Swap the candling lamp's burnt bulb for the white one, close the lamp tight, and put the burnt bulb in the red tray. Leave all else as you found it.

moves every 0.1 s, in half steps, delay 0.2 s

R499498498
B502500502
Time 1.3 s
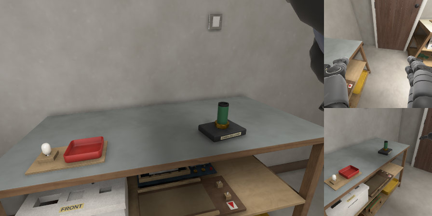C519 R593533307578550538538510408152t500408677i515590678m485590678e567391289

B509501508
B518502515
R495500502 B526504523
B533505529
B539506534
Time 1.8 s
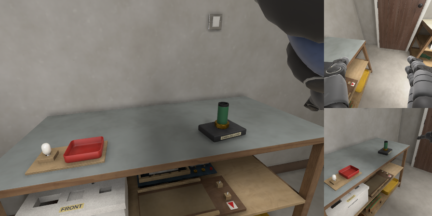C519 R587533313576550541542510410152t500408677i515590678m485590678e563391293

B544507538
B547507541
B548507543
B547507541
B545507539
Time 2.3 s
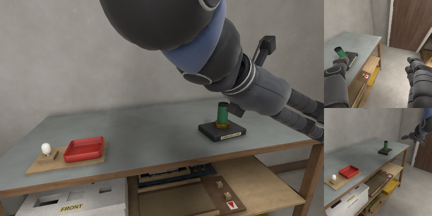C519 R557533336570550551554510416152t500408677i515590678m485590678e538391311

B541507536
B534505530
B527504523
B519503516
B510501508
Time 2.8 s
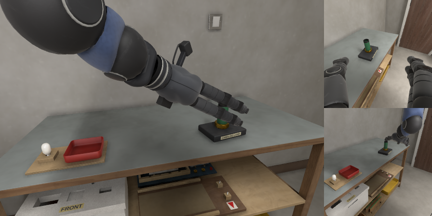C519 R526533354563550559564510424152t500408677i515590678m485590678e509391327

hold
hold
hold
hold
R498498501502502504500t500501500i500499500m500499500
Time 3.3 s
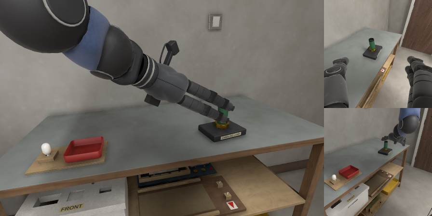C519 R522533356562550561566510425152t500408677i515590678m485590678e503391330

R511490506510510528500t500509500i500491500m500491500
R525482513519518553500t500512500i500488500m500488500
R535480515521524567500t500511500i500489500m500489500
R536480517519530572500t500509499i500490499m500490499
R534480517520534574500t500507500i500489500m500489500e654444554
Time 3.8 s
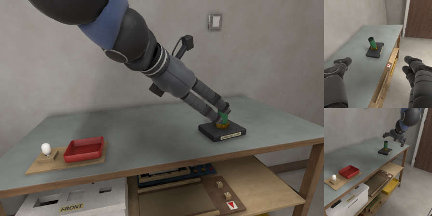C519 R525531359553559561553533422139t500418677i515580679m485580679e513385336

R535482519517538571500t500506500i500489500m500489500e655456547
R534484517514540570500t500506500i500489500m500489500e661468546
R538486520514546570500t500507500i500489500m500489500e667482545
R540490521512550569500t500507500i500489500m500489500e671494539
R541494523508554567500t500508500i500489500m500489500e673504534
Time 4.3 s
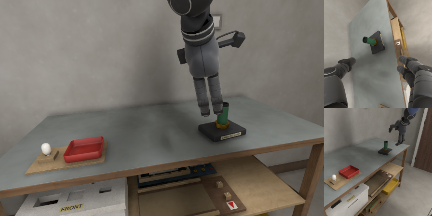C519 R534528364527577558489563423112t500429677i515564678m485564678e552371348

R544496524507558565500t500508500i500495500m500495500
R544496524507562565500t500509500i500495500m500495500
R544498524505564564500t500509500
R545500526501564561500t500499500i500498500m500498500e666540504
R542500525501562556500t500509499i500490499m500490499e653536495
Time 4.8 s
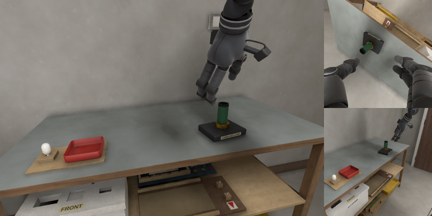C519 R545527372508583555420538454089t500441677i515553678m485553678e596372356

R538500520499558551500t500503500i500499500m500499500e640542490
R535502519496556550500e651558489
R536502521495554548500t500501500e655572485
R536502521495554548500e653582479
R536502521493554547500e651588469
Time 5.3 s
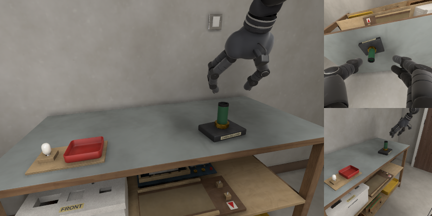C519 R556528379496585553401491507080t500447677i515549678m485549678e635382355

R536500521493554547500e645592461
R536500521490556546500e635596454
R536500521488556547500
R534502522486556548500
R536502521486556548500
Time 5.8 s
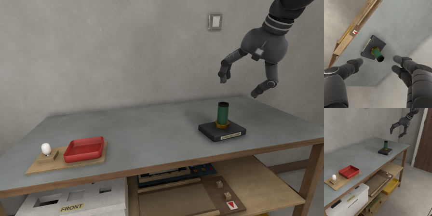C519 R566529386485585550431455556080t500448677i515550678m485550678e671403347

R537500523486556546500
R527500516488544536500
R512498508493522519500
hold
hold
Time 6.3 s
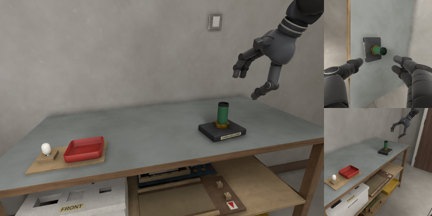C519 R575530392475584548484447583080t500448677i515550678m485550678e697428332

hold
hold
hold
R500494496
R498494495
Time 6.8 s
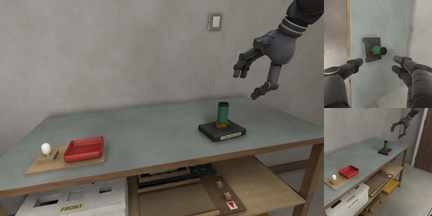C519 R574530392475584548485447584080t500448677i515550678m485550678e699430331

hold
hold
hold
R493508514488506499500t500503500i500498500m500498500e479488521
R484518532476512495500t500505500i500497500m500497500e448466550
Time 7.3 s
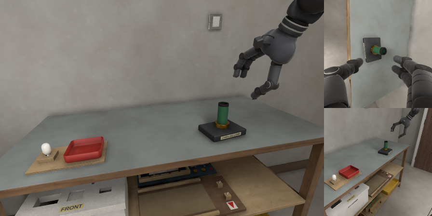C519 R574529392475584548485447584080t500448677i515550678m485550678e699429331

R475526546468516492500t500502500i500498500m500498500
R474530549465520491500t500506499i500495499m500495499
R475530551465520490500t500499500i500500499m500500499
R474530554464522488500i500501500m500501500e384458574
R473534556463524486500
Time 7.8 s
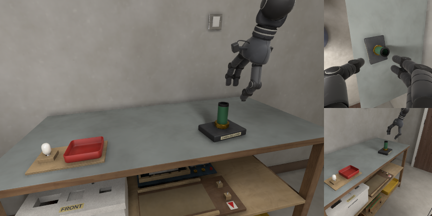C519 R570537402486595528495471595071t500453676i515547678m485547678e681418345

R475530551469520485500e391500569
R479524542475516487500e418526557
R489512520486510493500
R495502504
hold
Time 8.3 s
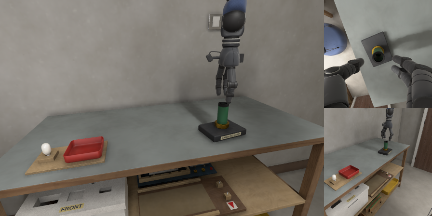C519 R564546414500600500511500599075t500451677i515548678m485548678e652414363

hold
hold
hold
R497500499
hold
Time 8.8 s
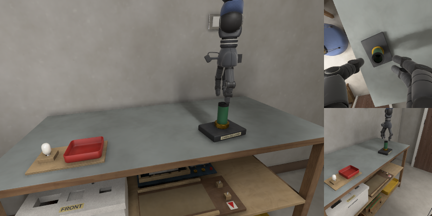C519 R563546414500600500511500599075t500450677i515548678m485548678e650415365

hold
hold
R498510496t500501500i500499500m500499500e503528507
R498528496t500508499i500494499m500494499e508550512
R500552496t500503500i500497500m500497500e512576517
R498566496500500500500t500508499i500494499m500494499e513590518
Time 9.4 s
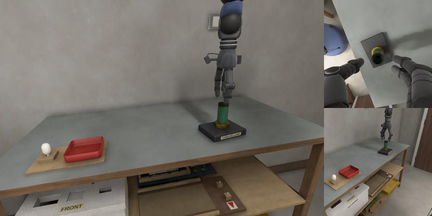C519 R563548414500600500511500599075t500451677i515548678m485548678e650416365

R500574496t500499500i500500501m500500501e507586516
R501574497
R498564496e496554511
R498552495e503558507
R500540496
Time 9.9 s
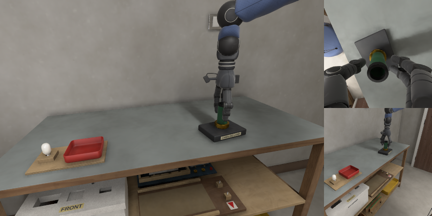C519 R563567415500600499512500599067t500455676i515545678m485545678e652435369

R501530497
R499514498
hold
hold
hold
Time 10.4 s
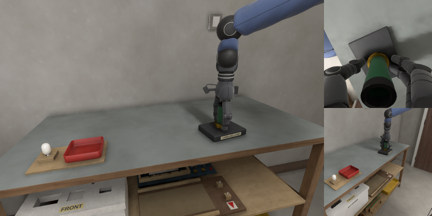C519 R563575414500600500512500599068t500455676i515545679m485545679e652444371

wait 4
Rt500508501i500491500m500491500
Rt500511501i500488500m500488500
Rt500512500i500488499m500488499
Rt500503499i500497499m500497499
Rt500507498i500495499m500496499
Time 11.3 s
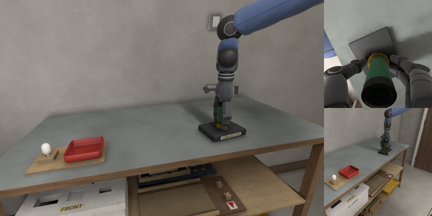C519 R563575414500600500512500599061t500458677i515541679m485541679e652444371

Rt500514496i500490497m500491497
Rt500518495i500487497m500487497
R499494498m500488497
R499494498500478500500t500518495i500486497m500487497
R501494497500440500500
R501494497500412500500e492484501
R501494497500404500500
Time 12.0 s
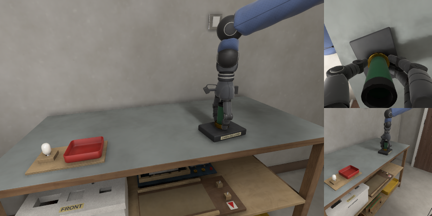C519 R563575414500600500499500600049t500464676i515535678m485535678e652444371

R501492497499400498500e488482503
R501494497499402498500e486480504
R502494499500404500500
R502492499500402500500e490484502
R502494499500400500500e486478502
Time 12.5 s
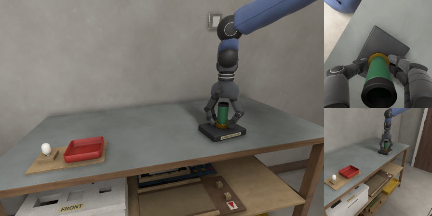C519 R563575414500600500421500561049t500464676i515535678m485535678e650439371

R500494500502402499500
R500492500501404497500
R500494500499404498500e483484506
R500494500499402498500
R500492500502402499500e484478503
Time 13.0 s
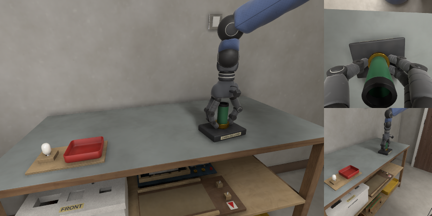C519 R563575415500600500403500474049t500464676i515535678m485535678e647434371

R499492498502402499500e479474503
R499492498502400499500e479476503
R500494500499402498500e477478504
R500492500499404498500
R499492498502404499500e475474503
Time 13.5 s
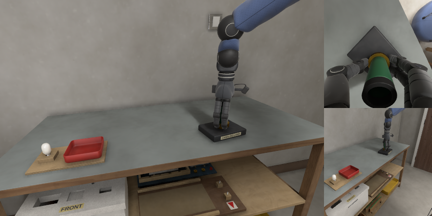C519 R563575415500600500454500411049t500464676i515535678m485535678e643427372

R499492498502404499500
R499492498502406499500
R499492498500406500500
R501492497500406500500
R501492497500406500500
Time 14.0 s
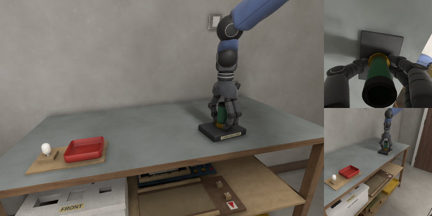C519 R563575415500600500549500413049t500464676i515535678m485535678e637420372

R501492497502406499500
R501492497502408499500
R501492497500406500500
R501494497500406500500
R501494497500406500500
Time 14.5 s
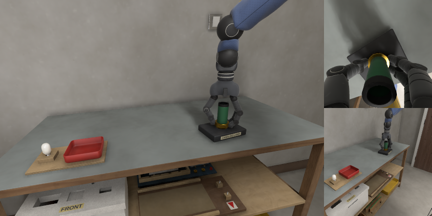C519 R563575414500600500598500482049t500464676i515535678m485535678e636418372

R501492497502406499500
R501492497502406499500
R501492497499408498500
R501492497499408498500
R501494497500434500500
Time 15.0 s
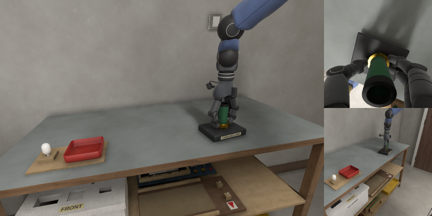C519 R563575414500600500576500565049t500464676i515535678m485535678e637418372

hold
hold
R500494500500500500500
hold
hold
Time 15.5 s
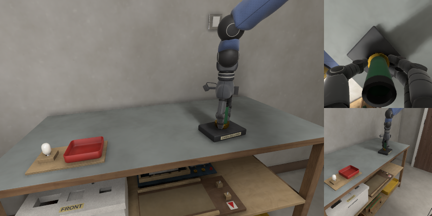C519 R563575414500600500546500589049t500464676i515535678m485535678e637418372

R499494498502504499500t500516496i500488497m500488498e508520503
R499494498502506499500t500507499i500494499m500495499e514526502
R499494498500510500500t500499500i500501500m500501500e514526502
R499494498500518500500t500498500i500502500m500502500e521534502
R498496496500546500500t500498500i500503500m500503500e538564501
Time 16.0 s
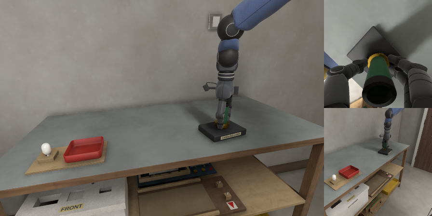C519 R563575414500600500548500588050t500463677i515535678m485535678e639421372

R499496498500578500500t500497500i500504500m500504500e546582499
R501498497500592500500t500493500i500508500m500508500
R499498498500596500500
R497496497500596500500m500505500
R497498497502596499500
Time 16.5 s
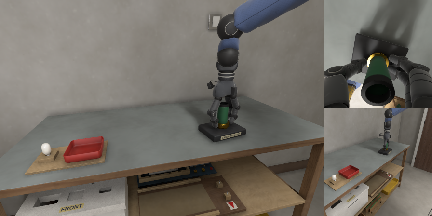C519 R563575415500600500589500546062t500457677i515541678m485541678e648434371

R497496499502596499500e507522501
R501498497500598500500
R500496500500596500500e504520500
R501498497500594500500
R499496498500594500500e506518499
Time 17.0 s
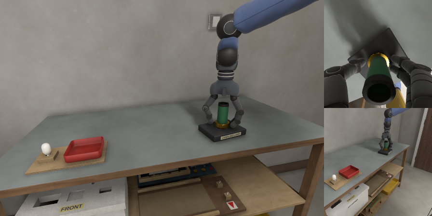C519 R563575415500600500590500457068t500454677i515544678m485544678e650440371

R499496498502596499500
R498498496502598499500
R498498496500596500500e508520499
R499498498500592500500
R501496497500590500500e498502501
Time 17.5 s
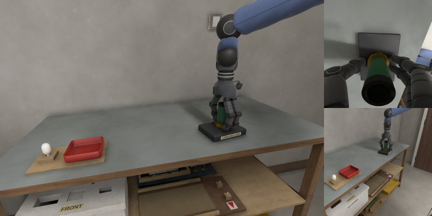C519 R563575415500600500531500405068t500454677i515544678m485544678e652445371

R501496497500592500500
R499494498502594499500
R500498496502596499500e506518499
R500498496501596502500
R498496496501596502500e504518498
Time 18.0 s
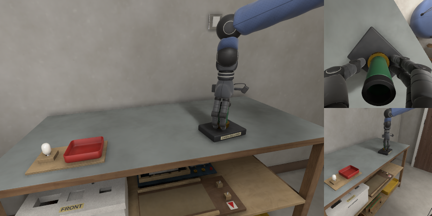C519 R563574415500600500447500415068t500454677i515544678m485544678e653448370

R500498496500598500500
R498496496500596500500e498514501
R498496496500596500500
R497496497500598500500
R498498496500596500500
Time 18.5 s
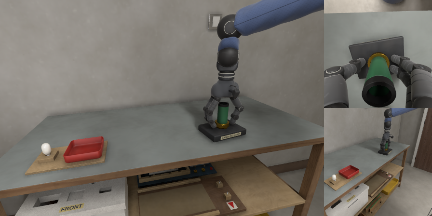C519 R563575414500600500400500498068t500454677i515544678m485544678e655451370

R501498497502596499500e502514499
R499496498502596499500
R497496497501594502500
R498496496501596502500
R500498496500598500500e501510502
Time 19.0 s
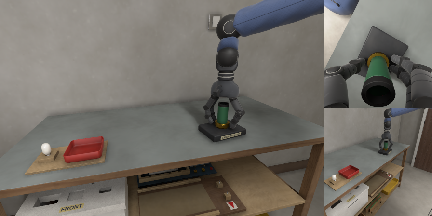C519 R563574414500600500437500578068t500454677i515544678m485544678e655455370

R498496496500596500500
R497496497502576499500
R499498498500538500500
hold
hold
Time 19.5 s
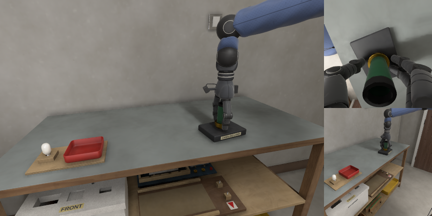C519 R563575414500600500511500599068t500454677i515544678m485544678e656459369

hold
Rt500508500i500491500m500492500
Rt500512500i500488500m500488500
Rt500512500i500488500m500488500
Rt500503500i500498500m500498500
Rt500507498i500496499m500496499
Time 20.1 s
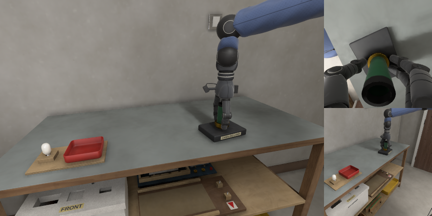C519 R563575414500600500512501599056t500460677i515538678m485539678e656459369

Rt500514496i500491497m500491497
Rt500517495i500487497m500488497
Ri500488497
R501496497502478499500t500518495i500486497m500486497
R501496497502438499500e499490503
R501496497500412500500
R499496498500402500500
R499496498500400500500e496486502
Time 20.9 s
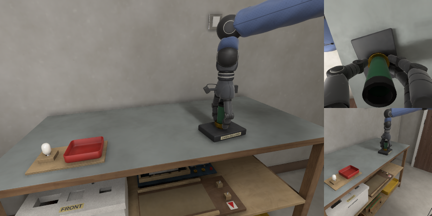C519 R563575414500600500491500600049t500464676i515535678m485535678e656458369

R499496498499402498500
R499496498499402498500
R499496498500402500500
R499496498500402500500e496486502
R499496498500404500500
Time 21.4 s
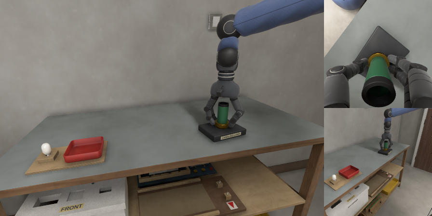C519 R563575414500600500415500553049t500464676i515535678m485535678e655454370

R499496498499402498500
R499496498499402498500e491488504
R497496499500402500500
R499496498502402499500e496486502
R499496498502402499500
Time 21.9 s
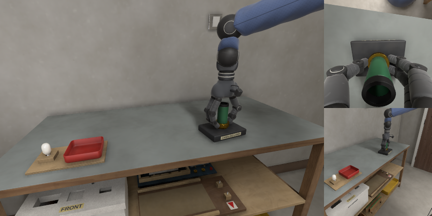C519 R563575415500600500406500465048t500464676i515535678m485535678e654451370

R499496498499402498500e493488503
R499496498499402498500
R498496496500402500500e488482503
R498496496500400500500
R498496496502402499500
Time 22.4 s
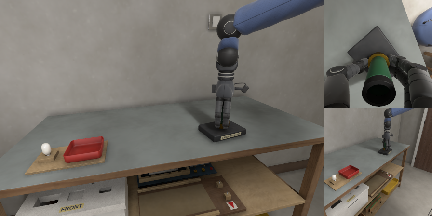C519 R563575415500600500470500404048t500464676i515535678m485535678e653447370

R498496496502404499500
R498496496500404500500e486482504
R498496496499404498500
R498496496500402500500
R500496496500400500500
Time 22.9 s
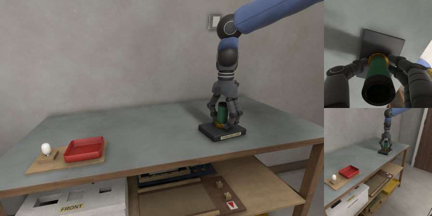C519 R563574415500600500559500419048t500464676i515534678m485535678e651441371

R500496496500402500500e490484502
R500496496500402500500
R500496496500404500500
R501496497500404500500e486480502
R501496497499402498500
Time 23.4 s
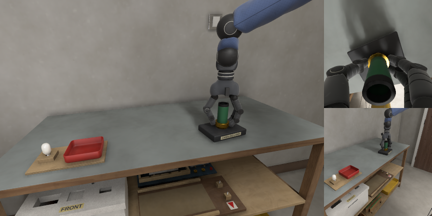C519 R563574415500600500600500498048t500464676i515535678m485535678e649436371

R501496497501402497500
R501496497500404500500
R501496497500418500500e487482501
R501496497500456500500
hold
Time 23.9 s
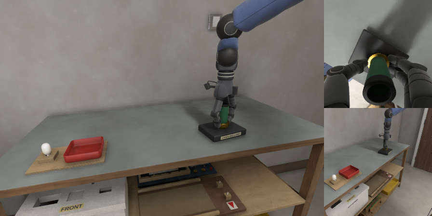C519 R563574414500600500563500578048t500464676i515534678m485535678e645430371

hold
Rt500516496i500488497m500489498e507516501
R501496497502504499500t500507499i500495499m500495499
R501496497502510499500t500499500i500501500m500501500e512526501
R501496497500520500500t500498500i500502500m500502500
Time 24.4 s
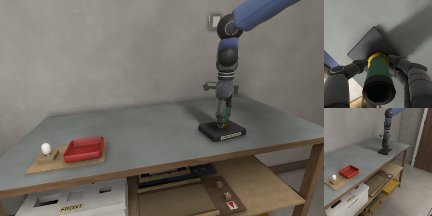C519 R563574414500600500546500589049t500464676i515534678m485535678e645429371

R501498497500550500500t500497500i500503500m500503500
R499498498500580500500t500497500i500504500m500504500
R497496499500594500500t500492500i500508500m500508500
R497496499500596500500t500492500
R497496499502598499500t500496500e504520500
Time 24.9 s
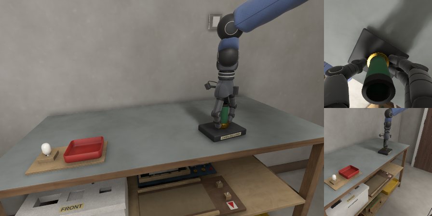C519 R563574414500600500575500566056t500460677i515538678m485538678e648435371

R499498498502596499500
R499496498502596499500
R499496498501598502500
R501498497501598502500e506518499
R501498497500596500500
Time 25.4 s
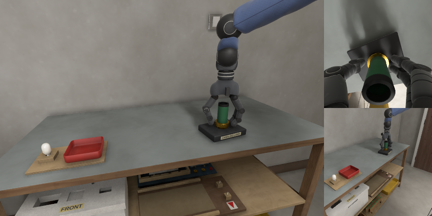C519 R563574415500600500598500482068t500454677i515544678m485544678e650440371

R497496497500596500500
R498498496500596500500
R499496498502596499500e504520500
R499496498502594499500e503506501
R501498497500592500500e498500501
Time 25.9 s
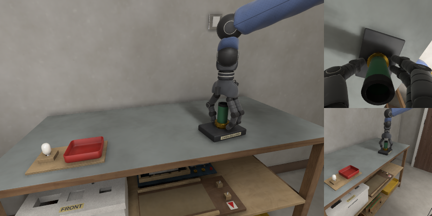C519 R563574415500600500546500411068t500454677i515544678m485544678e653446370

R501498497500590500500
R500496496500590500500
R501494497501594502500e504518498
R499498498503596501500
R498498496500596500500
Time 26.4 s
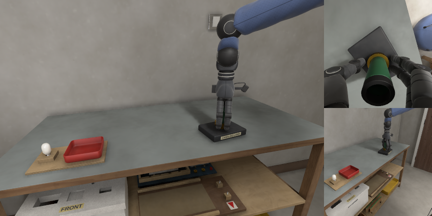C519 R563574415500600500462500408068t500454677i515544678m485544678e654448370

R498496496500598500500e503514501
R498496496500598500500
R498498496500598500500
R500500496500596500500e502518499
R500496496502596499500
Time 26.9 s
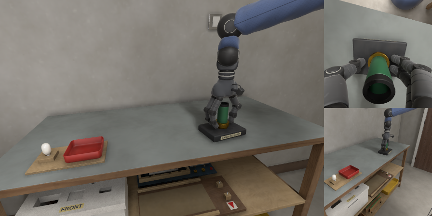C519 R563574415500600500404500474068t500454677i515544678m485544678e655451370

R498494496503596501500
R498496496501596502500
R498498496500598500500e501514502
R498498496500594500500
R497496499501594502500
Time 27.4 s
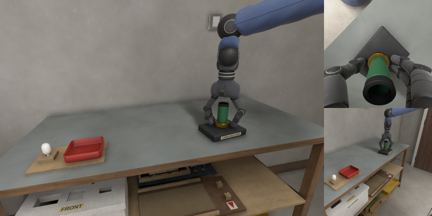C519 R563574414500600500420500560068t500454677i515544678m485544678e656456369

R499496498501598502500
R498496496500596500500
R498496496500572500500e495504504
R498498496502532499500
hold
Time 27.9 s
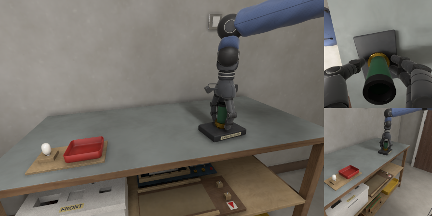C519 R563574414500600500498500600068t500454677i515544678m485544678e657460369

R499498498500500500500
hold
Rt500501500i500499500m500499500
Rt500509500i500491500m500491500
Rt500512500i500488500m500488500
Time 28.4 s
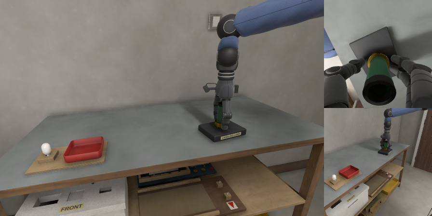C519 R563574414500600500512500599068t500454677i515544678m485544678e657459369

Rt500512500i500488500m500488500
Rt500503500i500497500m500498500
Rt500507498i500495499m500496499
Rt500514496i500490497m500490497
Rt500517495i500487497m500488497
Rt500519495i500485496m500486497
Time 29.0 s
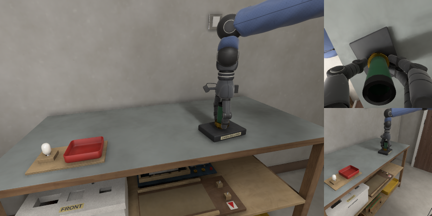C519 R563574414500600500512500599050t500463677i515535678m485535678e657459369

R498496496500474500500
R501496497500434500500
R501494497500410500500e499488503
R501494497499402498500
R499496498499402498500
R499496498500402500500e498492501
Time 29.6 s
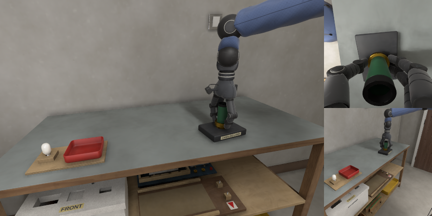C519 R563574414500600500472500596048t500464676i515535678m485535678e657458369

R499494498500402500500
R499494498499402498500e497486503
R499496498499402498500
R499496498500402500500e496486502
R499494498500402500500
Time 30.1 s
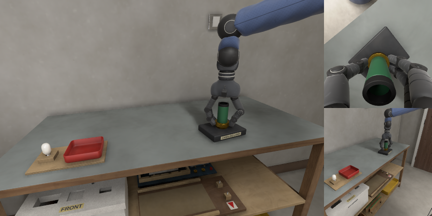C519 R564574414500600500406500535048t500464676i515535678m485535678e656454369

R499494498499402498500
R499496498499402498500e491488504
R497496499500402500500
R497494499502404499500
R499494498501402497500e491488504
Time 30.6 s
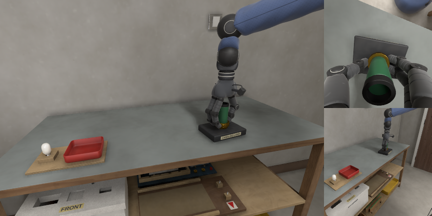C519 R563574415500600500411500455048t500464676i515535678m485535678e655450370

R498496496499400498500
R497496497500402500500e488480503
R498494496500402500500
R498494496502402499500
R498496496502402499500
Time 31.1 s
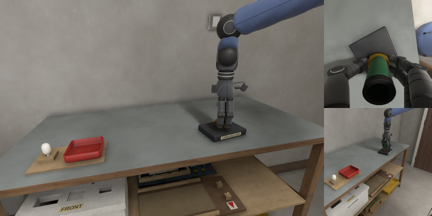C519 R563574415500600500491500400048t500464676i515535678m485535678e653446370

R498494496500402500500e493486503
R498496496499402498500
R498496496500402500500e488482503
R498494496500402500500
R500494496500402500500
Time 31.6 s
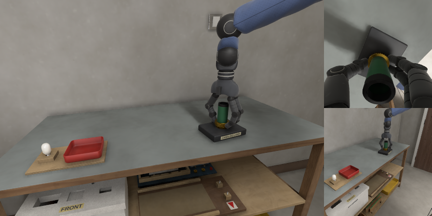C519 R563574415500600500574500432048t500464676i515535678m485534678e651441371

R500496496500404500500e492482501
R500494496500404500500
R500494496502402499500
R501494497500402500500e486480502
R501494497500402500500
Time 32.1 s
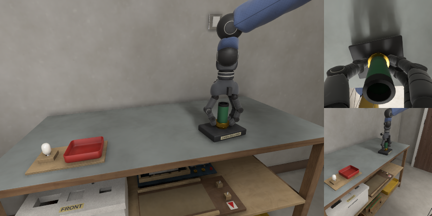C519 R563574414500600500598500517048t500464676i515535678m485534678e649436371

R501494497500404500500
R501496497500422500500
R501496497500460500500
hold
hold
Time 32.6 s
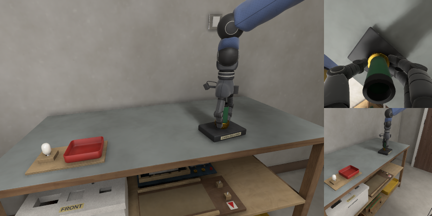C519 R563574414500600500555500583048t500464676i515535678m485534678e646431371

Rt500515497i500489498m500489498
R501496497502506499500t500506499i500496499m500496499e505518502
R499496498502510499500t500499500i500501500m500501500e505522502
R499496498500518500500t500498500i500502500m500502500e507524501
R499496498500550500500t500497500i500503500m500503500
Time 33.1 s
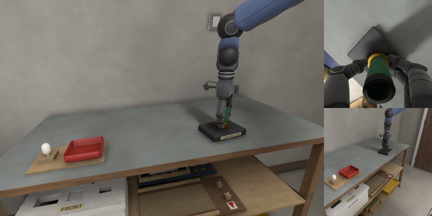C519 R563574414500600500548500588049t500463677i515535678m485535678e647431371

R499496498500582500500t500497500i500504500m500504500
R499498498500594500500t500492500i500508500m500508500
R497498499500596500500
R497496499502598499500t500496500e507522501
R497496499502598499500
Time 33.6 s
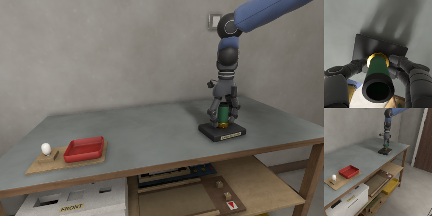C519 R563574414500600500590500545062t500456677i515541678m485541678e650437371

R498496496500596500500e504520500
R501498497500598500500
R497496499501598502500e508522499
R499498498501598502500
R499498498502596499500
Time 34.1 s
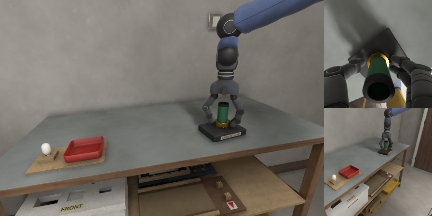C519 R563574415500600500590500456068t500454677i515544678m485544678e652443371

R499498498500594500500e498516501
R498496496500590500500e496502502
R501494497500590500500
R501496497500592500500e504512500
R501500497500594500500
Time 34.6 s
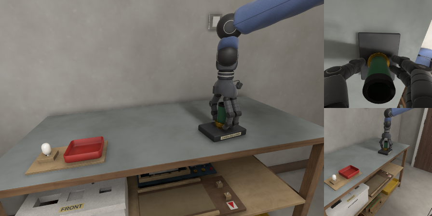C519 R563574415500600500530500405068t500454677i515544678m485544678e653446370

R499496498502568499500
R498498496500530500500
hold
hold
Rt500502500i500498500m500498500
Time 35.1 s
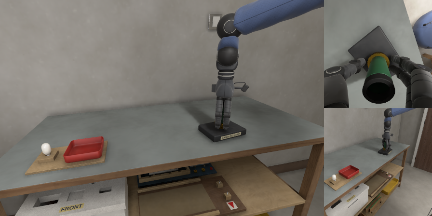C519 R563574415500600500466500406068t500454677i515544678m485544678e654449370

Rt500510500i500490500m500490500
Rt500512500i500488500m500488500
Rt500512500i500488500m500489500
Rt500504499i500498500m500498500
Rt500509497i500495498m500495498
Rt500516495i500490497m500490497
Rt500518495i500488497m500488497
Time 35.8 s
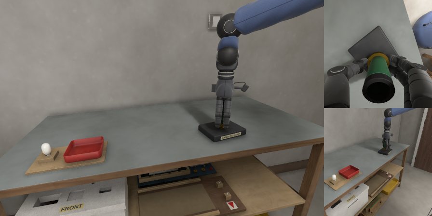C519 R563574415500600500467500406051t500462677i515536679m485535678e654449370

R498496496502498499500t500519495i500486497m500486497
R498496496502470499500t500518495e498494501
R498494496500432500500
R498494496500408500500e490482502
R498496496500402500500
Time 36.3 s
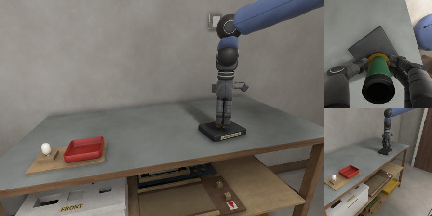C519 R563574415500600500475500403048t500464676i515535678m485534678e654448370

R498494496500400500500
R498494496500402500500
R500494496502400499500e488482503
R500494496502400499500
R501494497500402500500
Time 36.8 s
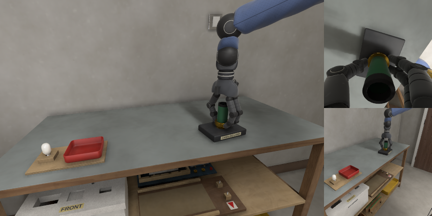C519 R563574415500600500560500420048t500464676i515535678m485534678e652444371

R499496498499402498500
R499496498499414498500
R499492498500452500500
R501490497
R501492497500498500500
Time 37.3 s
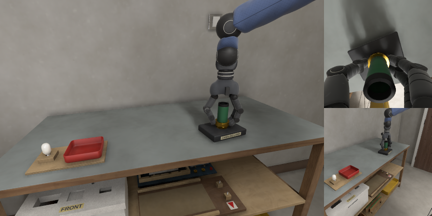C519 R563574414500600500600500497048t500464676i515535678m485534678e650439371

hold
hold
R498498496t500512497i500491498m500491498
R498500496t500503500i500498500m500498500
R499500498500498500500t500499500i500501500m500501500
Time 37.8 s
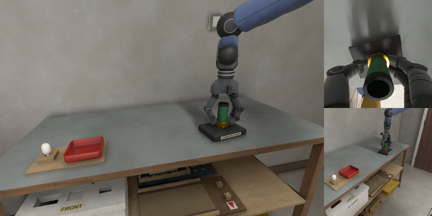C519 R563573414500600500600500505048t500464676i515535678m485534678e650439371

R499496498t500498500i500502500m500502500
R499482498503500501500t500497500i500503500m500503500
R498468496507502501500t500496500i500505500m500505500
R499466492520502500500t500496500e533506485
R500472489536500501500e547524479
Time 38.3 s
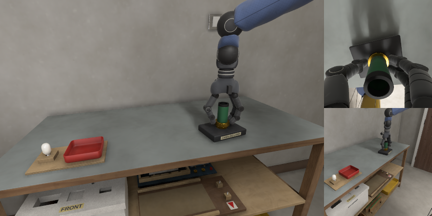C519 R563572415500600501600500505055t500460677i515538678m485537678e651438370

R500480489545500502500e551528477
R500484489547500501500m500501500
R498486490547500501500
R498486490549500502500
R500486489549500502500
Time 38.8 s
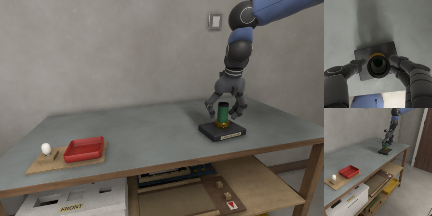C519 R563566414499594535600500505061t500457677i515541678m485541678e661441366

R500488489545500502500
R499492492527500501500e511528495
R498496496511500500500
hold
hold
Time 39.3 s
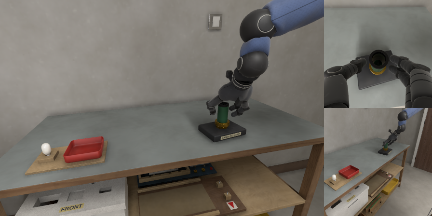C519 R563563413497577564600500504062t500457677i515541678m485541678e664446364

Rt500504500i500496500m500496500
Rt500512500i500488500m500488500
Rt500512500i500488500
Rt500512500i500488500m500488500
R498496496t500502500i500499500m500499500
Rt500505498i500497499m500497499
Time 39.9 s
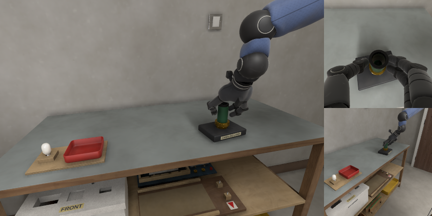C519 R563563413498577564600499504044t500466677i515532678m485532678e664447364

Rt500508497i500495498m500495498
Rt500510497i500492498m500492498
hold
R498494496500498500500t500509497i500492498m500492498
R498490496500494500500
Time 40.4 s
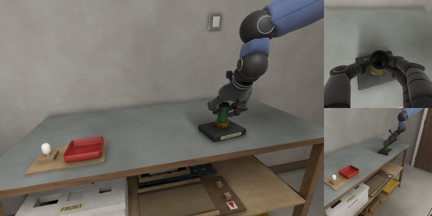C519 R563563413498577564600499504035t500471676i515528677m485529677e664447364

R498488496501486502500
R501486497500478500500t500509498
R503484497500472500500
R503480497501470502500
R501468497501480502500
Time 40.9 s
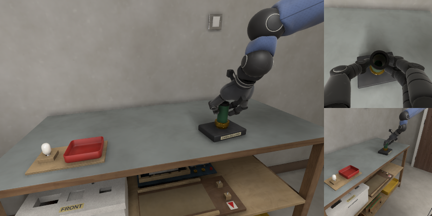C519 R563561413492577564599499514034t500471676i515528677m485528677e671448360

R498450496
R495424498e518474481
R501406497e520470480
R524404496498504501500e531474471
R555422495498512501500e543484459
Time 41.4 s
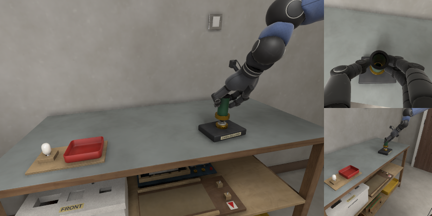C519 R563551413482576562596500528034t500471676i515528677m485528677e682447351

R586464496497520499500
R612508496497526499500
R621528496499528498500
R622530493501528497500
R618534493502528499500
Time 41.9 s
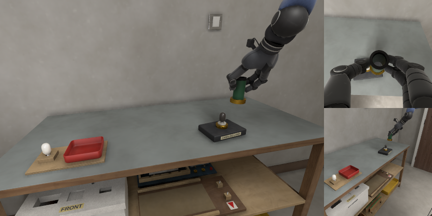C519 R581538413489577562599501516034t500471676i515528677m485528677e695446340

R609542493502526499500
R580560492501520497500
R548574494501512497500
R519568498502506499500
R505548498
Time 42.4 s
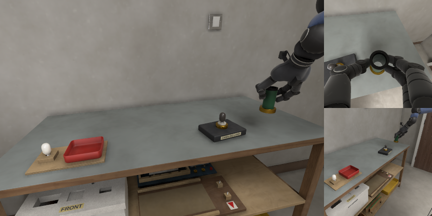C519 R610550412504577564600501493034t500471676i515528677m485528677e708456324

R500522496
R498504495
hold
hold
hold
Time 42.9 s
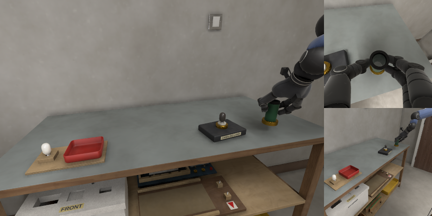C519 R613562412506577564600500490034t500471676i515528677m485528677e708458324

hold
hold
R497494497
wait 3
R499508498499500498500
R499522498497500499500
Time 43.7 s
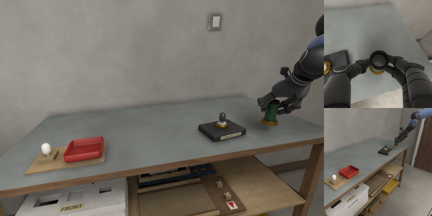C519 R613561412506577564600500491034t500471676i515528677m485528677e708458324

R497534499496500500500
R497536499496500500500
R498532496
R498522496
R500516496
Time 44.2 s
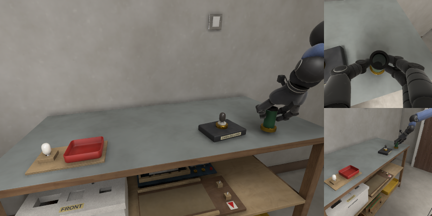C519 R613570413506579561600499490034t500471676i515528677m485528677e705458327

R500512496500500500500
R498506496
hold
hold
R499498498t500507498i500495499m500494499
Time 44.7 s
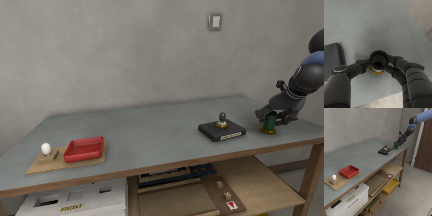C519 R613574412506579561600499490034t500471676i515528677m485528677e705459328

Rt500502500i500498500m500498500
Rt500499500i500501500m500501500
R499496498t500498500i500502500m500502500
R499478498496500500500t500497500i500503500m500503500
R499456498494500501500t500496500i500504500m500504500
R497432499489500500500t500490500i500510500m500510500
R496416500485504505500
R485418500484526518500t500493500i500507500e489474514
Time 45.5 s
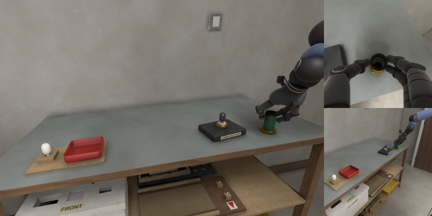C519 R613568412506581559600500491043t500467677i515532678m485532678e705458327

R476434500485552531500e475470533
R469458503489568538500e470476540
R468482501491574539500e472486535
R467492500493578538500e470488535
R469496499495578537500e471486533
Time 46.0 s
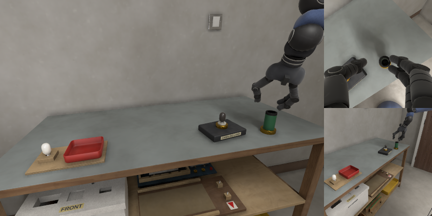C519 R608553413504588547586521453059t500458677i515540678m485540678e702453331

R467496500495578537500
R467494500494578536500
R467494500493580534500
R467496500494580531500
R468498501494582531500e469490529
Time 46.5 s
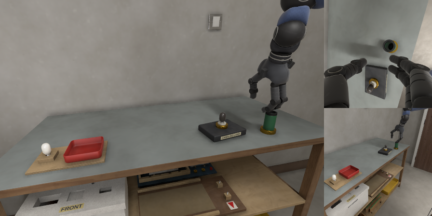C519 R599553413504592538522536409059t500458677i515540678m485540678e694449340

R467496500494586531500
R467494500493586529500
R467496500493586529500
R467498500493586527500e471496524
R467496500494586525500
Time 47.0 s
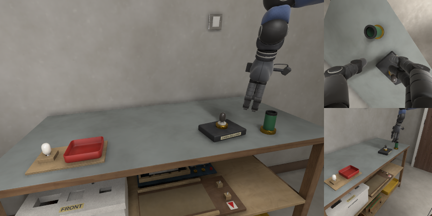C519 R590553413503596529442526423059t500458677i515540678m485540678e685447349

R465494500493588523500
R464496499492590521500
R465498500492590521500e467498524
R464498499493592519500
R467496500492592517500
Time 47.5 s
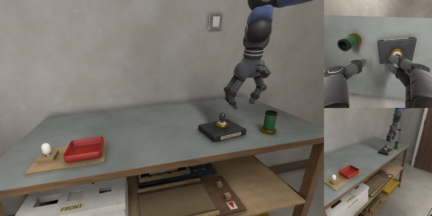C519 R581553413502598520400504491059t500458677i515540678m485540678e677447355

R465494500491592515500
R465498500491594513500e465504525
R464496499492594512500e464498523
R465496500492594510500
R466498498491594509500
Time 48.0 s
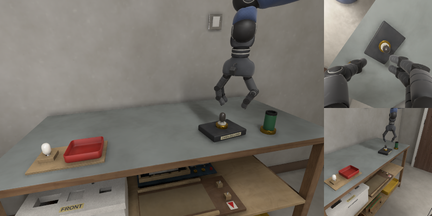C519 R572553414502599510430494571059t500458677i515540678m485540678e668447362

R465496500492594506500
R465496500491592504500e465506520
R475496498495562502500
hold
hold
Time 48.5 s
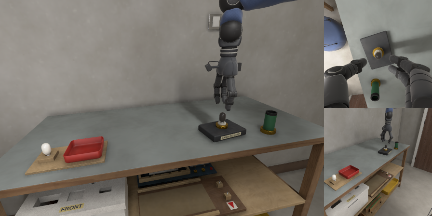C519 R564553414500600501501499600059t500458677i515540678m485540678e659448367

hold
R499498498500500500500
hold
R499504498t500507500i500493500m500493500
R501516497t500512500i500489500m500488500e498496501
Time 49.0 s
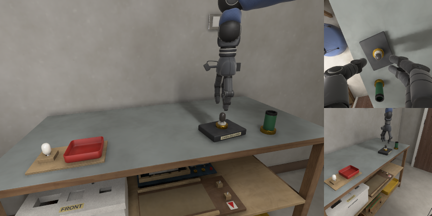C519 R563553414500600500512500599059t500458677i515540678m485540678e658448368

R501528497t500512500i500489500e495486502
R498532496t500502500i500499500m500499500e493482503
R498534496t500505498i500496499m500496499e493490503
R499530498t500501500i500500501m500500501e493502503
R501528497t500506499i500496500m500496500
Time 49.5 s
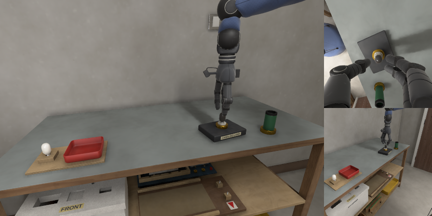C519 R563560414500600500512500599040t500468677i515531678m485531678e656445369

R501528497t500508499i500494499m500494499
R500522496t500500501i500498500m500498500
R498508496
Rt500496501
hold
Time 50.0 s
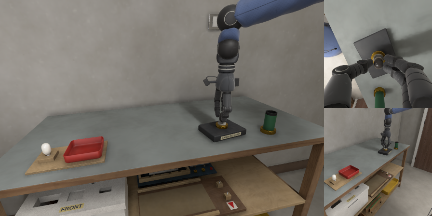C519 R563568414500600500512500599028t500476675i515526677m485526677e655447369

hold
hold
R499498498
R501498497
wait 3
Rt500507500i500493500m500493500
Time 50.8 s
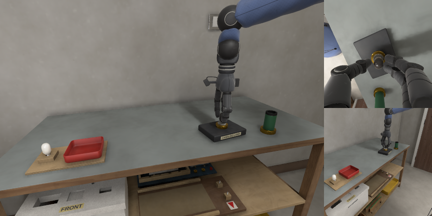C519 R563568414500600500512500599033t500472676i515527678m485527678e655447369

Rt500501500i500499500m500499500
Rt500504499i500496499m500496499
Rt500505500i500495500m500495500
Rt500504500i500496500m500496500
Rt500504501i500496501m500496501
Rt500501500i500500499m500500499
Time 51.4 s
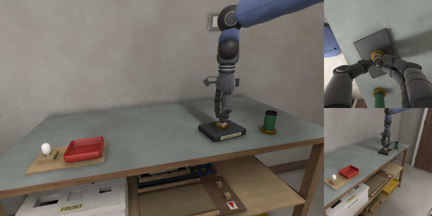C519 R563568414500600500512500599024t500476676i515523678m485523678e655447369

Rt500504499i500498499m500498499
Rt500507497i500495498m500495498
Rt500509496i500494498m500494498
R499496498500482500500
R499496498500442500500t500509497i500494499m500495499e498496501
R499496498500414500500t500508497
R500494500500402500500i500495499e492484501
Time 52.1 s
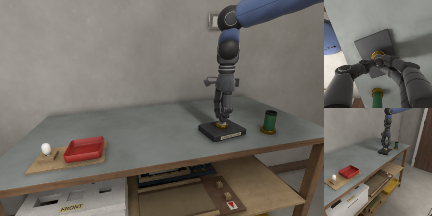C519 R563568414500600500501500600014t500481676i515518677m485517677e655447369

R500496500500402500500
R500496500500402500500
R500496500499402498500e493486503
R499496498499400498500
R497496499500402500500e488482503
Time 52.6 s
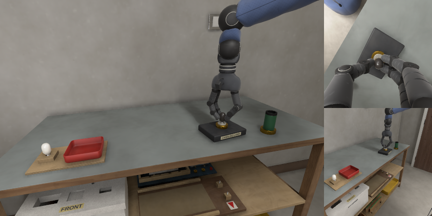C519 R564568414500600500422500563014t500480676i515517677m485517677e655444369

R497496499500402500500
R499494498500402500500
R497496499500402500500e488486503
R497496499500402500500
R497494499502400499500
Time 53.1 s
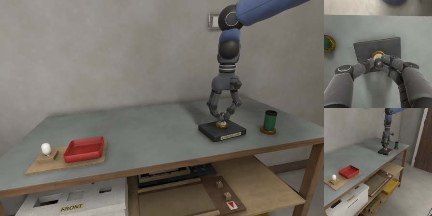C519 R564568415500600500403500476014t500480676i515517677m485517677e653439369

R497496497502402499500e486484504
R497496497499402498500
R497494497499402498500
R497494497500402500500e492486501
R498496496500404500500
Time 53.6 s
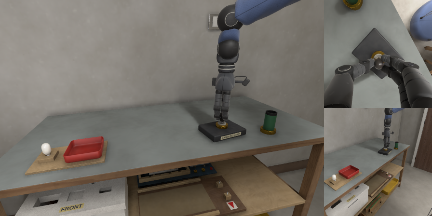C519 R563568415500600500461500408014t500480676i515517677m485517677e650433370

R498494496500402500500e486480502
R498494496500402500500
R498494495502402499500
R498496495502402499500e487482501
R498494496500402500500
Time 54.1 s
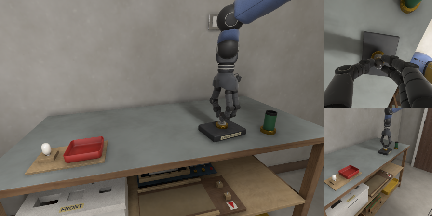C519 R563568415500600499541499409014t500480676i515517677m485517677e647428370

R500494496500402500500e483478501
R500496496500404500500
R500494496500402500500
R500494496500402500500e480476500
R501494497500402500500
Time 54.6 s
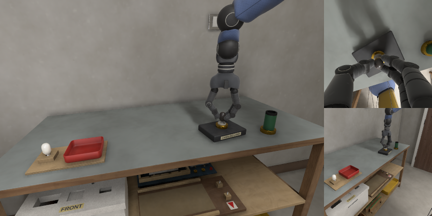C519 R562567414500600500597500478014t500480676i515517677m485517677e643422370

R503494497500402500500
R503494497500402500500
R503494497500404500500
R501494497500416500500
R501494497502448499500
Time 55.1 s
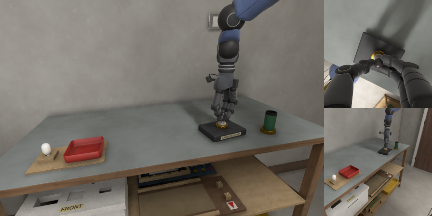C519 R563567414500600500571500570014t500480676i515517677m485517677e639415370

hold
hold
Rt500507498m500495498e503512503
R499494498500504500500t500504499i500498499m500498499e508518503
R499496498500506500500t500499500i500501500m500501500e511524504
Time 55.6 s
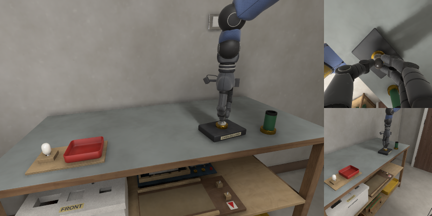C519 R563567414500600500545500589014t500480676i515517677m485517677e639414369

R499496498500508500500t500499500i500502500m500502500e511524504
R499496498500518500500t500497500i500503500m500503500e515532504
R497496497500548500500t500497500i500504500m500504500e539570504
R499498498500576500500t500493499i500507500m500507500e546586504
R502500499500590500500t500495500i500507500m500507500
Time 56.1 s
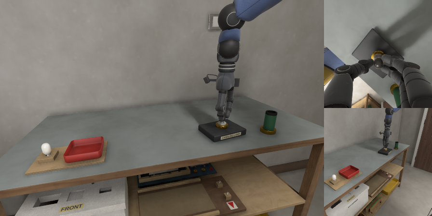C519 R563567414500600500556500583019t500477677i515519677m485519677e642419370

R497498499500596500500
R495496498500598500500
R497496497502596499500
R499498498502596499500e507522501
R501498497500598500500
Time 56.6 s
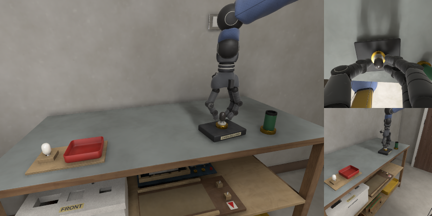C519 R563567414500600500599500511032t500472676i515527678m485527678e650433370

R499498498500598500500e503516501
R499498498500598500500
R497494499500596500500
R502496499502596499500
R501498497502598499500e504516500
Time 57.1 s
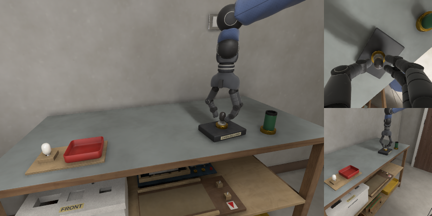C519 R563567415500600500576500435033t500472676i515527678m485527678e652437370

R501498497500594500500
R499496498500592500500e503506501
R501496497500590500500
R499496498503592501500e502508499
R501498497502594499500
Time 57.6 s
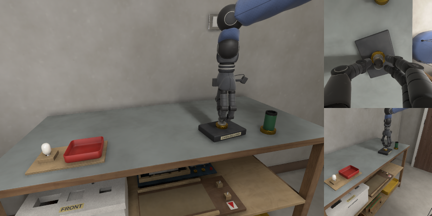C519 R563567415500600500488500401033t500472676i515527678m485527678e653441370

R500496496500596500500
R500496496501598502500e506518499
R500498496500596500500
R498496496500596500500
R498498496500596500500e506520499
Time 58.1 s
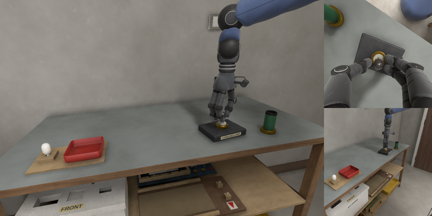C519 R564567415500600500415500447033t500472676i515527678m485527678e655444369

R500498496500596500500
R498496496500596500500e506512499
R499498494500598500500
R498496496502596499500
R498498496502596499500e500514500
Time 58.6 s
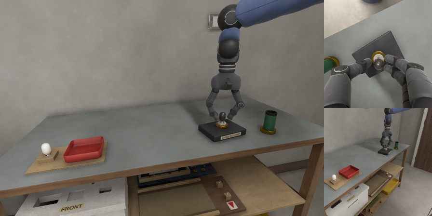C519 R563567414500600500406500534033t500472676i515527678m485527678e656448369

R498496496501598502500
R498494496501598502500
R498496496500596500500e498514501
R497498497500596500500
R497498497500574500500
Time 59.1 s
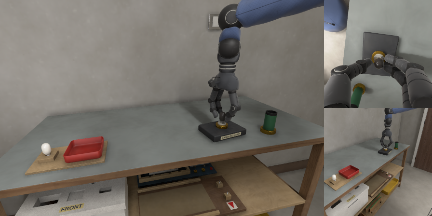C519 R563567414500600500469500595033t500472676i515527678m485527678e657452369

R498496496500536500500
hold
R499496498502500499500
R499496498
R498496496500500500500
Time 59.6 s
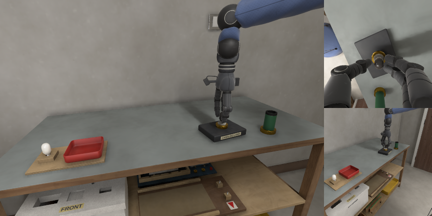C519 R563567414500600500512500599033t500472676i515527678m485527678e657454369

Rt500508500i500493500m500493500
Rt500501500i500500501m500500501
R499498498t500504499i500497500m500497500
Rt500505500i500496500m500495500
Rt500504500m500495500
Rt500504500i500495500m500495500
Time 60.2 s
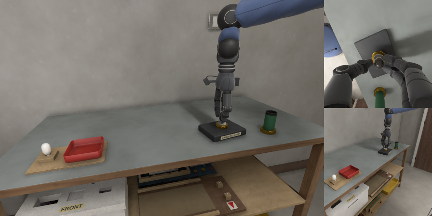C519 R563567414500600500512500599027t500475676i515524678m485525678e657454369

Rt500499500i500496500m500496500
Rt500503499i500499499m500498499
Rt500507497i500497498m500496498
Rt500510497i500495498m500494498
R499496498500478500500t500509497m500494498e496494502
R501494497500438500500
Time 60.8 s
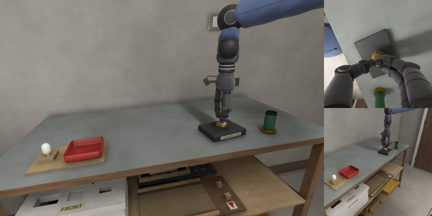C519 R563567414500600500512500599017t500480676i515519677m485519678e657454369

R501494497500412500500m500494498
R502496499500404500500t500509497i500495499e500490500
R500496500500402500500
R500494500500402500500
R500494500500400500500e498488501
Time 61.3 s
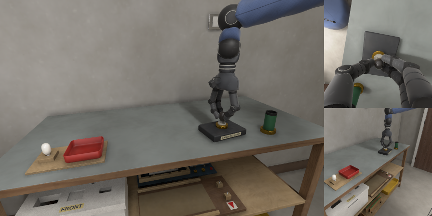C519 R564567414500600500448500586015t500481676i515518677m485519678e657451369

R498496501500402500500
R497496499502402499500
R497494499502402499500e490486502
R497496499500402500500
R497494499500402500500
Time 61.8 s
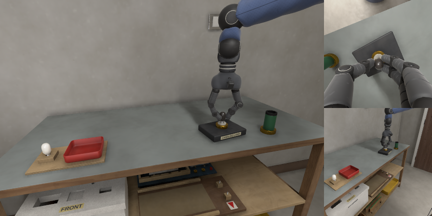C519 R564567414500600500401500510015t500480676i515518677m485519678e656448369

R497496499500402500500e493490503
R495496498499402498500
R495494498502402499500e486484504
R495496498500402500500
R497494497500402500500
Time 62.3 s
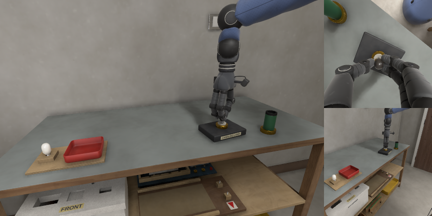C519 R564567415500600500431500427015t500480676i515518678m485518677e654444369

R497494497500402500500e495488502
R496496495500402500500
R496496495500402500500e490484502
R496494495500402500500
R498494495500402500500
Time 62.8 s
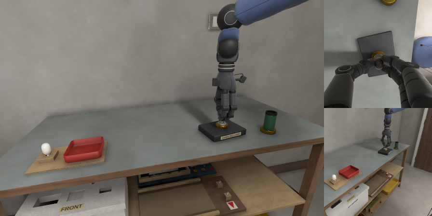C519 R563567415500600500516500401015t500480676i515518678m485518678e653440370

R498496495500402500500e490484502
R497496493500402500500
R497494493500402500500
R499494494500402500500e494486501
R499496494500402500500
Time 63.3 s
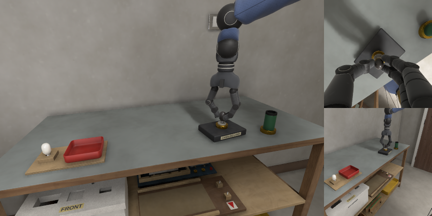C519 R562567415500600500588500453015t500481676i515518678m485519678e650434370

R499496494500404500500e487480501
R502494495500402500500
R502494495500402500500
R502496495500402500500
R503494497499402498500e486480502
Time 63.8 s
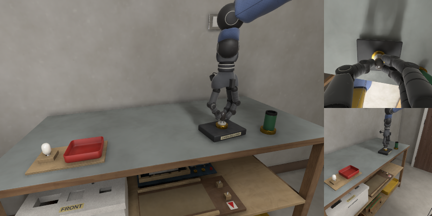C519 R562567414500600500591500542015t500481676i515518678m485519678e648429370

R503494497499418498500
R501496497502456499500
hold
R501494497500500500500
hold
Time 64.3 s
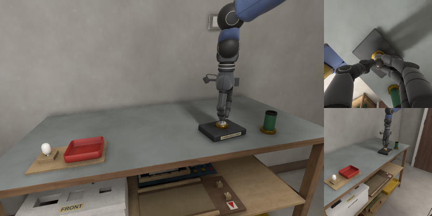C519 R563567414500600500546500589015t500481676i515518678m485519678e646424370

hold
R501496497500502500500t500506498i500497499m500497499
R501496497500506500500t500501500i500499500m500499500e505518502
R499496498500510500500t500499500i500501500m500501500e510526502
R499496498500518500500t500497500i500503500m500502500e510528502
R499496498502550499500t500496500i500504500m500504500
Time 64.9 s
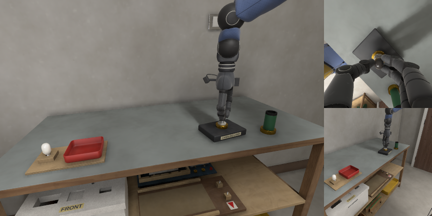C519 R563567414500600500547500588016t500480676i515518678m485519678e647425370

R499496498502582499500t500494500i500507500m500507500
R497498499500598500500t500494500i500506500
R497498499500600500500m500504500e503522503
R497498499500600500500
R497496499500602500500
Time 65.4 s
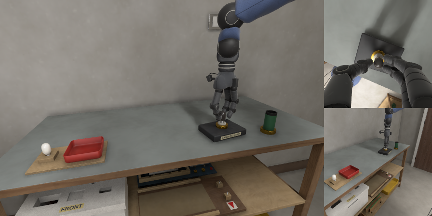C519 R563566414500600500586500551029t500474677i515525678m485525678e650432370

R500496500500600500500e509522500
R499496498503598501500
R499496498502598499500
R501498497500592500500e503518501
R499498498500558500500
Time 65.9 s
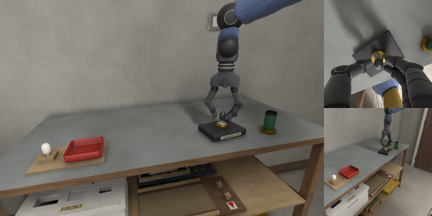C519 R562566415500600500592500461033t500472677i515527678m485527678e652437370

R499496498
hold
R499496498500500500500
hold
Rt500504500i500496500m500496500
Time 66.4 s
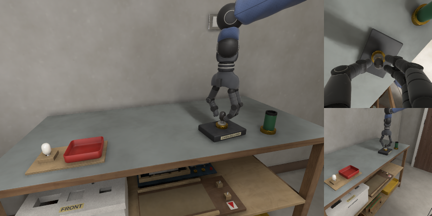C519 R563566415500600500566500425033t500472677i515527678m485527678e652439370

Rt500505500i500490500m500490500
Rt500505500i500495500m500495500
Rt500505500i500495500m500495500
Rt500505500i500497500m500496500
Rt500501500i500499500m500499500
Rt500503499i500497499m500497499
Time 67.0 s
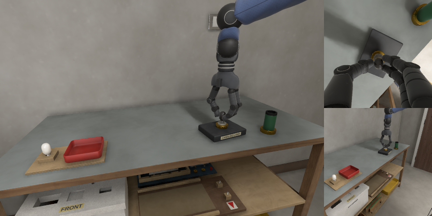C519 R563566415500600500566500425019t500478677i515520678m485520678e652439370

Rt500507497i500494498m500495498
R498496496502494499500t500509496i500493497m500493497
R498496496502458499500m500494498
R498496496500422500500t500509497i500493498m500494498
R498494495500406500500e492486501
R498494495500402500500
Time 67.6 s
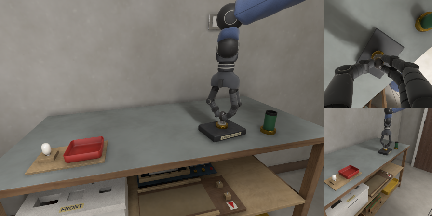C519 R563567415500600500575500434015t500480676i515518677m485517677e652438370

R500496496500400500500
R500494496500400500500e494486501
R500494496500402500500
R498496496500402500500e487480501
R500498496499402498500
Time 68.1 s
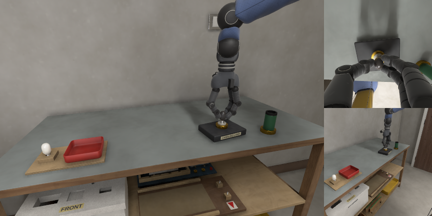C519 R563566414500600500596500528014t500480676i515518678m485517677e651434370

R501496497499400498500
R501492497500424500500
R501490497500464500500
R498490496500490500500e503508501
Re507516501
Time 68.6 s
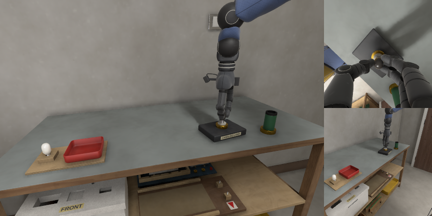C519 R563566414500600500547500588014t500480676i515518678m485517677e649429370

R499496498
hold
hold
R498478496
R496460495
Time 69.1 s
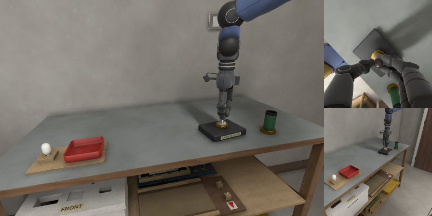C519 R563565414500600500546500589014t500480676i515518678m485517677e650430369

R481448493502500504500
R459448488502500505500
R426466481506500508500e479488507
R396488474508502514500e465500516
R381498470509502516500e461508520
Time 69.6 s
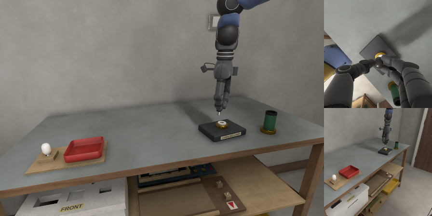C519 R557555413497600502546500589014t500480676i515518678m485517677e651426368

R381500470510500517500e461514520
R381498470510500517500e461516520
R383498469510502517500e454516521
R383498469509502520500e452518520
R380500468509500520500
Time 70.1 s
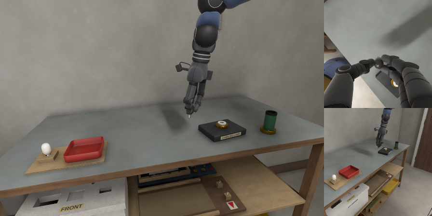C519 R525555406484598510547499588014t500480676i515518678m485517677e638427373

R381498470511500519500
R379498471511500519500
R379500471511500519500e438526519
R381500470510502517500e431524518
R381502470510502517500e429530517
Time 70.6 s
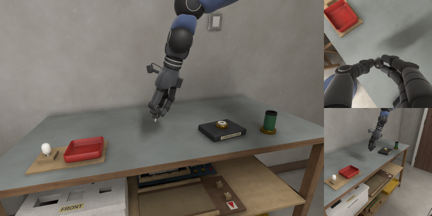C519 R493555398468593518548499588014t500480676i515518678m485517677e622431379

R381508470511500519500e428536515
R381514470511500519500t500508497i500492497e427540513
R384518471509500520500e428544511
R384522471509500520500
R387526472511502519500
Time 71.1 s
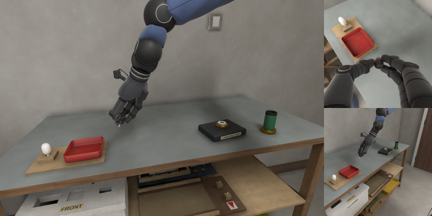C519 R461558390455585526549499587014t500480676i515518678m485517677e600437383

R395526472510502517500
R406522477509500516500
R428516482508500512500
R453510488507500510500
R475504494
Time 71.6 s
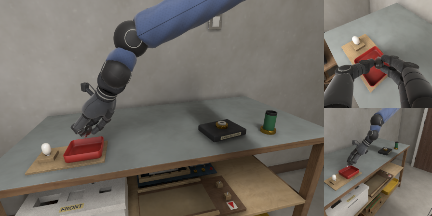C519 R434564384444577532549500587014t500480676i515517678m485517677e579449384

hold
hold
hold
R499510498
R499522498
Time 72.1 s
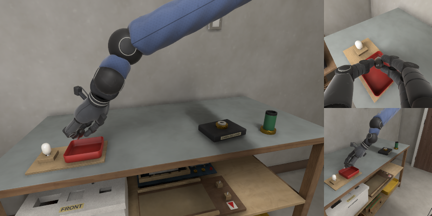C519 R428565383441573534549500587014t500480676i515517678m485517677e575453384

R499528498
R499526498e495518502
R500524496e496516500
R500522496
R500522496
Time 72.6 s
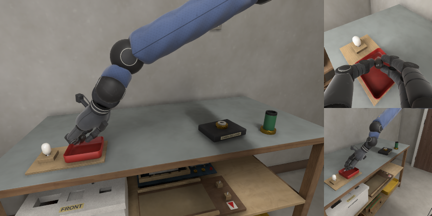C519 R428572383441573534549500587014t500480676i515517678m485517677e574457384

R499520498
R499510498
hold
hold
hold
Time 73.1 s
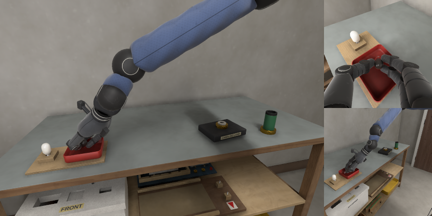C519 R428577383441573534549500587014t500480676i515517677m485517677e573460384

hold
hold
hold
R498500496
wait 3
Rt500504499i500496499m500497499
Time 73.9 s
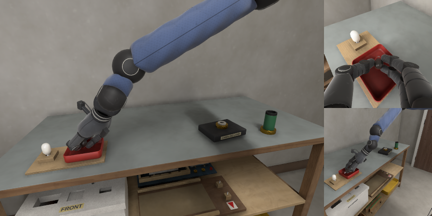C519 R428577383441573534549500587014t500480676i515517677m485517677e573460384

Rt500499500i500499500m500499500
Rt500498500i500501500m500502500
Rt500498500i500503500m500503500
Rt500497500i500505500m500505500
R499496498t500492500i500510500m500509500
R499492498t500491500i500511500m500510500
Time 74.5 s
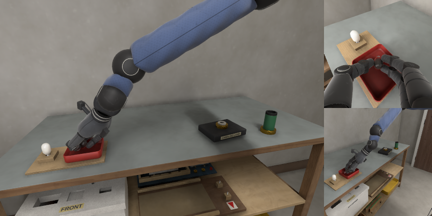C519 R428577383441573534549500587018t500478676i515518677m485518677e573460384

R499486498m500508500
R499474498
R497458497m500503500
R489436496498500495500
R475426494492500486500
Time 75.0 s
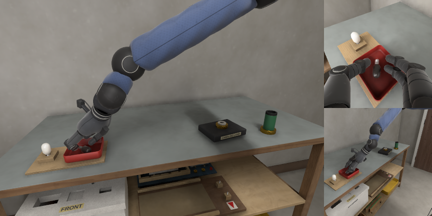C519 R428575383441573534549500587038t500469676i515530677m485529678e573459384

R451442489485498472500
R434470486479498459500
R426486487478500455500
R431494487478500457500e347488448
R439496486480498461500e356498442
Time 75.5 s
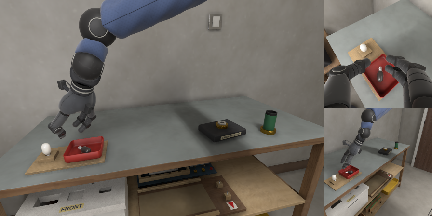C519 R419562381454585525548500588040t500468676i515531678m485531678e557445380

R446496487482498464500e354506434
R447494489484500465500
R451498489486500469500
R455498487488498473500
R469496490492500482500
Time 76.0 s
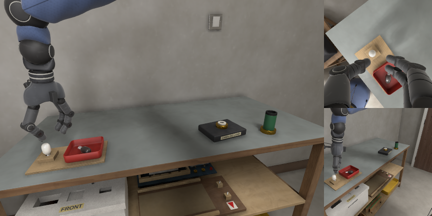C519 R405562378486599507547500588040t500468676i515531678m485531678e520443365

R486494493497500493500
hold
hold
hold
hold
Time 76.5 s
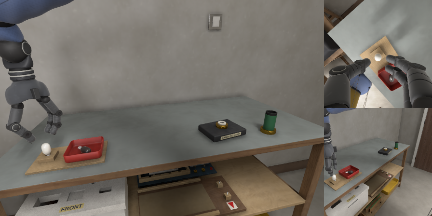C519 R398562376500600500546500589040t500468676i515531677m485531678e502446352

R498510495i500501500m500501500e483504486
R497522493t500503499i500499500m500499500e479506483
R498528495t500502500i500498500m500498500e483516488
R501530497t500503500i500499500m500498500e487522491
R502532499t500506499i500496499m500496499e487526491
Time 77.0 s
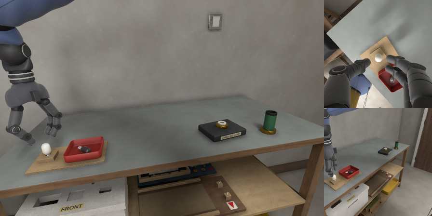C519 R398564376500600500546500589040t500469676i515531678m485531678e500445350

R502528499t500501500i500500501m500500501e490528493
R502526499t500498501i500499501m500500501e494530496
R503526497
R501512497
Rt500499500
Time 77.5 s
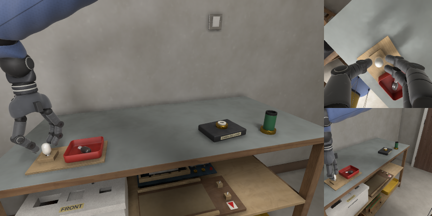C519 R398573376500600500546500589034t500472676i515529678m485529678e499450350

hold
hold
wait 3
R502496499
hold
hold
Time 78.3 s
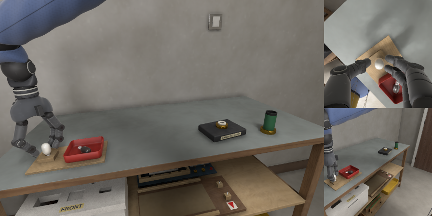C519 R398575376500600500546500589036t500470677i515528678m485529678e499451350

hold
Rt500509500i500491500m500491500
Rt500502499i500498499m500498499
Rt500505499i500496499m500495499
Rt500505500i500495500m500494500
Rt500504500i500496500m500496500
Rt500504500i500496500m500496500
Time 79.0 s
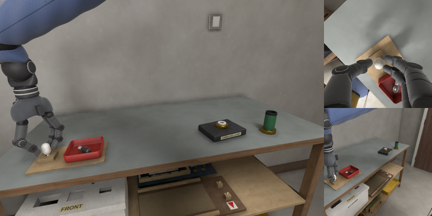C519 R398575376500600500546500589027t500475676i515524678m485524678e499451350

Rt500501500i500499500m500499500
Rt500504499i500497499m500497499
Rt500506498i500496499m500495499
Rt500503499i500498499m500497499
R501490497t500503499i500498500m500496499
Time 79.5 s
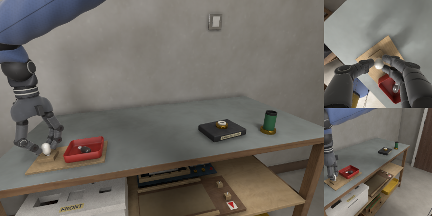C519 R398575376500600500546500589018t500480676i515519678m485520678e499451350

R501476497t500503499m500495498
R501456497t500504498i500497499m500494498
R503440497t500505498
R522434501499500498500i500497499
R555440510
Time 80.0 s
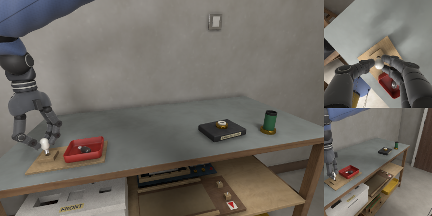C519 R398569376499600500546500589016t500480676i515518677m485520678e500448350

R587458518i500497499m500494498
R609480523
R619494525t500506498i500496499m500493498
R621498525t500507498m500492498
R620500523t500508498i500495499
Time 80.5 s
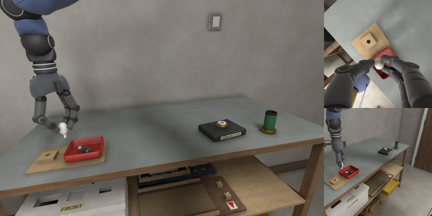C519 R418558381500600501546499589015t500481676i515517677m485519678e518436362

R620500523
R618498524i500495498
R621498525t500508497m500491497
R621498525
R618498524t500507498i500496499m500492498
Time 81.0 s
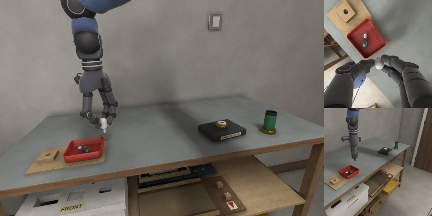C519 R447558387499600501546499589015t500481676i515517677m485519678e549431375

R618498524t500508497m500492497
R618498524t500505498i500497499m500494498
R617498522
R618498524
R619498525
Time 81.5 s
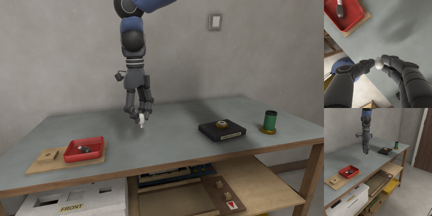C519 R482558395499600501546500589015t500481676i515517677m485519678e580429381

R619496525e605496494
R617496522e601494490
R617496522e599498486
R618498524e602506483
R616496524e600508479
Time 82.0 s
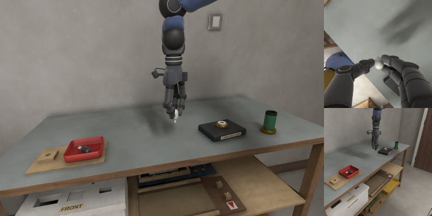C519 R515558403500600501546500589015t500481676i515517677m485519678e610427380

R618498524e592506476
R616496524e591506472
R614496523499500498500e590510471
R608498520e579510471
R586504516
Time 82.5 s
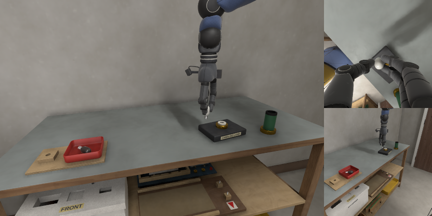C519 R547558410500600501546500589015t500481676i515517677m485519678e638428374

R550514508
R521516502
hold
R499498498
hold
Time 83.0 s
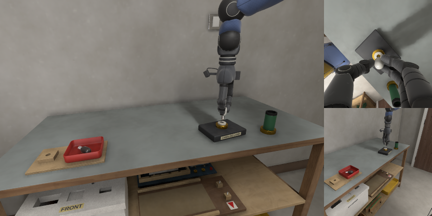C519 R563561414500600500546500589015t500481676i515517677m485519678e652430369

hold
hold
hold
R497496499
hold
hold
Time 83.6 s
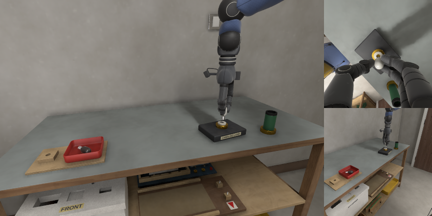C519 R563561414500600500546500589015t500481676i515517677m485519678e652430369

R498496496
hold
R498498496
R498504496
R498512496
R498514496
R498512496
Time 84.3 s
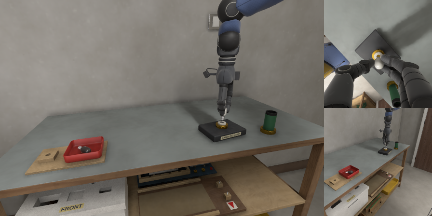C519 R563561414500600500546500589015t500481676i515517677m485519678e651430369

R498510496
R498510496
R499508498
R499508498
hold
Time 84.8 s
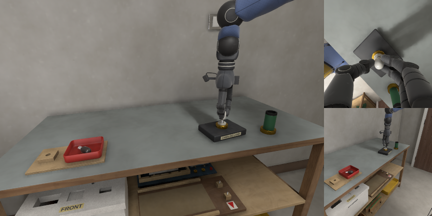C519 R562565414500600500546500589015t500480676i515517677m485519678e650433370

R500502496t500506498m500493498
Rt500507498i500496499m500492498
Rt500508497m500491497
R500502496500508500500
R500502496500542500500
R499502498500578500500e501516502
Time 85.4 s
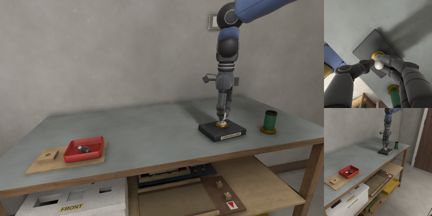C519 R562566414500600500546499589014t500481676i515516677m485519678e650433370

R499502498498594501500
R499502498501600502500
R499502498501600502500e507526501
R499500498500598500500
R499502498500598500500
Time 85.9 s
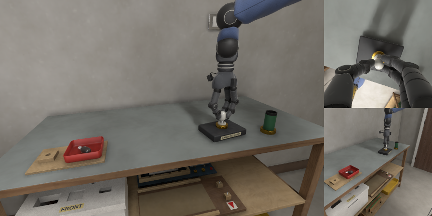C519 R562566414500600500587500550014t500481676i515516677m485519678e652437370

R499502498500598500500e503518501
R501500497501600502500
R501500497501602502500
R500500496500602500500
R500500496500598500500e503518501
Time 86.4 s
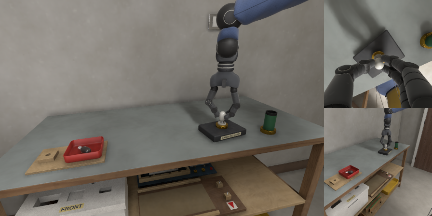C519 R563566415500600500589500454014t500481676i515516677m485519678e653441370

R498502496500598500500
R498500496500598500500
R500500496502598499500e506518499
R498500496502598499500
R498500496501600502500e502514499
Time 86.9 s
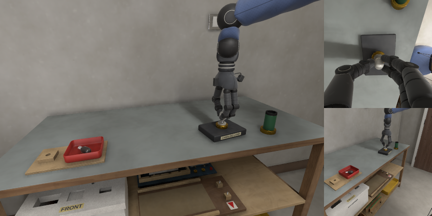C519 R563566415500600500516500401014t500481676i515516677m485518677e655446369

R498500496501600502500
R498500495500600500500
R498500495500598500500e504516500
R498500496500596500500
R498500495502598499500
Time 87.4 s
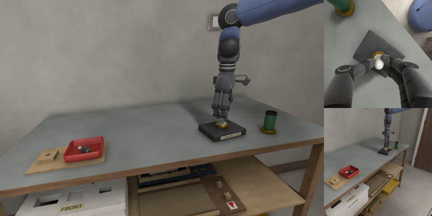C519 R564567415500600500431500428014t500480676i515516677m485518677e656449369

R498500495502596499500e502518499
R497500497501594502500
R497498497501592502500e504514498
R497500497500594500500
R497500497500594500500
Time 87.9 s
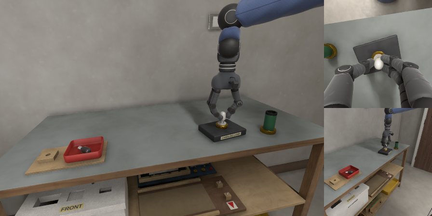C519 R564567414500600500400500508014t500480676i515516677m485518677e657453369

R497498497500594500500e500512500
R497500497500594500500
R497500497502594499500
R497498497502596499500e501510502
R497500497501594502500
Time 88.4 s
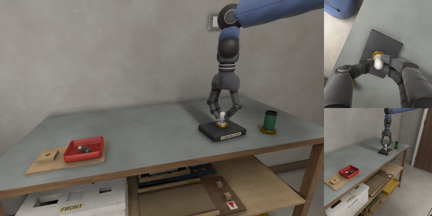C519 R563567414500600500443500582014t500480676i515516677m485518677e657455369

R497498497501580502500
R498498496500542500500
R498498496500512500500
hold
hold
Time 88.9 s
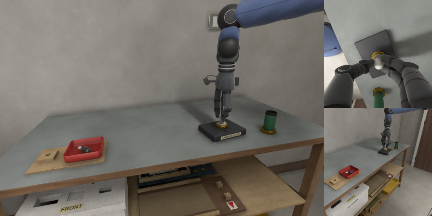C519 R563567414500600500510500600014t500480676i515516677m485518677e658458369

Rt500505499i500497499m500496499e495492502
R498498496499494498500t500501500i500499500m500499500e494484505
R498498496500490500500t500499500i500501500m500501500
R498500496500482500500t500497500i500503500m500502500e496484502
R501498497500450500500t500496500i500504500m500504500
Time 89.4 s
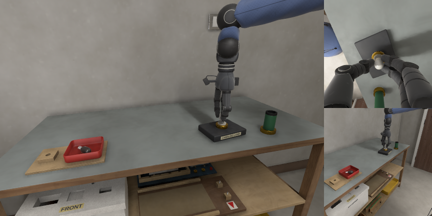C519 R563567414500600500510500600015t500480676i515517677m485519678e657456369

R501496497500418500500t500493500i500508500m500506500e500484500
R501496497500406500500t500495500i500508500m500507500
R502496499500404500500m500504500
R502498499499402498500t500498500m500502500e495494502
R502496499499402498500
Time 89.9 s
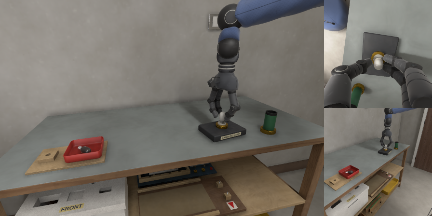C519 R563567414500600500451500587030t500473676i515525677m485526678e657452369

R499494498500404500500e498490501
R499496498500404500500i500500501
R500498500500404500500e496490502
R500498500500406500500
R500496500500404500500e492486501
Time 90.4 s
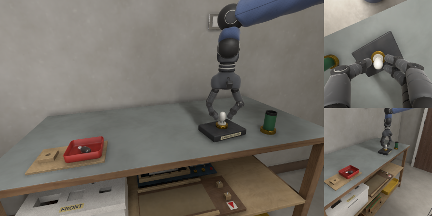C519 R563567414500600500401500514033t500471676i515527678m485527678e656449369

R497496499500402500500
R497494499500404500500
R499494498502404499500e495490502
R499498498502402499500
R497496499500404500500e491488504
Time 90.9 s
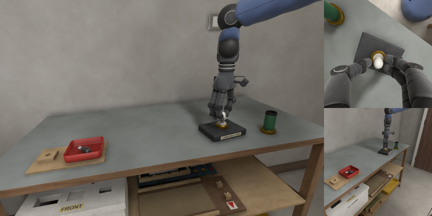C519 R563567415500600500428500431033t500471676i515527678m485527678e655445369

R497498497499404498500
R497496497500404500500e490484502
R498498496500406500500
R499494498500410500500e498502501
R498494496500410500500
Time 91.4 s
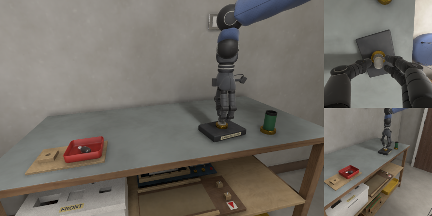C519 R563567415500600500510500401033t500471676i515527678m485527678e653441370

R498498496500408500500
R498498496500404500500e490486502
R498496496500404500500
R497494497502404499500
R498496495500404500500
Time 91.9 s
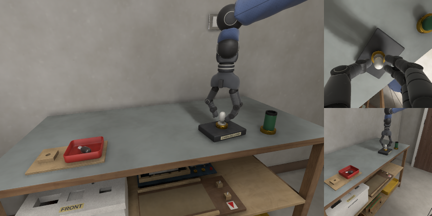C519 R563567415500600499583500444033t500471676i515527678m485527678e652439370

R499498494500404500500e492486501
R500496496500404500500
R498496496500404500500
R500498496500404500500e492486501
R501496497500404500500
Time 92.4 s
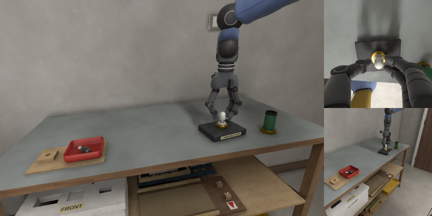C519 R562567414500600500595500531033t500471676i515527678m485527678e650434370

R499494498500402500500
R500496496500428500500
R498496496500468500500e492492501
hold
R499496498
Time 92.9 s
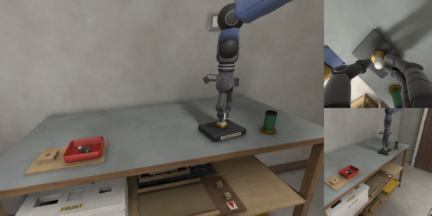C519 R563567414500600500547500588033t500471676i515527678m485527678e649430370

hold
hold
hold
R500498496
hold
R501496497
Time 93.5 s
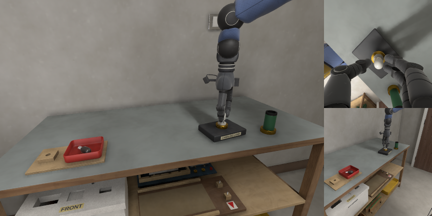C519 R563567414500600500546500589033t500471676i515527678m485527678e648429370

hold
hold
Rt500504500i500494500m500495500
Rt500510500m500490500
Rm500494500
Rt500504500i500494500m500495500
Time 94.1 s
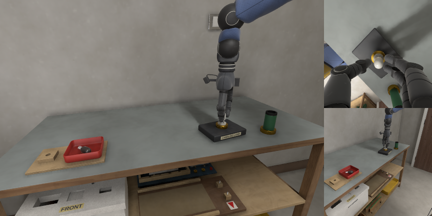C519 R563567414500600500546500589031t500472676i515526678m485526678e648429370

Ri500499500m500499500
Rt500503499i500497499m500498499
Rt500507497i500496498m500495498
Rt500509496i500494497m500494497
R499496498502510499500i500495498m500495498
R499496498502544499500t500509497i500495498m500494498
R497496499500580500500i500495499m500495499
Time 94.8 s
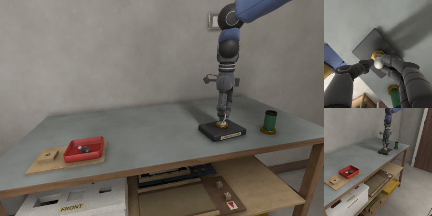C519 R563567414500600500546500589015t500480676i515518677m485517677e648429370

R497496499500596500500e503522503
R497496499502598499500
R497498499502598499500
R497496499501598502500e509524500
R500496500501596502500
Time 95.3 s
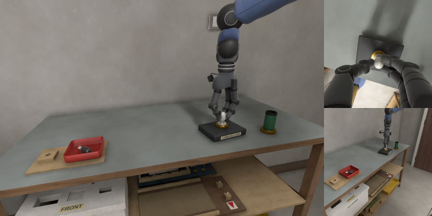C519 R563567414500600500592500540014t500480676i515517677m485516677e650433370

R500498500500598500500
R499498498500598500500e501518502
R499498498502598499500
R499496498502596499500
R501498497501596502500
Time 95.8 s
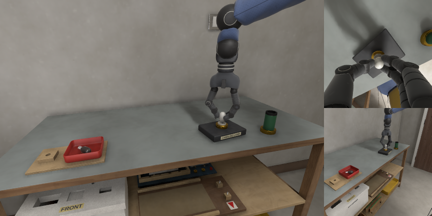C519 R562567415500600500587500451014t500480676i515517677m485517677e652438370

R501498497501598502500e506518499
R501496497500600500500
R501498497500598500500
R500498496502598499500e506520499
R500498496502598499500
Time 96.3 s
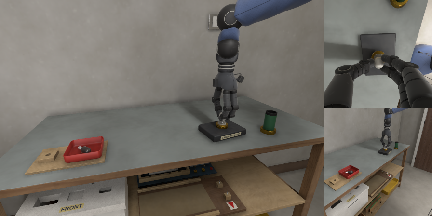C519 R563567415500600500524500403014t500480676i515517677m485516677e654442370

R500498496500598500500e504518500
R500498496500598500500
R500498496500598500500e500512500
R499498494501596502500
R498496495501598502500
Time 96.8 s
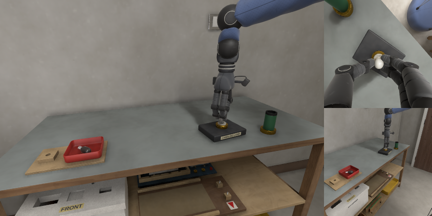C519 R563567415500600500429500429014t500480676i515517677m485516677e655447369

R498498495500598500500e503516501
R498498495500596500500
R498498495500598500500
R498498495500598500500e500512500
R498498495500598500500
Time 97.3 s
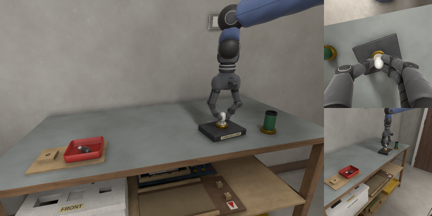C519 R564567415500600500401500513014t500480676i515517677m485516677e657450369

R496496495502598499500
R496498495502596499500e503514501
R496498495501592502500
R497496497501592502500
R497496497500592500500e498514501
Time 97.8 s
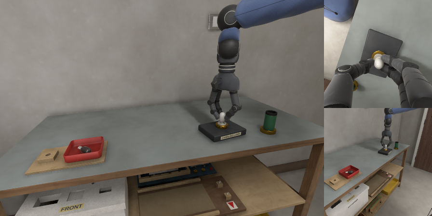C519 R564567414501600500450500586014t500480676i515517677m485516677e657453369

R497498497500566500500
R497498497500530500500
hold
hold
R497496499500496500500t500506498i500496499m500497499
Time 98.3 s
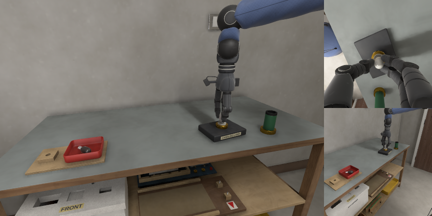C519 R563568414500600500512500599014t500481676i515517677m485517677e657456369

R497496499500494500500t500501500i500499500m500499500
R498496496502492499500t500499500i500501500m500501500e496478502
R498498496502482499500t500498500i500503500m500503500e495470502
R499498498500452500500t500496500i500504500m500504500
R500498500498422501500t500494500i500507500m500506500e500490500
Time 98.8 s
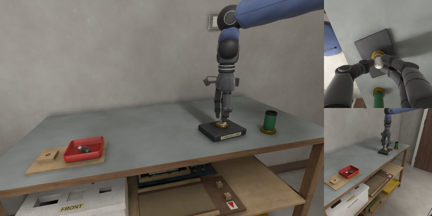C519 R563567414500600500508500600015t500480676i515518678m485517677e657454369

R502496499500408500500t500494500i500507500m500509500
R501494497500406500500
R503496497500406500500m500504500e494490501
R502498499500406500500t500499500
R500496500499404498500m500500501
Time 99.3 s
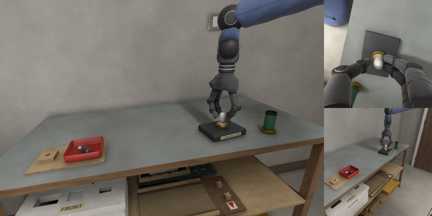C519 R563567414500600500444500583030t500473676i515525678m485526677e656450369

R499496498499404498500i500501500e491486504
R499498498500404500500
R497496499500412500500
R501498497500446500500
R499496498500480500500
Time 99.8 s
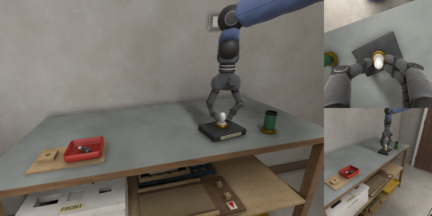C519 R564567415500600500400500507033t500472676i515527678m485527678e655446369

hold
hold
Rt500504500i500497500m500495500
Rt500510500i500490500m500489500
Rt500503499i500498500m500497499
Rt500502500i500499500m500497499
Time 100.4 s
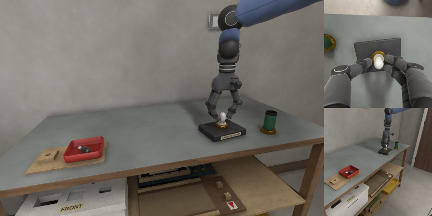C519 R564568415500600500401500483032t500472676i515527678m485527678e655445369

Ri500499500m500499500
Rt500504499i500496499m500496499
Rt500508498i500493499m500493499
Rt500504500i500496500m500497500
Rt500499500i500501500m500501500
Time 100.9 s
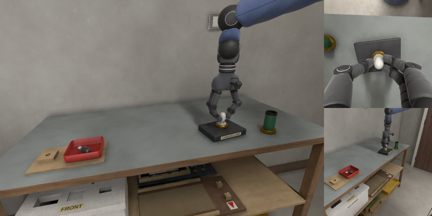C519 R564568415500600500401500483020t500478676i515521678m485520678e655445369

Rt500503499i500499499m500498499
Rt500507497i500496498m500495498
Rt500508497i500495498
R498496496500506500500t500508497i500495499m500494498
R498496496502538499500e496502502
R498496496502574499500
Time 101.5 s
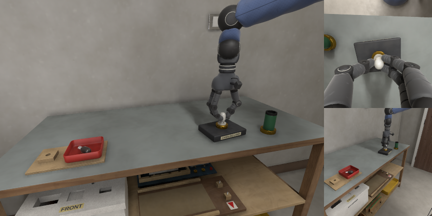C519 R564568415500600500401500484015t500480676i515518677m485517677e655445369

R498496495500590500500
R498496496501596502500e506518499
R497496497501594502500
R496496495500594500500e503512501
R497496497500594500500
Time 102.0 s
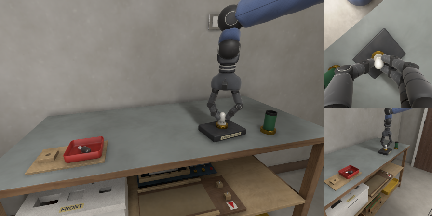C519 R564568414500600500415500553014t500480676i515517677m485517677e656448369

R497496497502594499500
R497496497502594499500e500514500
R497496497501594502500
R499496498501574502500t500508497i500500501m500491497
R502498499500538500500
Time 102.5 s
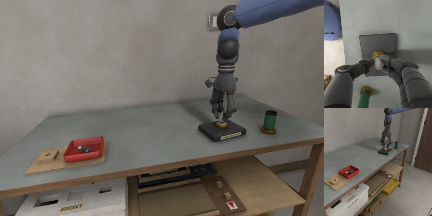C519 R563568414500600500487500599014t500480676i515514676m485519678e656451369

hold
hold
R501498497500498500500t500506498i500500499m500492498
R503498497500496500500t500502499i500500499m500497499e498488501
R503498497500492500500t500499500i500501500m500501500e494480501
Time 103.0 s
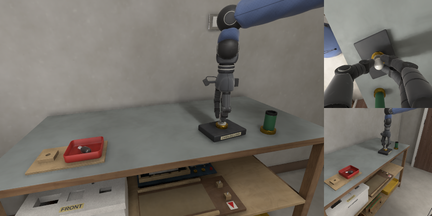C519 R563568414500600500512500599014t500481675i515515677m485519678e656453369

R501494497500488500500t500498500i500502500m500502500e492480501
R501480497500472500500t500497500i500503500m500504500
R501460497500452500500t500496500i500504500m500505500
R503446497499428498500t500486500i500515500m500512500
R505436498501412497500t500479501i500523501m500519500e504462494
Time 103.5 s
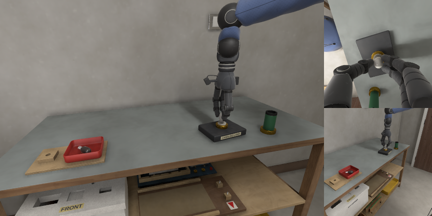C519 R563565414500600500495500600020t500477676i515518677m485522678e656448369

R523450496500408500500i500521501m500517500e520472486
R544474496499410498500e535488480
R557492496499414498500e538494476
R560498497499416498500e541500475
R563496498499414498500e543504474
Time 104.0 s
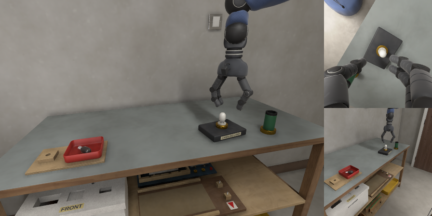C519 R570555414500600501425500566062t500457677i515541678m485542678e661441365

R562498496499414498500e544500471
R562500496499414498500e543500470
R562500496499416498500e543504470
R565500497499416498500e541508470
R565500497499416498500e540508471
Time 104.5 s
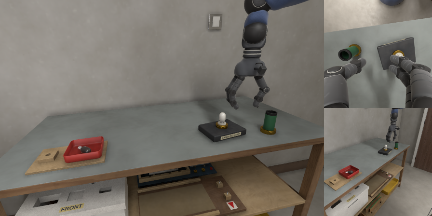C519 R587555414500600500400500491063t500456677i515542678m485542678e673441357

R564502495499416498500e541508469
R562500496500418500500e540506467
R560500497500418500500
R556498497501424497500
R549498496501432497500
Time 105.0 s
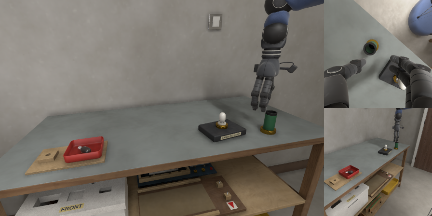C519 R605556414499600500436500424063t500456677i515542678m485542678e685442348

R529498496500458500500
hold
hold
hold
hold
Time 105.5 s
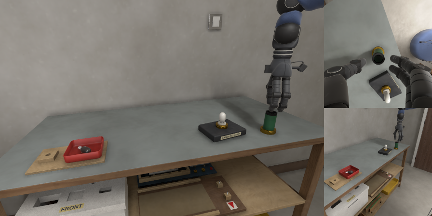C519 R613556414500600500471500404063t500456677i515542678m485542678e691444343

hold
R501512497t500505500i500495500m500495500
R501528497
R501548497t500505500i500495500m500495500e490510511
R501560497i500498500m500498500e490510511
R501564497502500499500t500506499i500496499m500496499
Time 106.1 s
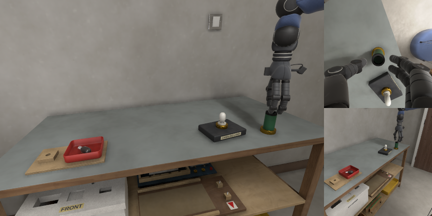C519 R613560413500600500471500404057t500459677i515539678m485540678e691445343

R499556498t500501500i500499500m500499500
R498542496
R500528496
R499514498
R499502498
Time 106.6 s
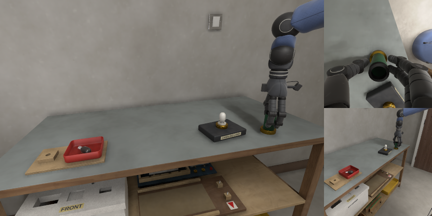C519 R613576414501600500471500404050t500463676i515536678m485536678e688448347

hold
hold
hold
hold
hold
hold
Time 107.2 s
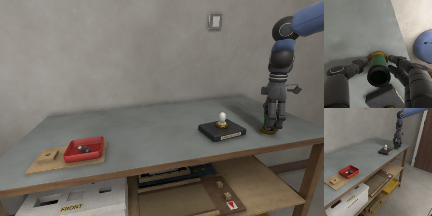C519 R614578414500600500471500404051t500463677i515536678m485537678e688449347

hold
Rt500508500i500492500m500492500
R497496499t500512500i500488500m500488500
Rt500511500i500488500m500488500
Rt500503500i500498500m500498500
Rt500505498i500497499m500497499
Rt500510496i500493497m500494497
R500488496500490500500t500511496i500492497m500492497
R498472496500474500500t500512496i500490497m500490497
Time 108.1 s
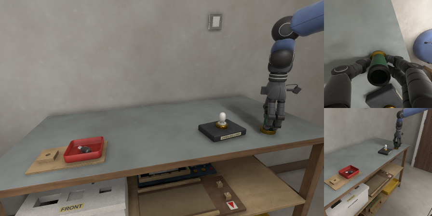C519 R613578414500600500471500404035t500471677i515528678m485528678e688449347

R498448496500452500500t500511497m500491498
R498424496500428500500e507476490
R497412497499412498500i500491498e505466491
R493408499499404498500e500470496
R484418498497402499500e493474503
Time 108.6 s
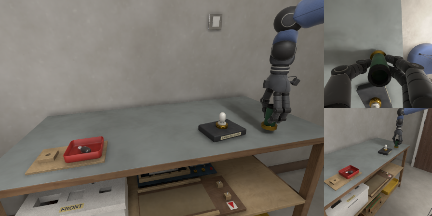C519 R613568414500600501505501400032t500473676i515527678m485528678e690446344

R469432499497400499500e483470512
R450450501499398498500e468472526
R430468501499398498500e455470536
R414484499499398498500e443466543
R405494499500398500500e434470547
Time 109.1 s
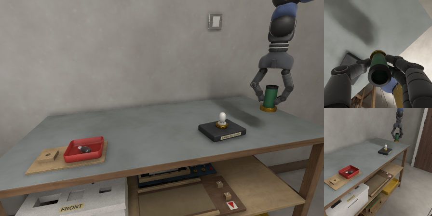C519 R607549414500600500584500445032t500473676i515527678m485528678e687438346

R403498498498396501500e430474549
R403498500498398501500e428474545
R403496500500398500500e426476544
R407498498501404502500e428480539
R420498499501416502500e436484533
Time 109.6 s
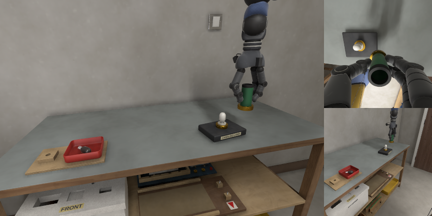C519 R582548414501600500593500537032t500473676i515527678m485528678e668429358

R438498499500434500500e450488525
R460496498501456502500e467494515
R481496497
R497494497501496502500
hold
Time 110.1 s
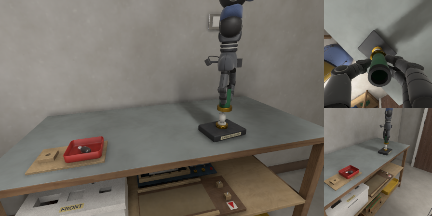C519 R563549414501600500548500588032t500473676i515527678m485528678e653423366

hold
hold
R499508494
R500522491502500499500
R499536494
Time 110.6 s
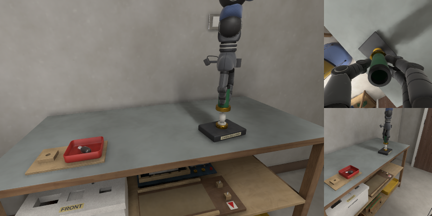C519 R563549414500600500546500589032t500473676i515527678m485528678e652423366

R498542496
R501540497
R501534497
R498528496
R498522496
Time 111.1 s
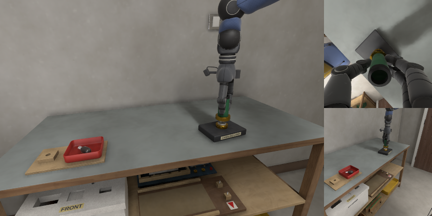C519 R563560414500600501546499589032t500473676i515527678m485528678e651428368

R500516496
R500512496
R499510498
R497510499e497506503
R499506498e493500503
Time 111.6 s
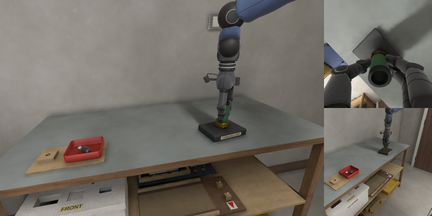C519 R563566414500600501546499589032t500473676i515527678m485528678e651432369

Re498500501
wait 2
R499500498t500508497i500493498m500493498
Rt500503499i500498499m500498499
Rt500499500i500501500m500501500
Rt500498500i500502500m500502500
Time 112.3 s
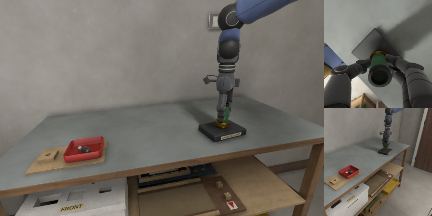C519 R563567414500600501546499589033t500472676i515527678m485528678e650432369

Rt500497500i500503500m500503500
R498498496t500496500i500505500m500504500
R498502496t500486500i500512500m500512500
R499506498t500485500i500514500m500514500
R499510498
R499510498
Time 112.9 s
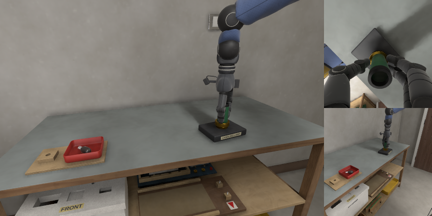C519 R563568414500600501546499589045t500466676i515533678m485533678e650432370

R499512498
R500510500498500501500
R500510500
R499510498
hold
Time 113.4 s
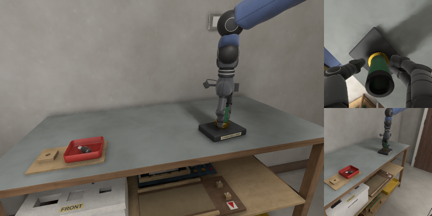C519 R563572414500600500546500589067t500454676i515544678m485544678e649434370

hold
hold
Rt500508500i500492500m500492500
Rt500512500i500488500m500488500
Rt500512500i500488500
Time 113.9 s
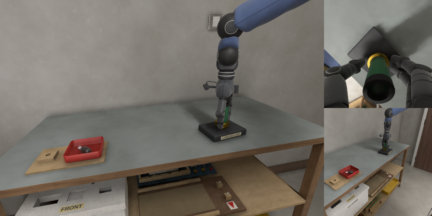C519 R563574414500600500546500589067t500454676i515544678m485544678e649435371

Rt500501500i500499500m500499500
Rt500504499i500499500m500499500
Rt500509498i500495499m500495499
Rt500512497i500492498m500492498
hold
R499498498500522500500t500513497i500491498m500491498
R499498498500560500500
R499498498500588500500e507524501
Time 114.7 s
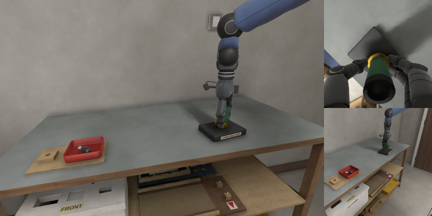C519 R563574414500600500546500589050t500463676i515535678m485535678e649435371

R500500500502598499500
R500500500502600499500e503520501
R499498498500598500500
R500498500500598500500
R500498500502598499500
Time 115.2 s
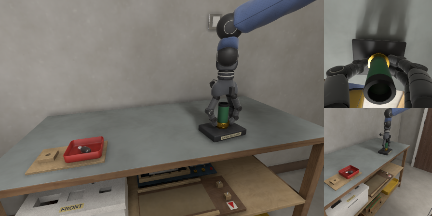C519 R563574414500600500594500533049t500463676i515535678m485535677e650440371

R501500497502598499500e504518500
R501500497501598502500
R499498498500598500500
R501498497500598500500e501520502
R499498498502598499500
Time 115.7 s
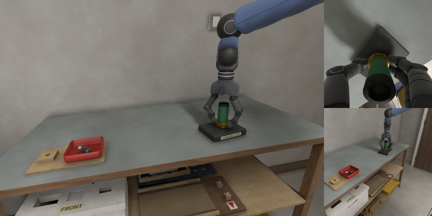C519 R563574415500600500578500438049t500463676i515535678m485535677e652445370

R501500497502598499500
R501498497500598500500e508520499
R501500497501596502500
R500500496502598499500e506516499
R500498496502598499500
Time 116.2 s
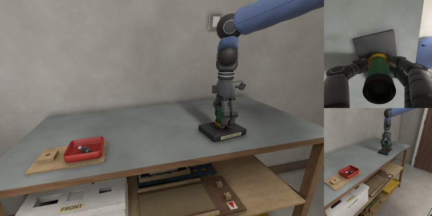C519 R563574415500600500507500400049t500463676i515535678m485535677e654449370

R498500496500598500500
R498498496500596500500e504516498
R498498496502598499500
R498498496502598499500e506516499
R498498496501598502500
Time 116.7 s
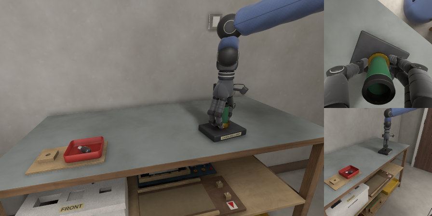C519 R564574415500600500419500441049t500463676i515535678m485535677e655453370

R498500496500598500500e503512501
R498500496500598500500
R498498496502598499500
R498498496502600499500
R498500496500598500500e500512500
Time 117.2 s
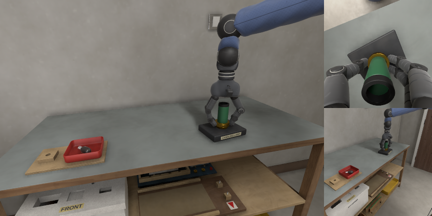C519 R564574414500600500404500529049t500463676i515535678m485535677e656457369

R497498497501596502500
R497498497501598502500
R497500497500598500500e498514501
R497498499500596500500
R497498499502584499500
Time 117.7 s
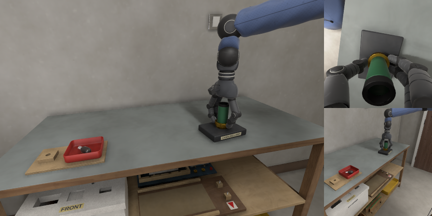C519 R563574414500600500465500594049t500463676i515535678m485535677e657461369

R499500498502544499500
R499498498500514500500
hold
hold
R499498498500496500500t500508498i500495499m500495499e498492501
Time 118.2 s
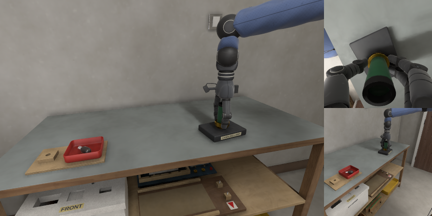C519 R563574414500600500513500599049t500463676i515535678m485535677e657463369

R499498498500494500500t500501500i500499500m500499500e496484502
R499498498502490499500t500499500i500501500m500501500e495482504
R499498498502480499500t500498500i500503500m500503500e495482504
R499498498500450500500t500497500i500504500m500504500
R499496498500420500500t500494500i500507500m500507500e498490501
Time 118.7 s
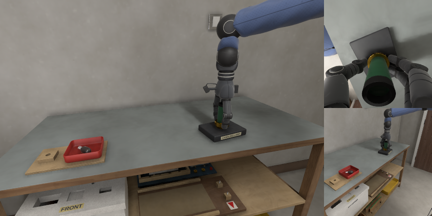C519 R563575414500600500507500600052t500462676i515536678m485536677e656459369

R501498497500406500500t500492500i500507500
R501494497500404500500t500495500m500505500e500488500
R501494497500402500500
R498496496499404498500
R499496498499404498500e491488504
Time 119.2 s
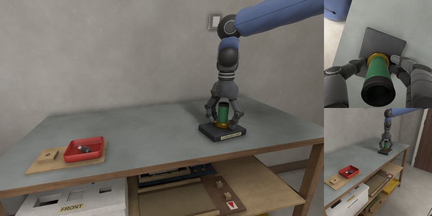C519 R564574414500600500435500576067t500454676i515544678m485543677e656456369

R500496500500404500500
R499496498500404500500
R500498496499404498500e493488503
R499496498499404498500
R497494499500404500500
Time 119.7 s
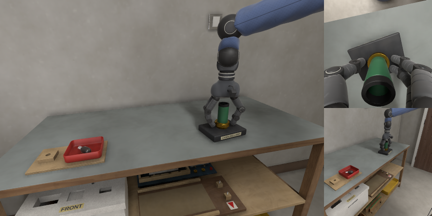C519 R564575414500600500400500496067t500454676i515544678m485544677e655453369

R497496499500404500500e496488502
R499496498500402500500
R499496498500402500500e488484503
R499498498500404500500
R499494498500408500500
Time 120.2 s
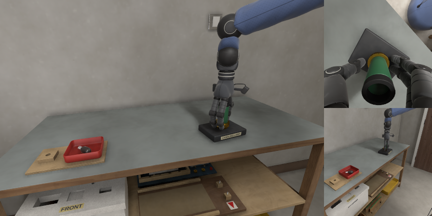C519 R563574415500600500442500418067t500454676i515544678m485544677e654448370

R499494498500410500500
R499496498500410500500
R498498496502406499500
R498498496502406499500
R498496496499404498500
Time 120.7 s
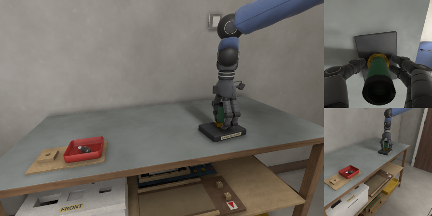C519 R563574415500600500525500403067t500454676i515544678m485544677e653445370

R499496498499404498500e491486504
R497496499500402500500
R497496497500404500500e488482503
R500498496500404500500
R500494496500404500500
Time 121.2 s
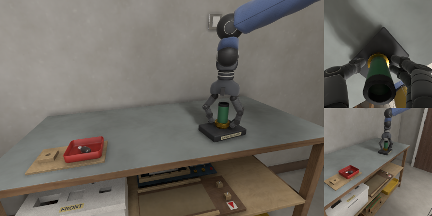C519 R563574415500600500592500460067t500454676i515544678m485544677e651441371

R500494496500404500500e492484501
R500496496500402500500
R497496499500402500500
R498498496499404498500e482478504
R500496496499404498500
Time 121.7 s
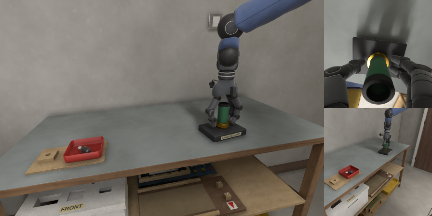C519 R563574414500600500588500548067t500454676i515544678m485544677e649436371

R499494498500428500500
R501496497500466500500
hold
hold
Rt500501501i500499501m500500501
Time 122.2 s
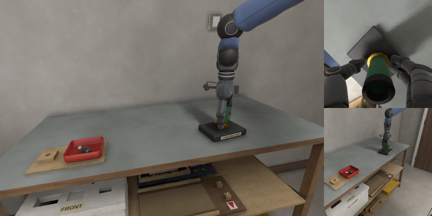C519 R563574414500600500545500589067t500454676i515544678m485544677e646431371

Rt500509501i500491501m500491501
Rt500512500i500488500m500488500
Rt500512500i500488500m500488500
Rt500502499i500499499m500499499
Rt500506498i500498499m500499499
Rt500510497i500494498m500495499
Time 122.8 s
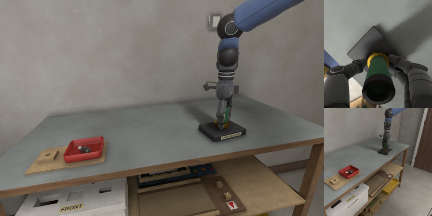C519 R563574414500600500546500589051t500462677i515536678m485535678e646431371

Rt500512497i500492498m500493499
Rt500514497i500490498m500492499
R499496498500526500500
R497496499501566502500
R497496499503590501500m500492498e509524500
R499496498502598499500
R497496499500600500500
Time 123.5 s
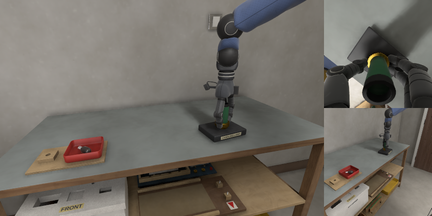C519 R563574414500600500564500577049t500463676i515535678m485535678e647433371

R497496499501598502500e509524500
R499496498501598502500
R499496498500598500500
R499496498500600500500e503520501
R499496498502600499500
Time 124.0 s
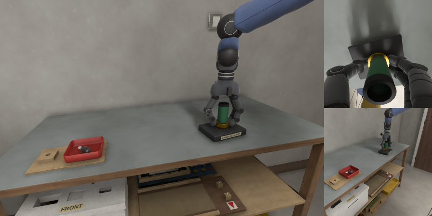C519 R563574414500600500600500496049t500463677i515535678m485535678e650438371

R499496498502598499500
R499496498501598502500
R499496498501596502500e506520499
R499496498500598500500
R499496498500598500500
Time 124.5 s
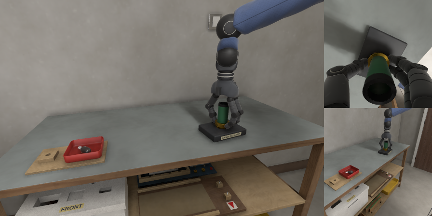C519 R563574414500600500556500417049t500463677i515535678m485535677e652444370

R499496498502598499500e506518499
R501496497502598499500
R499496498500598500500e506516499
R499496498501598502500
R498496496502598499500
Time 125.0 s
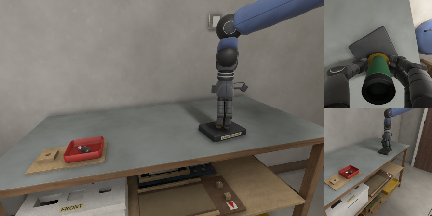C519 R563574415500600500469500405049t500463677i515535678m485535677e653448370

R500496496502598499500e500518500
R498498496500598500500
R498496496500598500500e506514499
R498496496500598500500
R498496496500598500500
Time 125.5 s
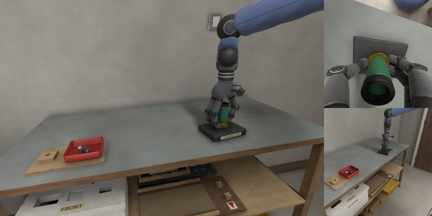C519 R563575415500600500405500468049t500463677i515535678m485534677e655453370

R498496496503598501500e505512498
R498496496503598501500
R498496496500596500500
R498496496500596500500e503516501
R497496497500598500500
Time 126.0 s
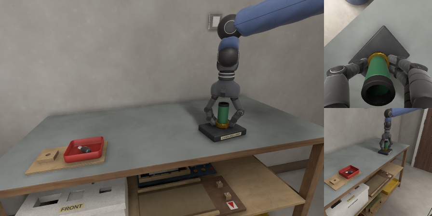C519 R564575415500600501417500556049t500463677i515535678m485534677e656456369

R497496497501598502500e504512498
R497496497501598502500
R498496496500578500500
R499496498500540500500
R497496499502512499500
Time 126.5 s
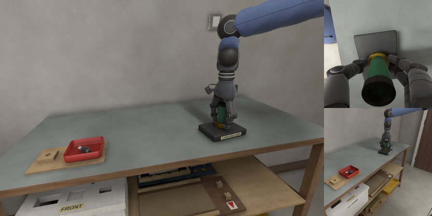C519 R564575414500600500494500600049t500463677i515535678m485534677e657459369

hold
hold
R497496499500496500500t500507498i500495499m500496499
R497496499500494500500t500501500i500499500m500499500
R499496498500490500500t500499500i500501500m500501500
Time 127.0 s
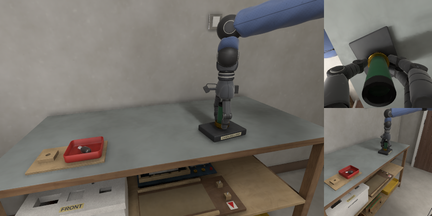C519 R563575414500600500512500599049t500463677i515535678m485535677e657460369

R499496498500482500500t500498500i500503500m500503500
R498496496500450500500t500497500i500504500m500504500e498494501
R499498498500420500500t500493500i500507500m500507500
R499496498500406500500t500493500m500507500e499488503
R501496497500402500500t500495500i500505500
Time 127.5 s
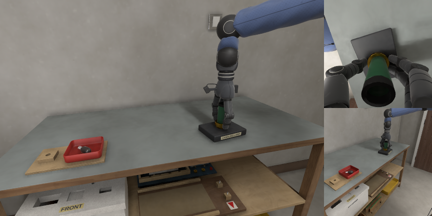C519 R563575414500600500493500600055t500460677i515538678m485537678e656459369

R501496497500402500500
R501498497500404500500e498488501
R499496498500404500500
R499494498500404500500
R499496498499402498500e493492503
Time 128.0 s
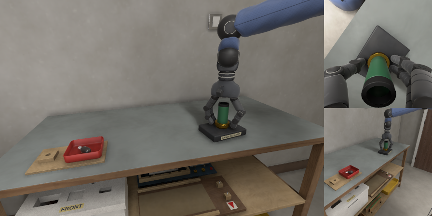C519 R564575414500600500417500556067t500454677i515544678m485544678e656456369

R499496498499402498500
R499496498500404500500e496486502
R499496498500404500500
R499496498500404500500
R498500496500404500500e495490502
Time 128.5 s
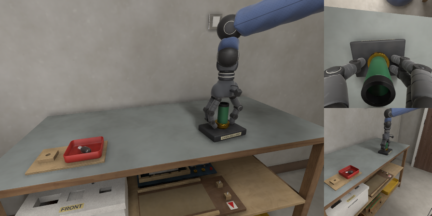C519 R564575414500600500403500478067t500454677i515544678m485544678e655452370

R497498499502404499500
R497496499502402499500
R498496496500402500500e490488502
R499494498500404500500
R499494498500406500500
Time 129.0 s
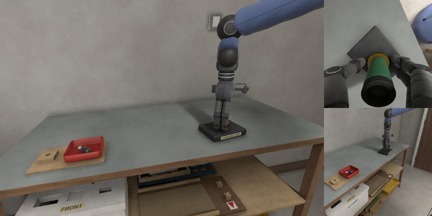C519 R563575415500600500465500406067t500454677i515544678m485544678e654449370

R499496498499404498500e491486504
R498498496499402498500
R497496497500404500500
R498498496500404500500e492484501
R501496497500404500500
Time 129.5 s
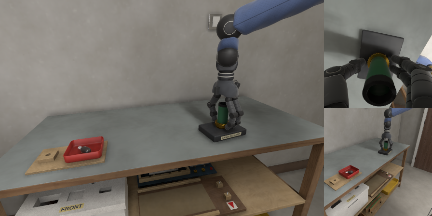C519 R563575415500600500553500415067t500454677i515544678m485544678e652444371

R498494496500404500500
R498496496500406500500e490482502
R499496498500404500500
R499496498500404500500
R500498496500404500500
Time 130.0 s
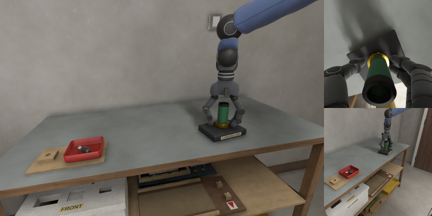C519 R563575414500600500599500490067t500454677i515544678m485544678e650439371

R498496496500404500500e490484502
R500496496500402500500
R500496496500406500500e486480502
R499496498500436500500
R499496498
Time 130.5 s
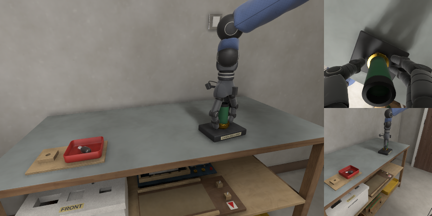C519 R563575414500600500569500572067t500454677i515544678m485544678e647434371

hold
hold
Rt500503500i500498501m500498501
Rt500511500i500489501m500490501
Rt500512500i500488500m500488500
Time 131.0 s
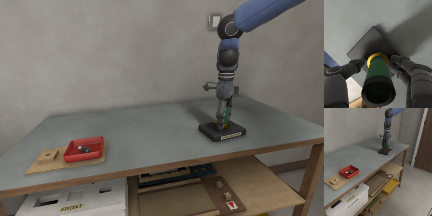C519 R563575414500600500546500589067t500454677i515544678m485544678e646431371

Rt500503500i500498500m500498500
Rt500503499i500498499m500498499
Rt500508498i500495499m500496499
R499496498502502499500t500513497i500491498m500491498
R499496498502532499500
R499496498500572500500t500514497i500491498m500491498
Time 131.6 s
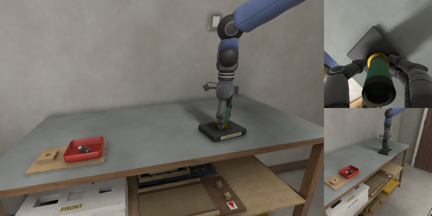C519 R563575414500600500546500589051t500462677i515536678m485536678e646432371

R500496500500592500500
R500496500500598500500i500491498e507522501
R500496500501600502500
R500496500503600501500
R500496500502598499500e509526500
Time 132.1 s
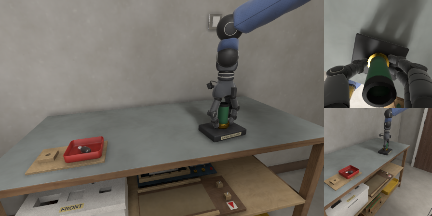C519 R563575414500600500589500545049t500463677i515535678m485535678e648436371

R500496500500598500500
R500496500500598500500e503518501
R502496499500600500500
R502496499502598499500
R502496499502598499500e504520500
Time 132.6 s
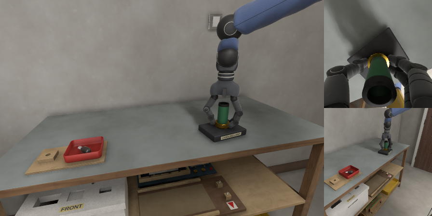C519 R563575415500600500590500456049t500463677i515535678m485535678e651441371

R502496499500598500500
R502496499501600502500
R502496499503600501500e510520498
R503496497502598499500
R501496497500598500500e500516500
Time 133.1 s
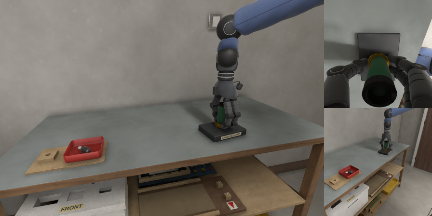C519 R563575415500600500519500402049t500464677i515535678m485535678e653447370

R501498497500598500500
R502496495500598500500
R502496495500598500500e506514499
R500498496502598499500
R500498496502598499500
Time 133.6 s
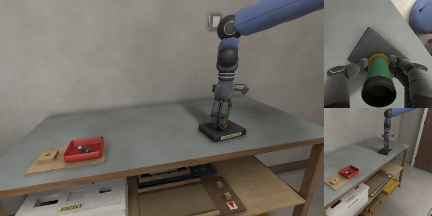C519 R563575415500600500441500419049t500464677i515535678m485535678e655451370

R500496496500596500500e502520499
R500498496500598500500
R498496496500598500500
R498496496500596500500e500512500
R498498496502598499500
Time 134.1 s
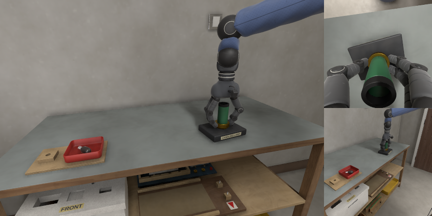C519 R564575414500600500400500508049t500464677i515535678m485535678e656455369

R498496496502598499500
R498496496501598502500
R497498497501598502500e502508499
R497496497500598500500
R497496497500598500500
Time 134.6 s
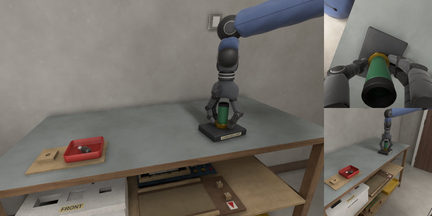C519 R564575414500600500445500584049t500464677i515535678m485535678e657459369

R497498499500572500500
R499496498502532499500
hold
R499496498500500500500
hold
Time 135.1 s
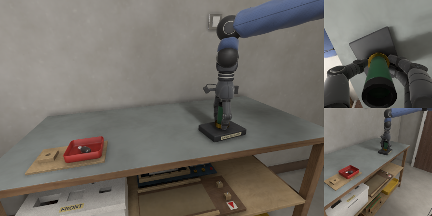C519 R563575414500600500512500599049t500464677i515535678m485535678e657461369

Rt500512497
Rt500506498i500495499m500495499
R499496498500496500500t500499500i500501500m500501500
R499496498500492500500t500498500i500502500m500502500
R499496498502488499500t500498500i500503500m500503500
R499498498502466499500t500497500i500504500m500504500e498494501
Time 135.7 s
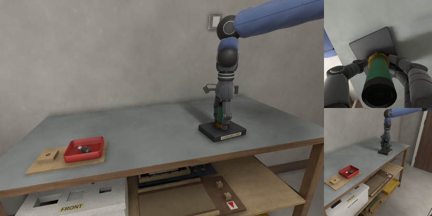C519 R563575414500600500511500599050t500463677i515536678m485536678e657461369

R499498498500432500500t500492500i500507500m500507500
R501496497500410500500e500488500
R501494497500402500500t500495500
R499496498499402498500i500502500
R501498497499404498500e495492502
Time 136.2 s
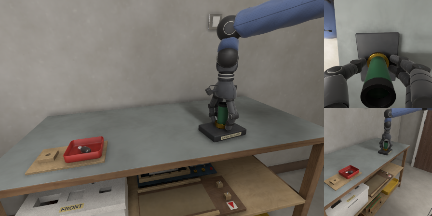C519 R563575414500600500466500594064t500455677i515542678m485542678e657459369

R499496498500404500500
R499496498500404500500
R501496497499404498500e493486503
R499496498499404498500
R497496499500404500500
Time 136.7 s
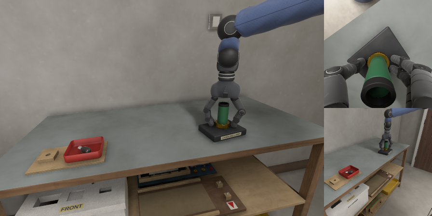C519 R564575414500600500404500530067t500454677i515544678m485544678e656456369

R499498498500404500500e496488502
R499496498499404498500
R497496499500422500500
R498498496500458500500
hold
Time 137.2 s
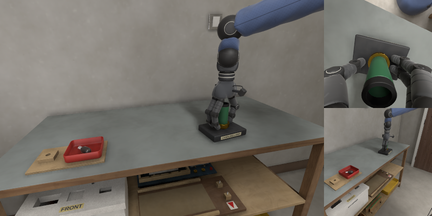C519 R564575415500600500418500443067t500454677i515544678m485544678e654451370

hold
hold
Rt500508500i500493500m500493500
Rt500512500i500488500m500488500
Rt500512500i500488500
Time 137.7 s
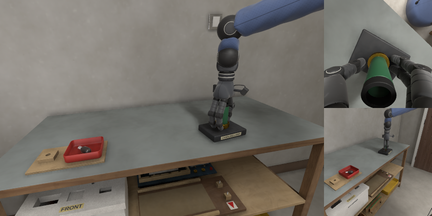C519 R564575415500600500430500429067t500454677i515544678m485544678e655451370

Rt500502500i500498500m500499500
Rt500505498i500497499m500497499
Rt500510497i500493498m500493498
R499496498500518500500t500513497i500491498m500491498
R499496498500556500500i500490498m500490498
R498496496502584499500t500512497e500514500
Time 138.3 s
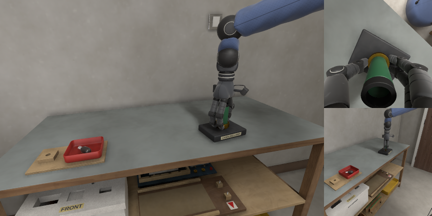C519 R564575415500600500429500429050t500463676i515536678m485536678e655451370

R498496496502594499500
R498496496501594502500e505516498
R499496498501594502500
R498496496500596500500
R498496496500596500500e500512500
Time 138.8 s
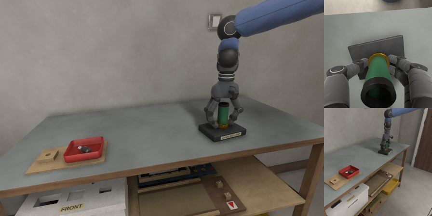C519 R564575414500600500400500502049t500464676i515535678m485535677e656454369

R499496498500596500500
R498496496502596499500
R498496496503596501500
R499496498501596502500e505512498
R499496498501596502500
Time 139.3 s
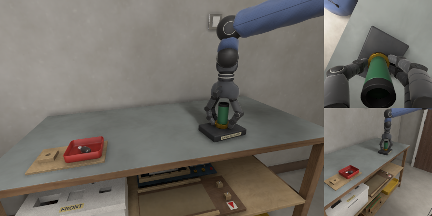C519 R563575414501600500432500573049t500464676i515535678m485535677e656458369

R497496497500596500500
R499496498500574500500e497510503
R499496498500534500500
hold
hold
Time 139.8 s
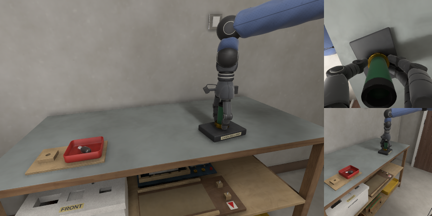C519 R563575414500600500509500600049t500463676i515534678m485535678e657460369

Ri500493498
Rt500506499i500497499m500495499
Rt500499500i500501500m500501500
Rt500498500i500502500m500502500
Rt500497500i500503500m500503500
Rt500497500i500503500m500504500
R501494497t500491500i500510500m500508500
R498478496502498499500t500484500i500517500m500516500
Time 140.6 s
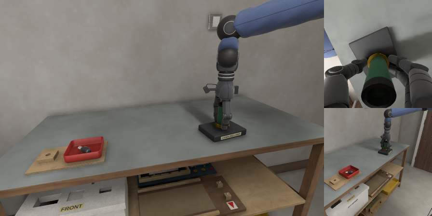C519 R563575414500600500511500599055t500460676i515537678m485538678e657460369

R498458496502496499500t500480500i500521500m500520500
R497432497500492500500i500516500
R499412498500488500500e501436497
R498404496499488498500m500503500e501432497
R498400495500486500500e506450493
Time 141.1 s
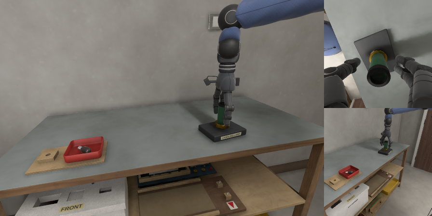C519 R563565414500600501507499600097t500439677i515559678m485559678e658457368

R509408476511474504500e542470472
R520410461524458509500
R529428443535450509500
R530444434541446508500
R529452432543446507500
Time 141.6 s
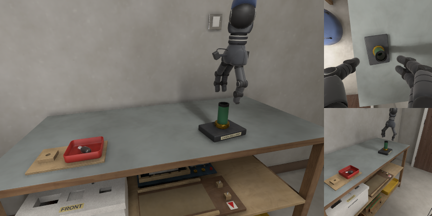C519 R566540409494599513481486597100t500438676i515560678m485561678e668444361

R528456435544448504500
R525462443542456501500
R521468453534466498500
R513478470521478497500
hold
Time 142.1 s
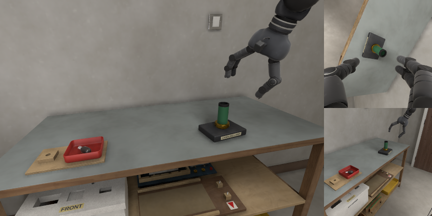C519 R574528394478587545443451566100t500438676i515560678m485561678e696450338

R498498496503498501500
hold
hold
hold
hold
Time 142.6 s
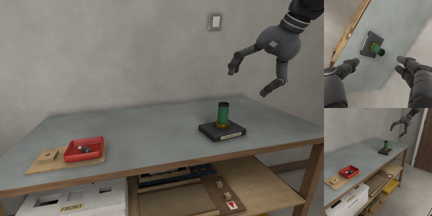C519 R575527392475584549438447559100t500438676i515560678m485561678e702452332

hold
hold
hold
R498496496
hold
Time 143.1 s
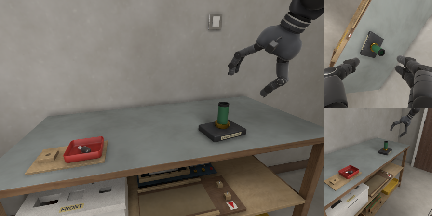C519 R575527392475584549439447559100t500438676i515560678m485561678e702452331

hold
hold
hold
hold
hold
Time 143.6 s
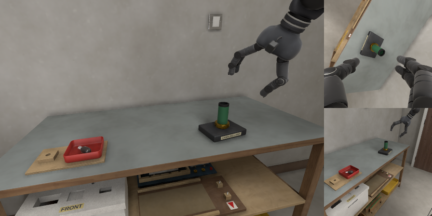C519 R575527392475584549439447559100t500438676i515560678m485561678e702452331

done
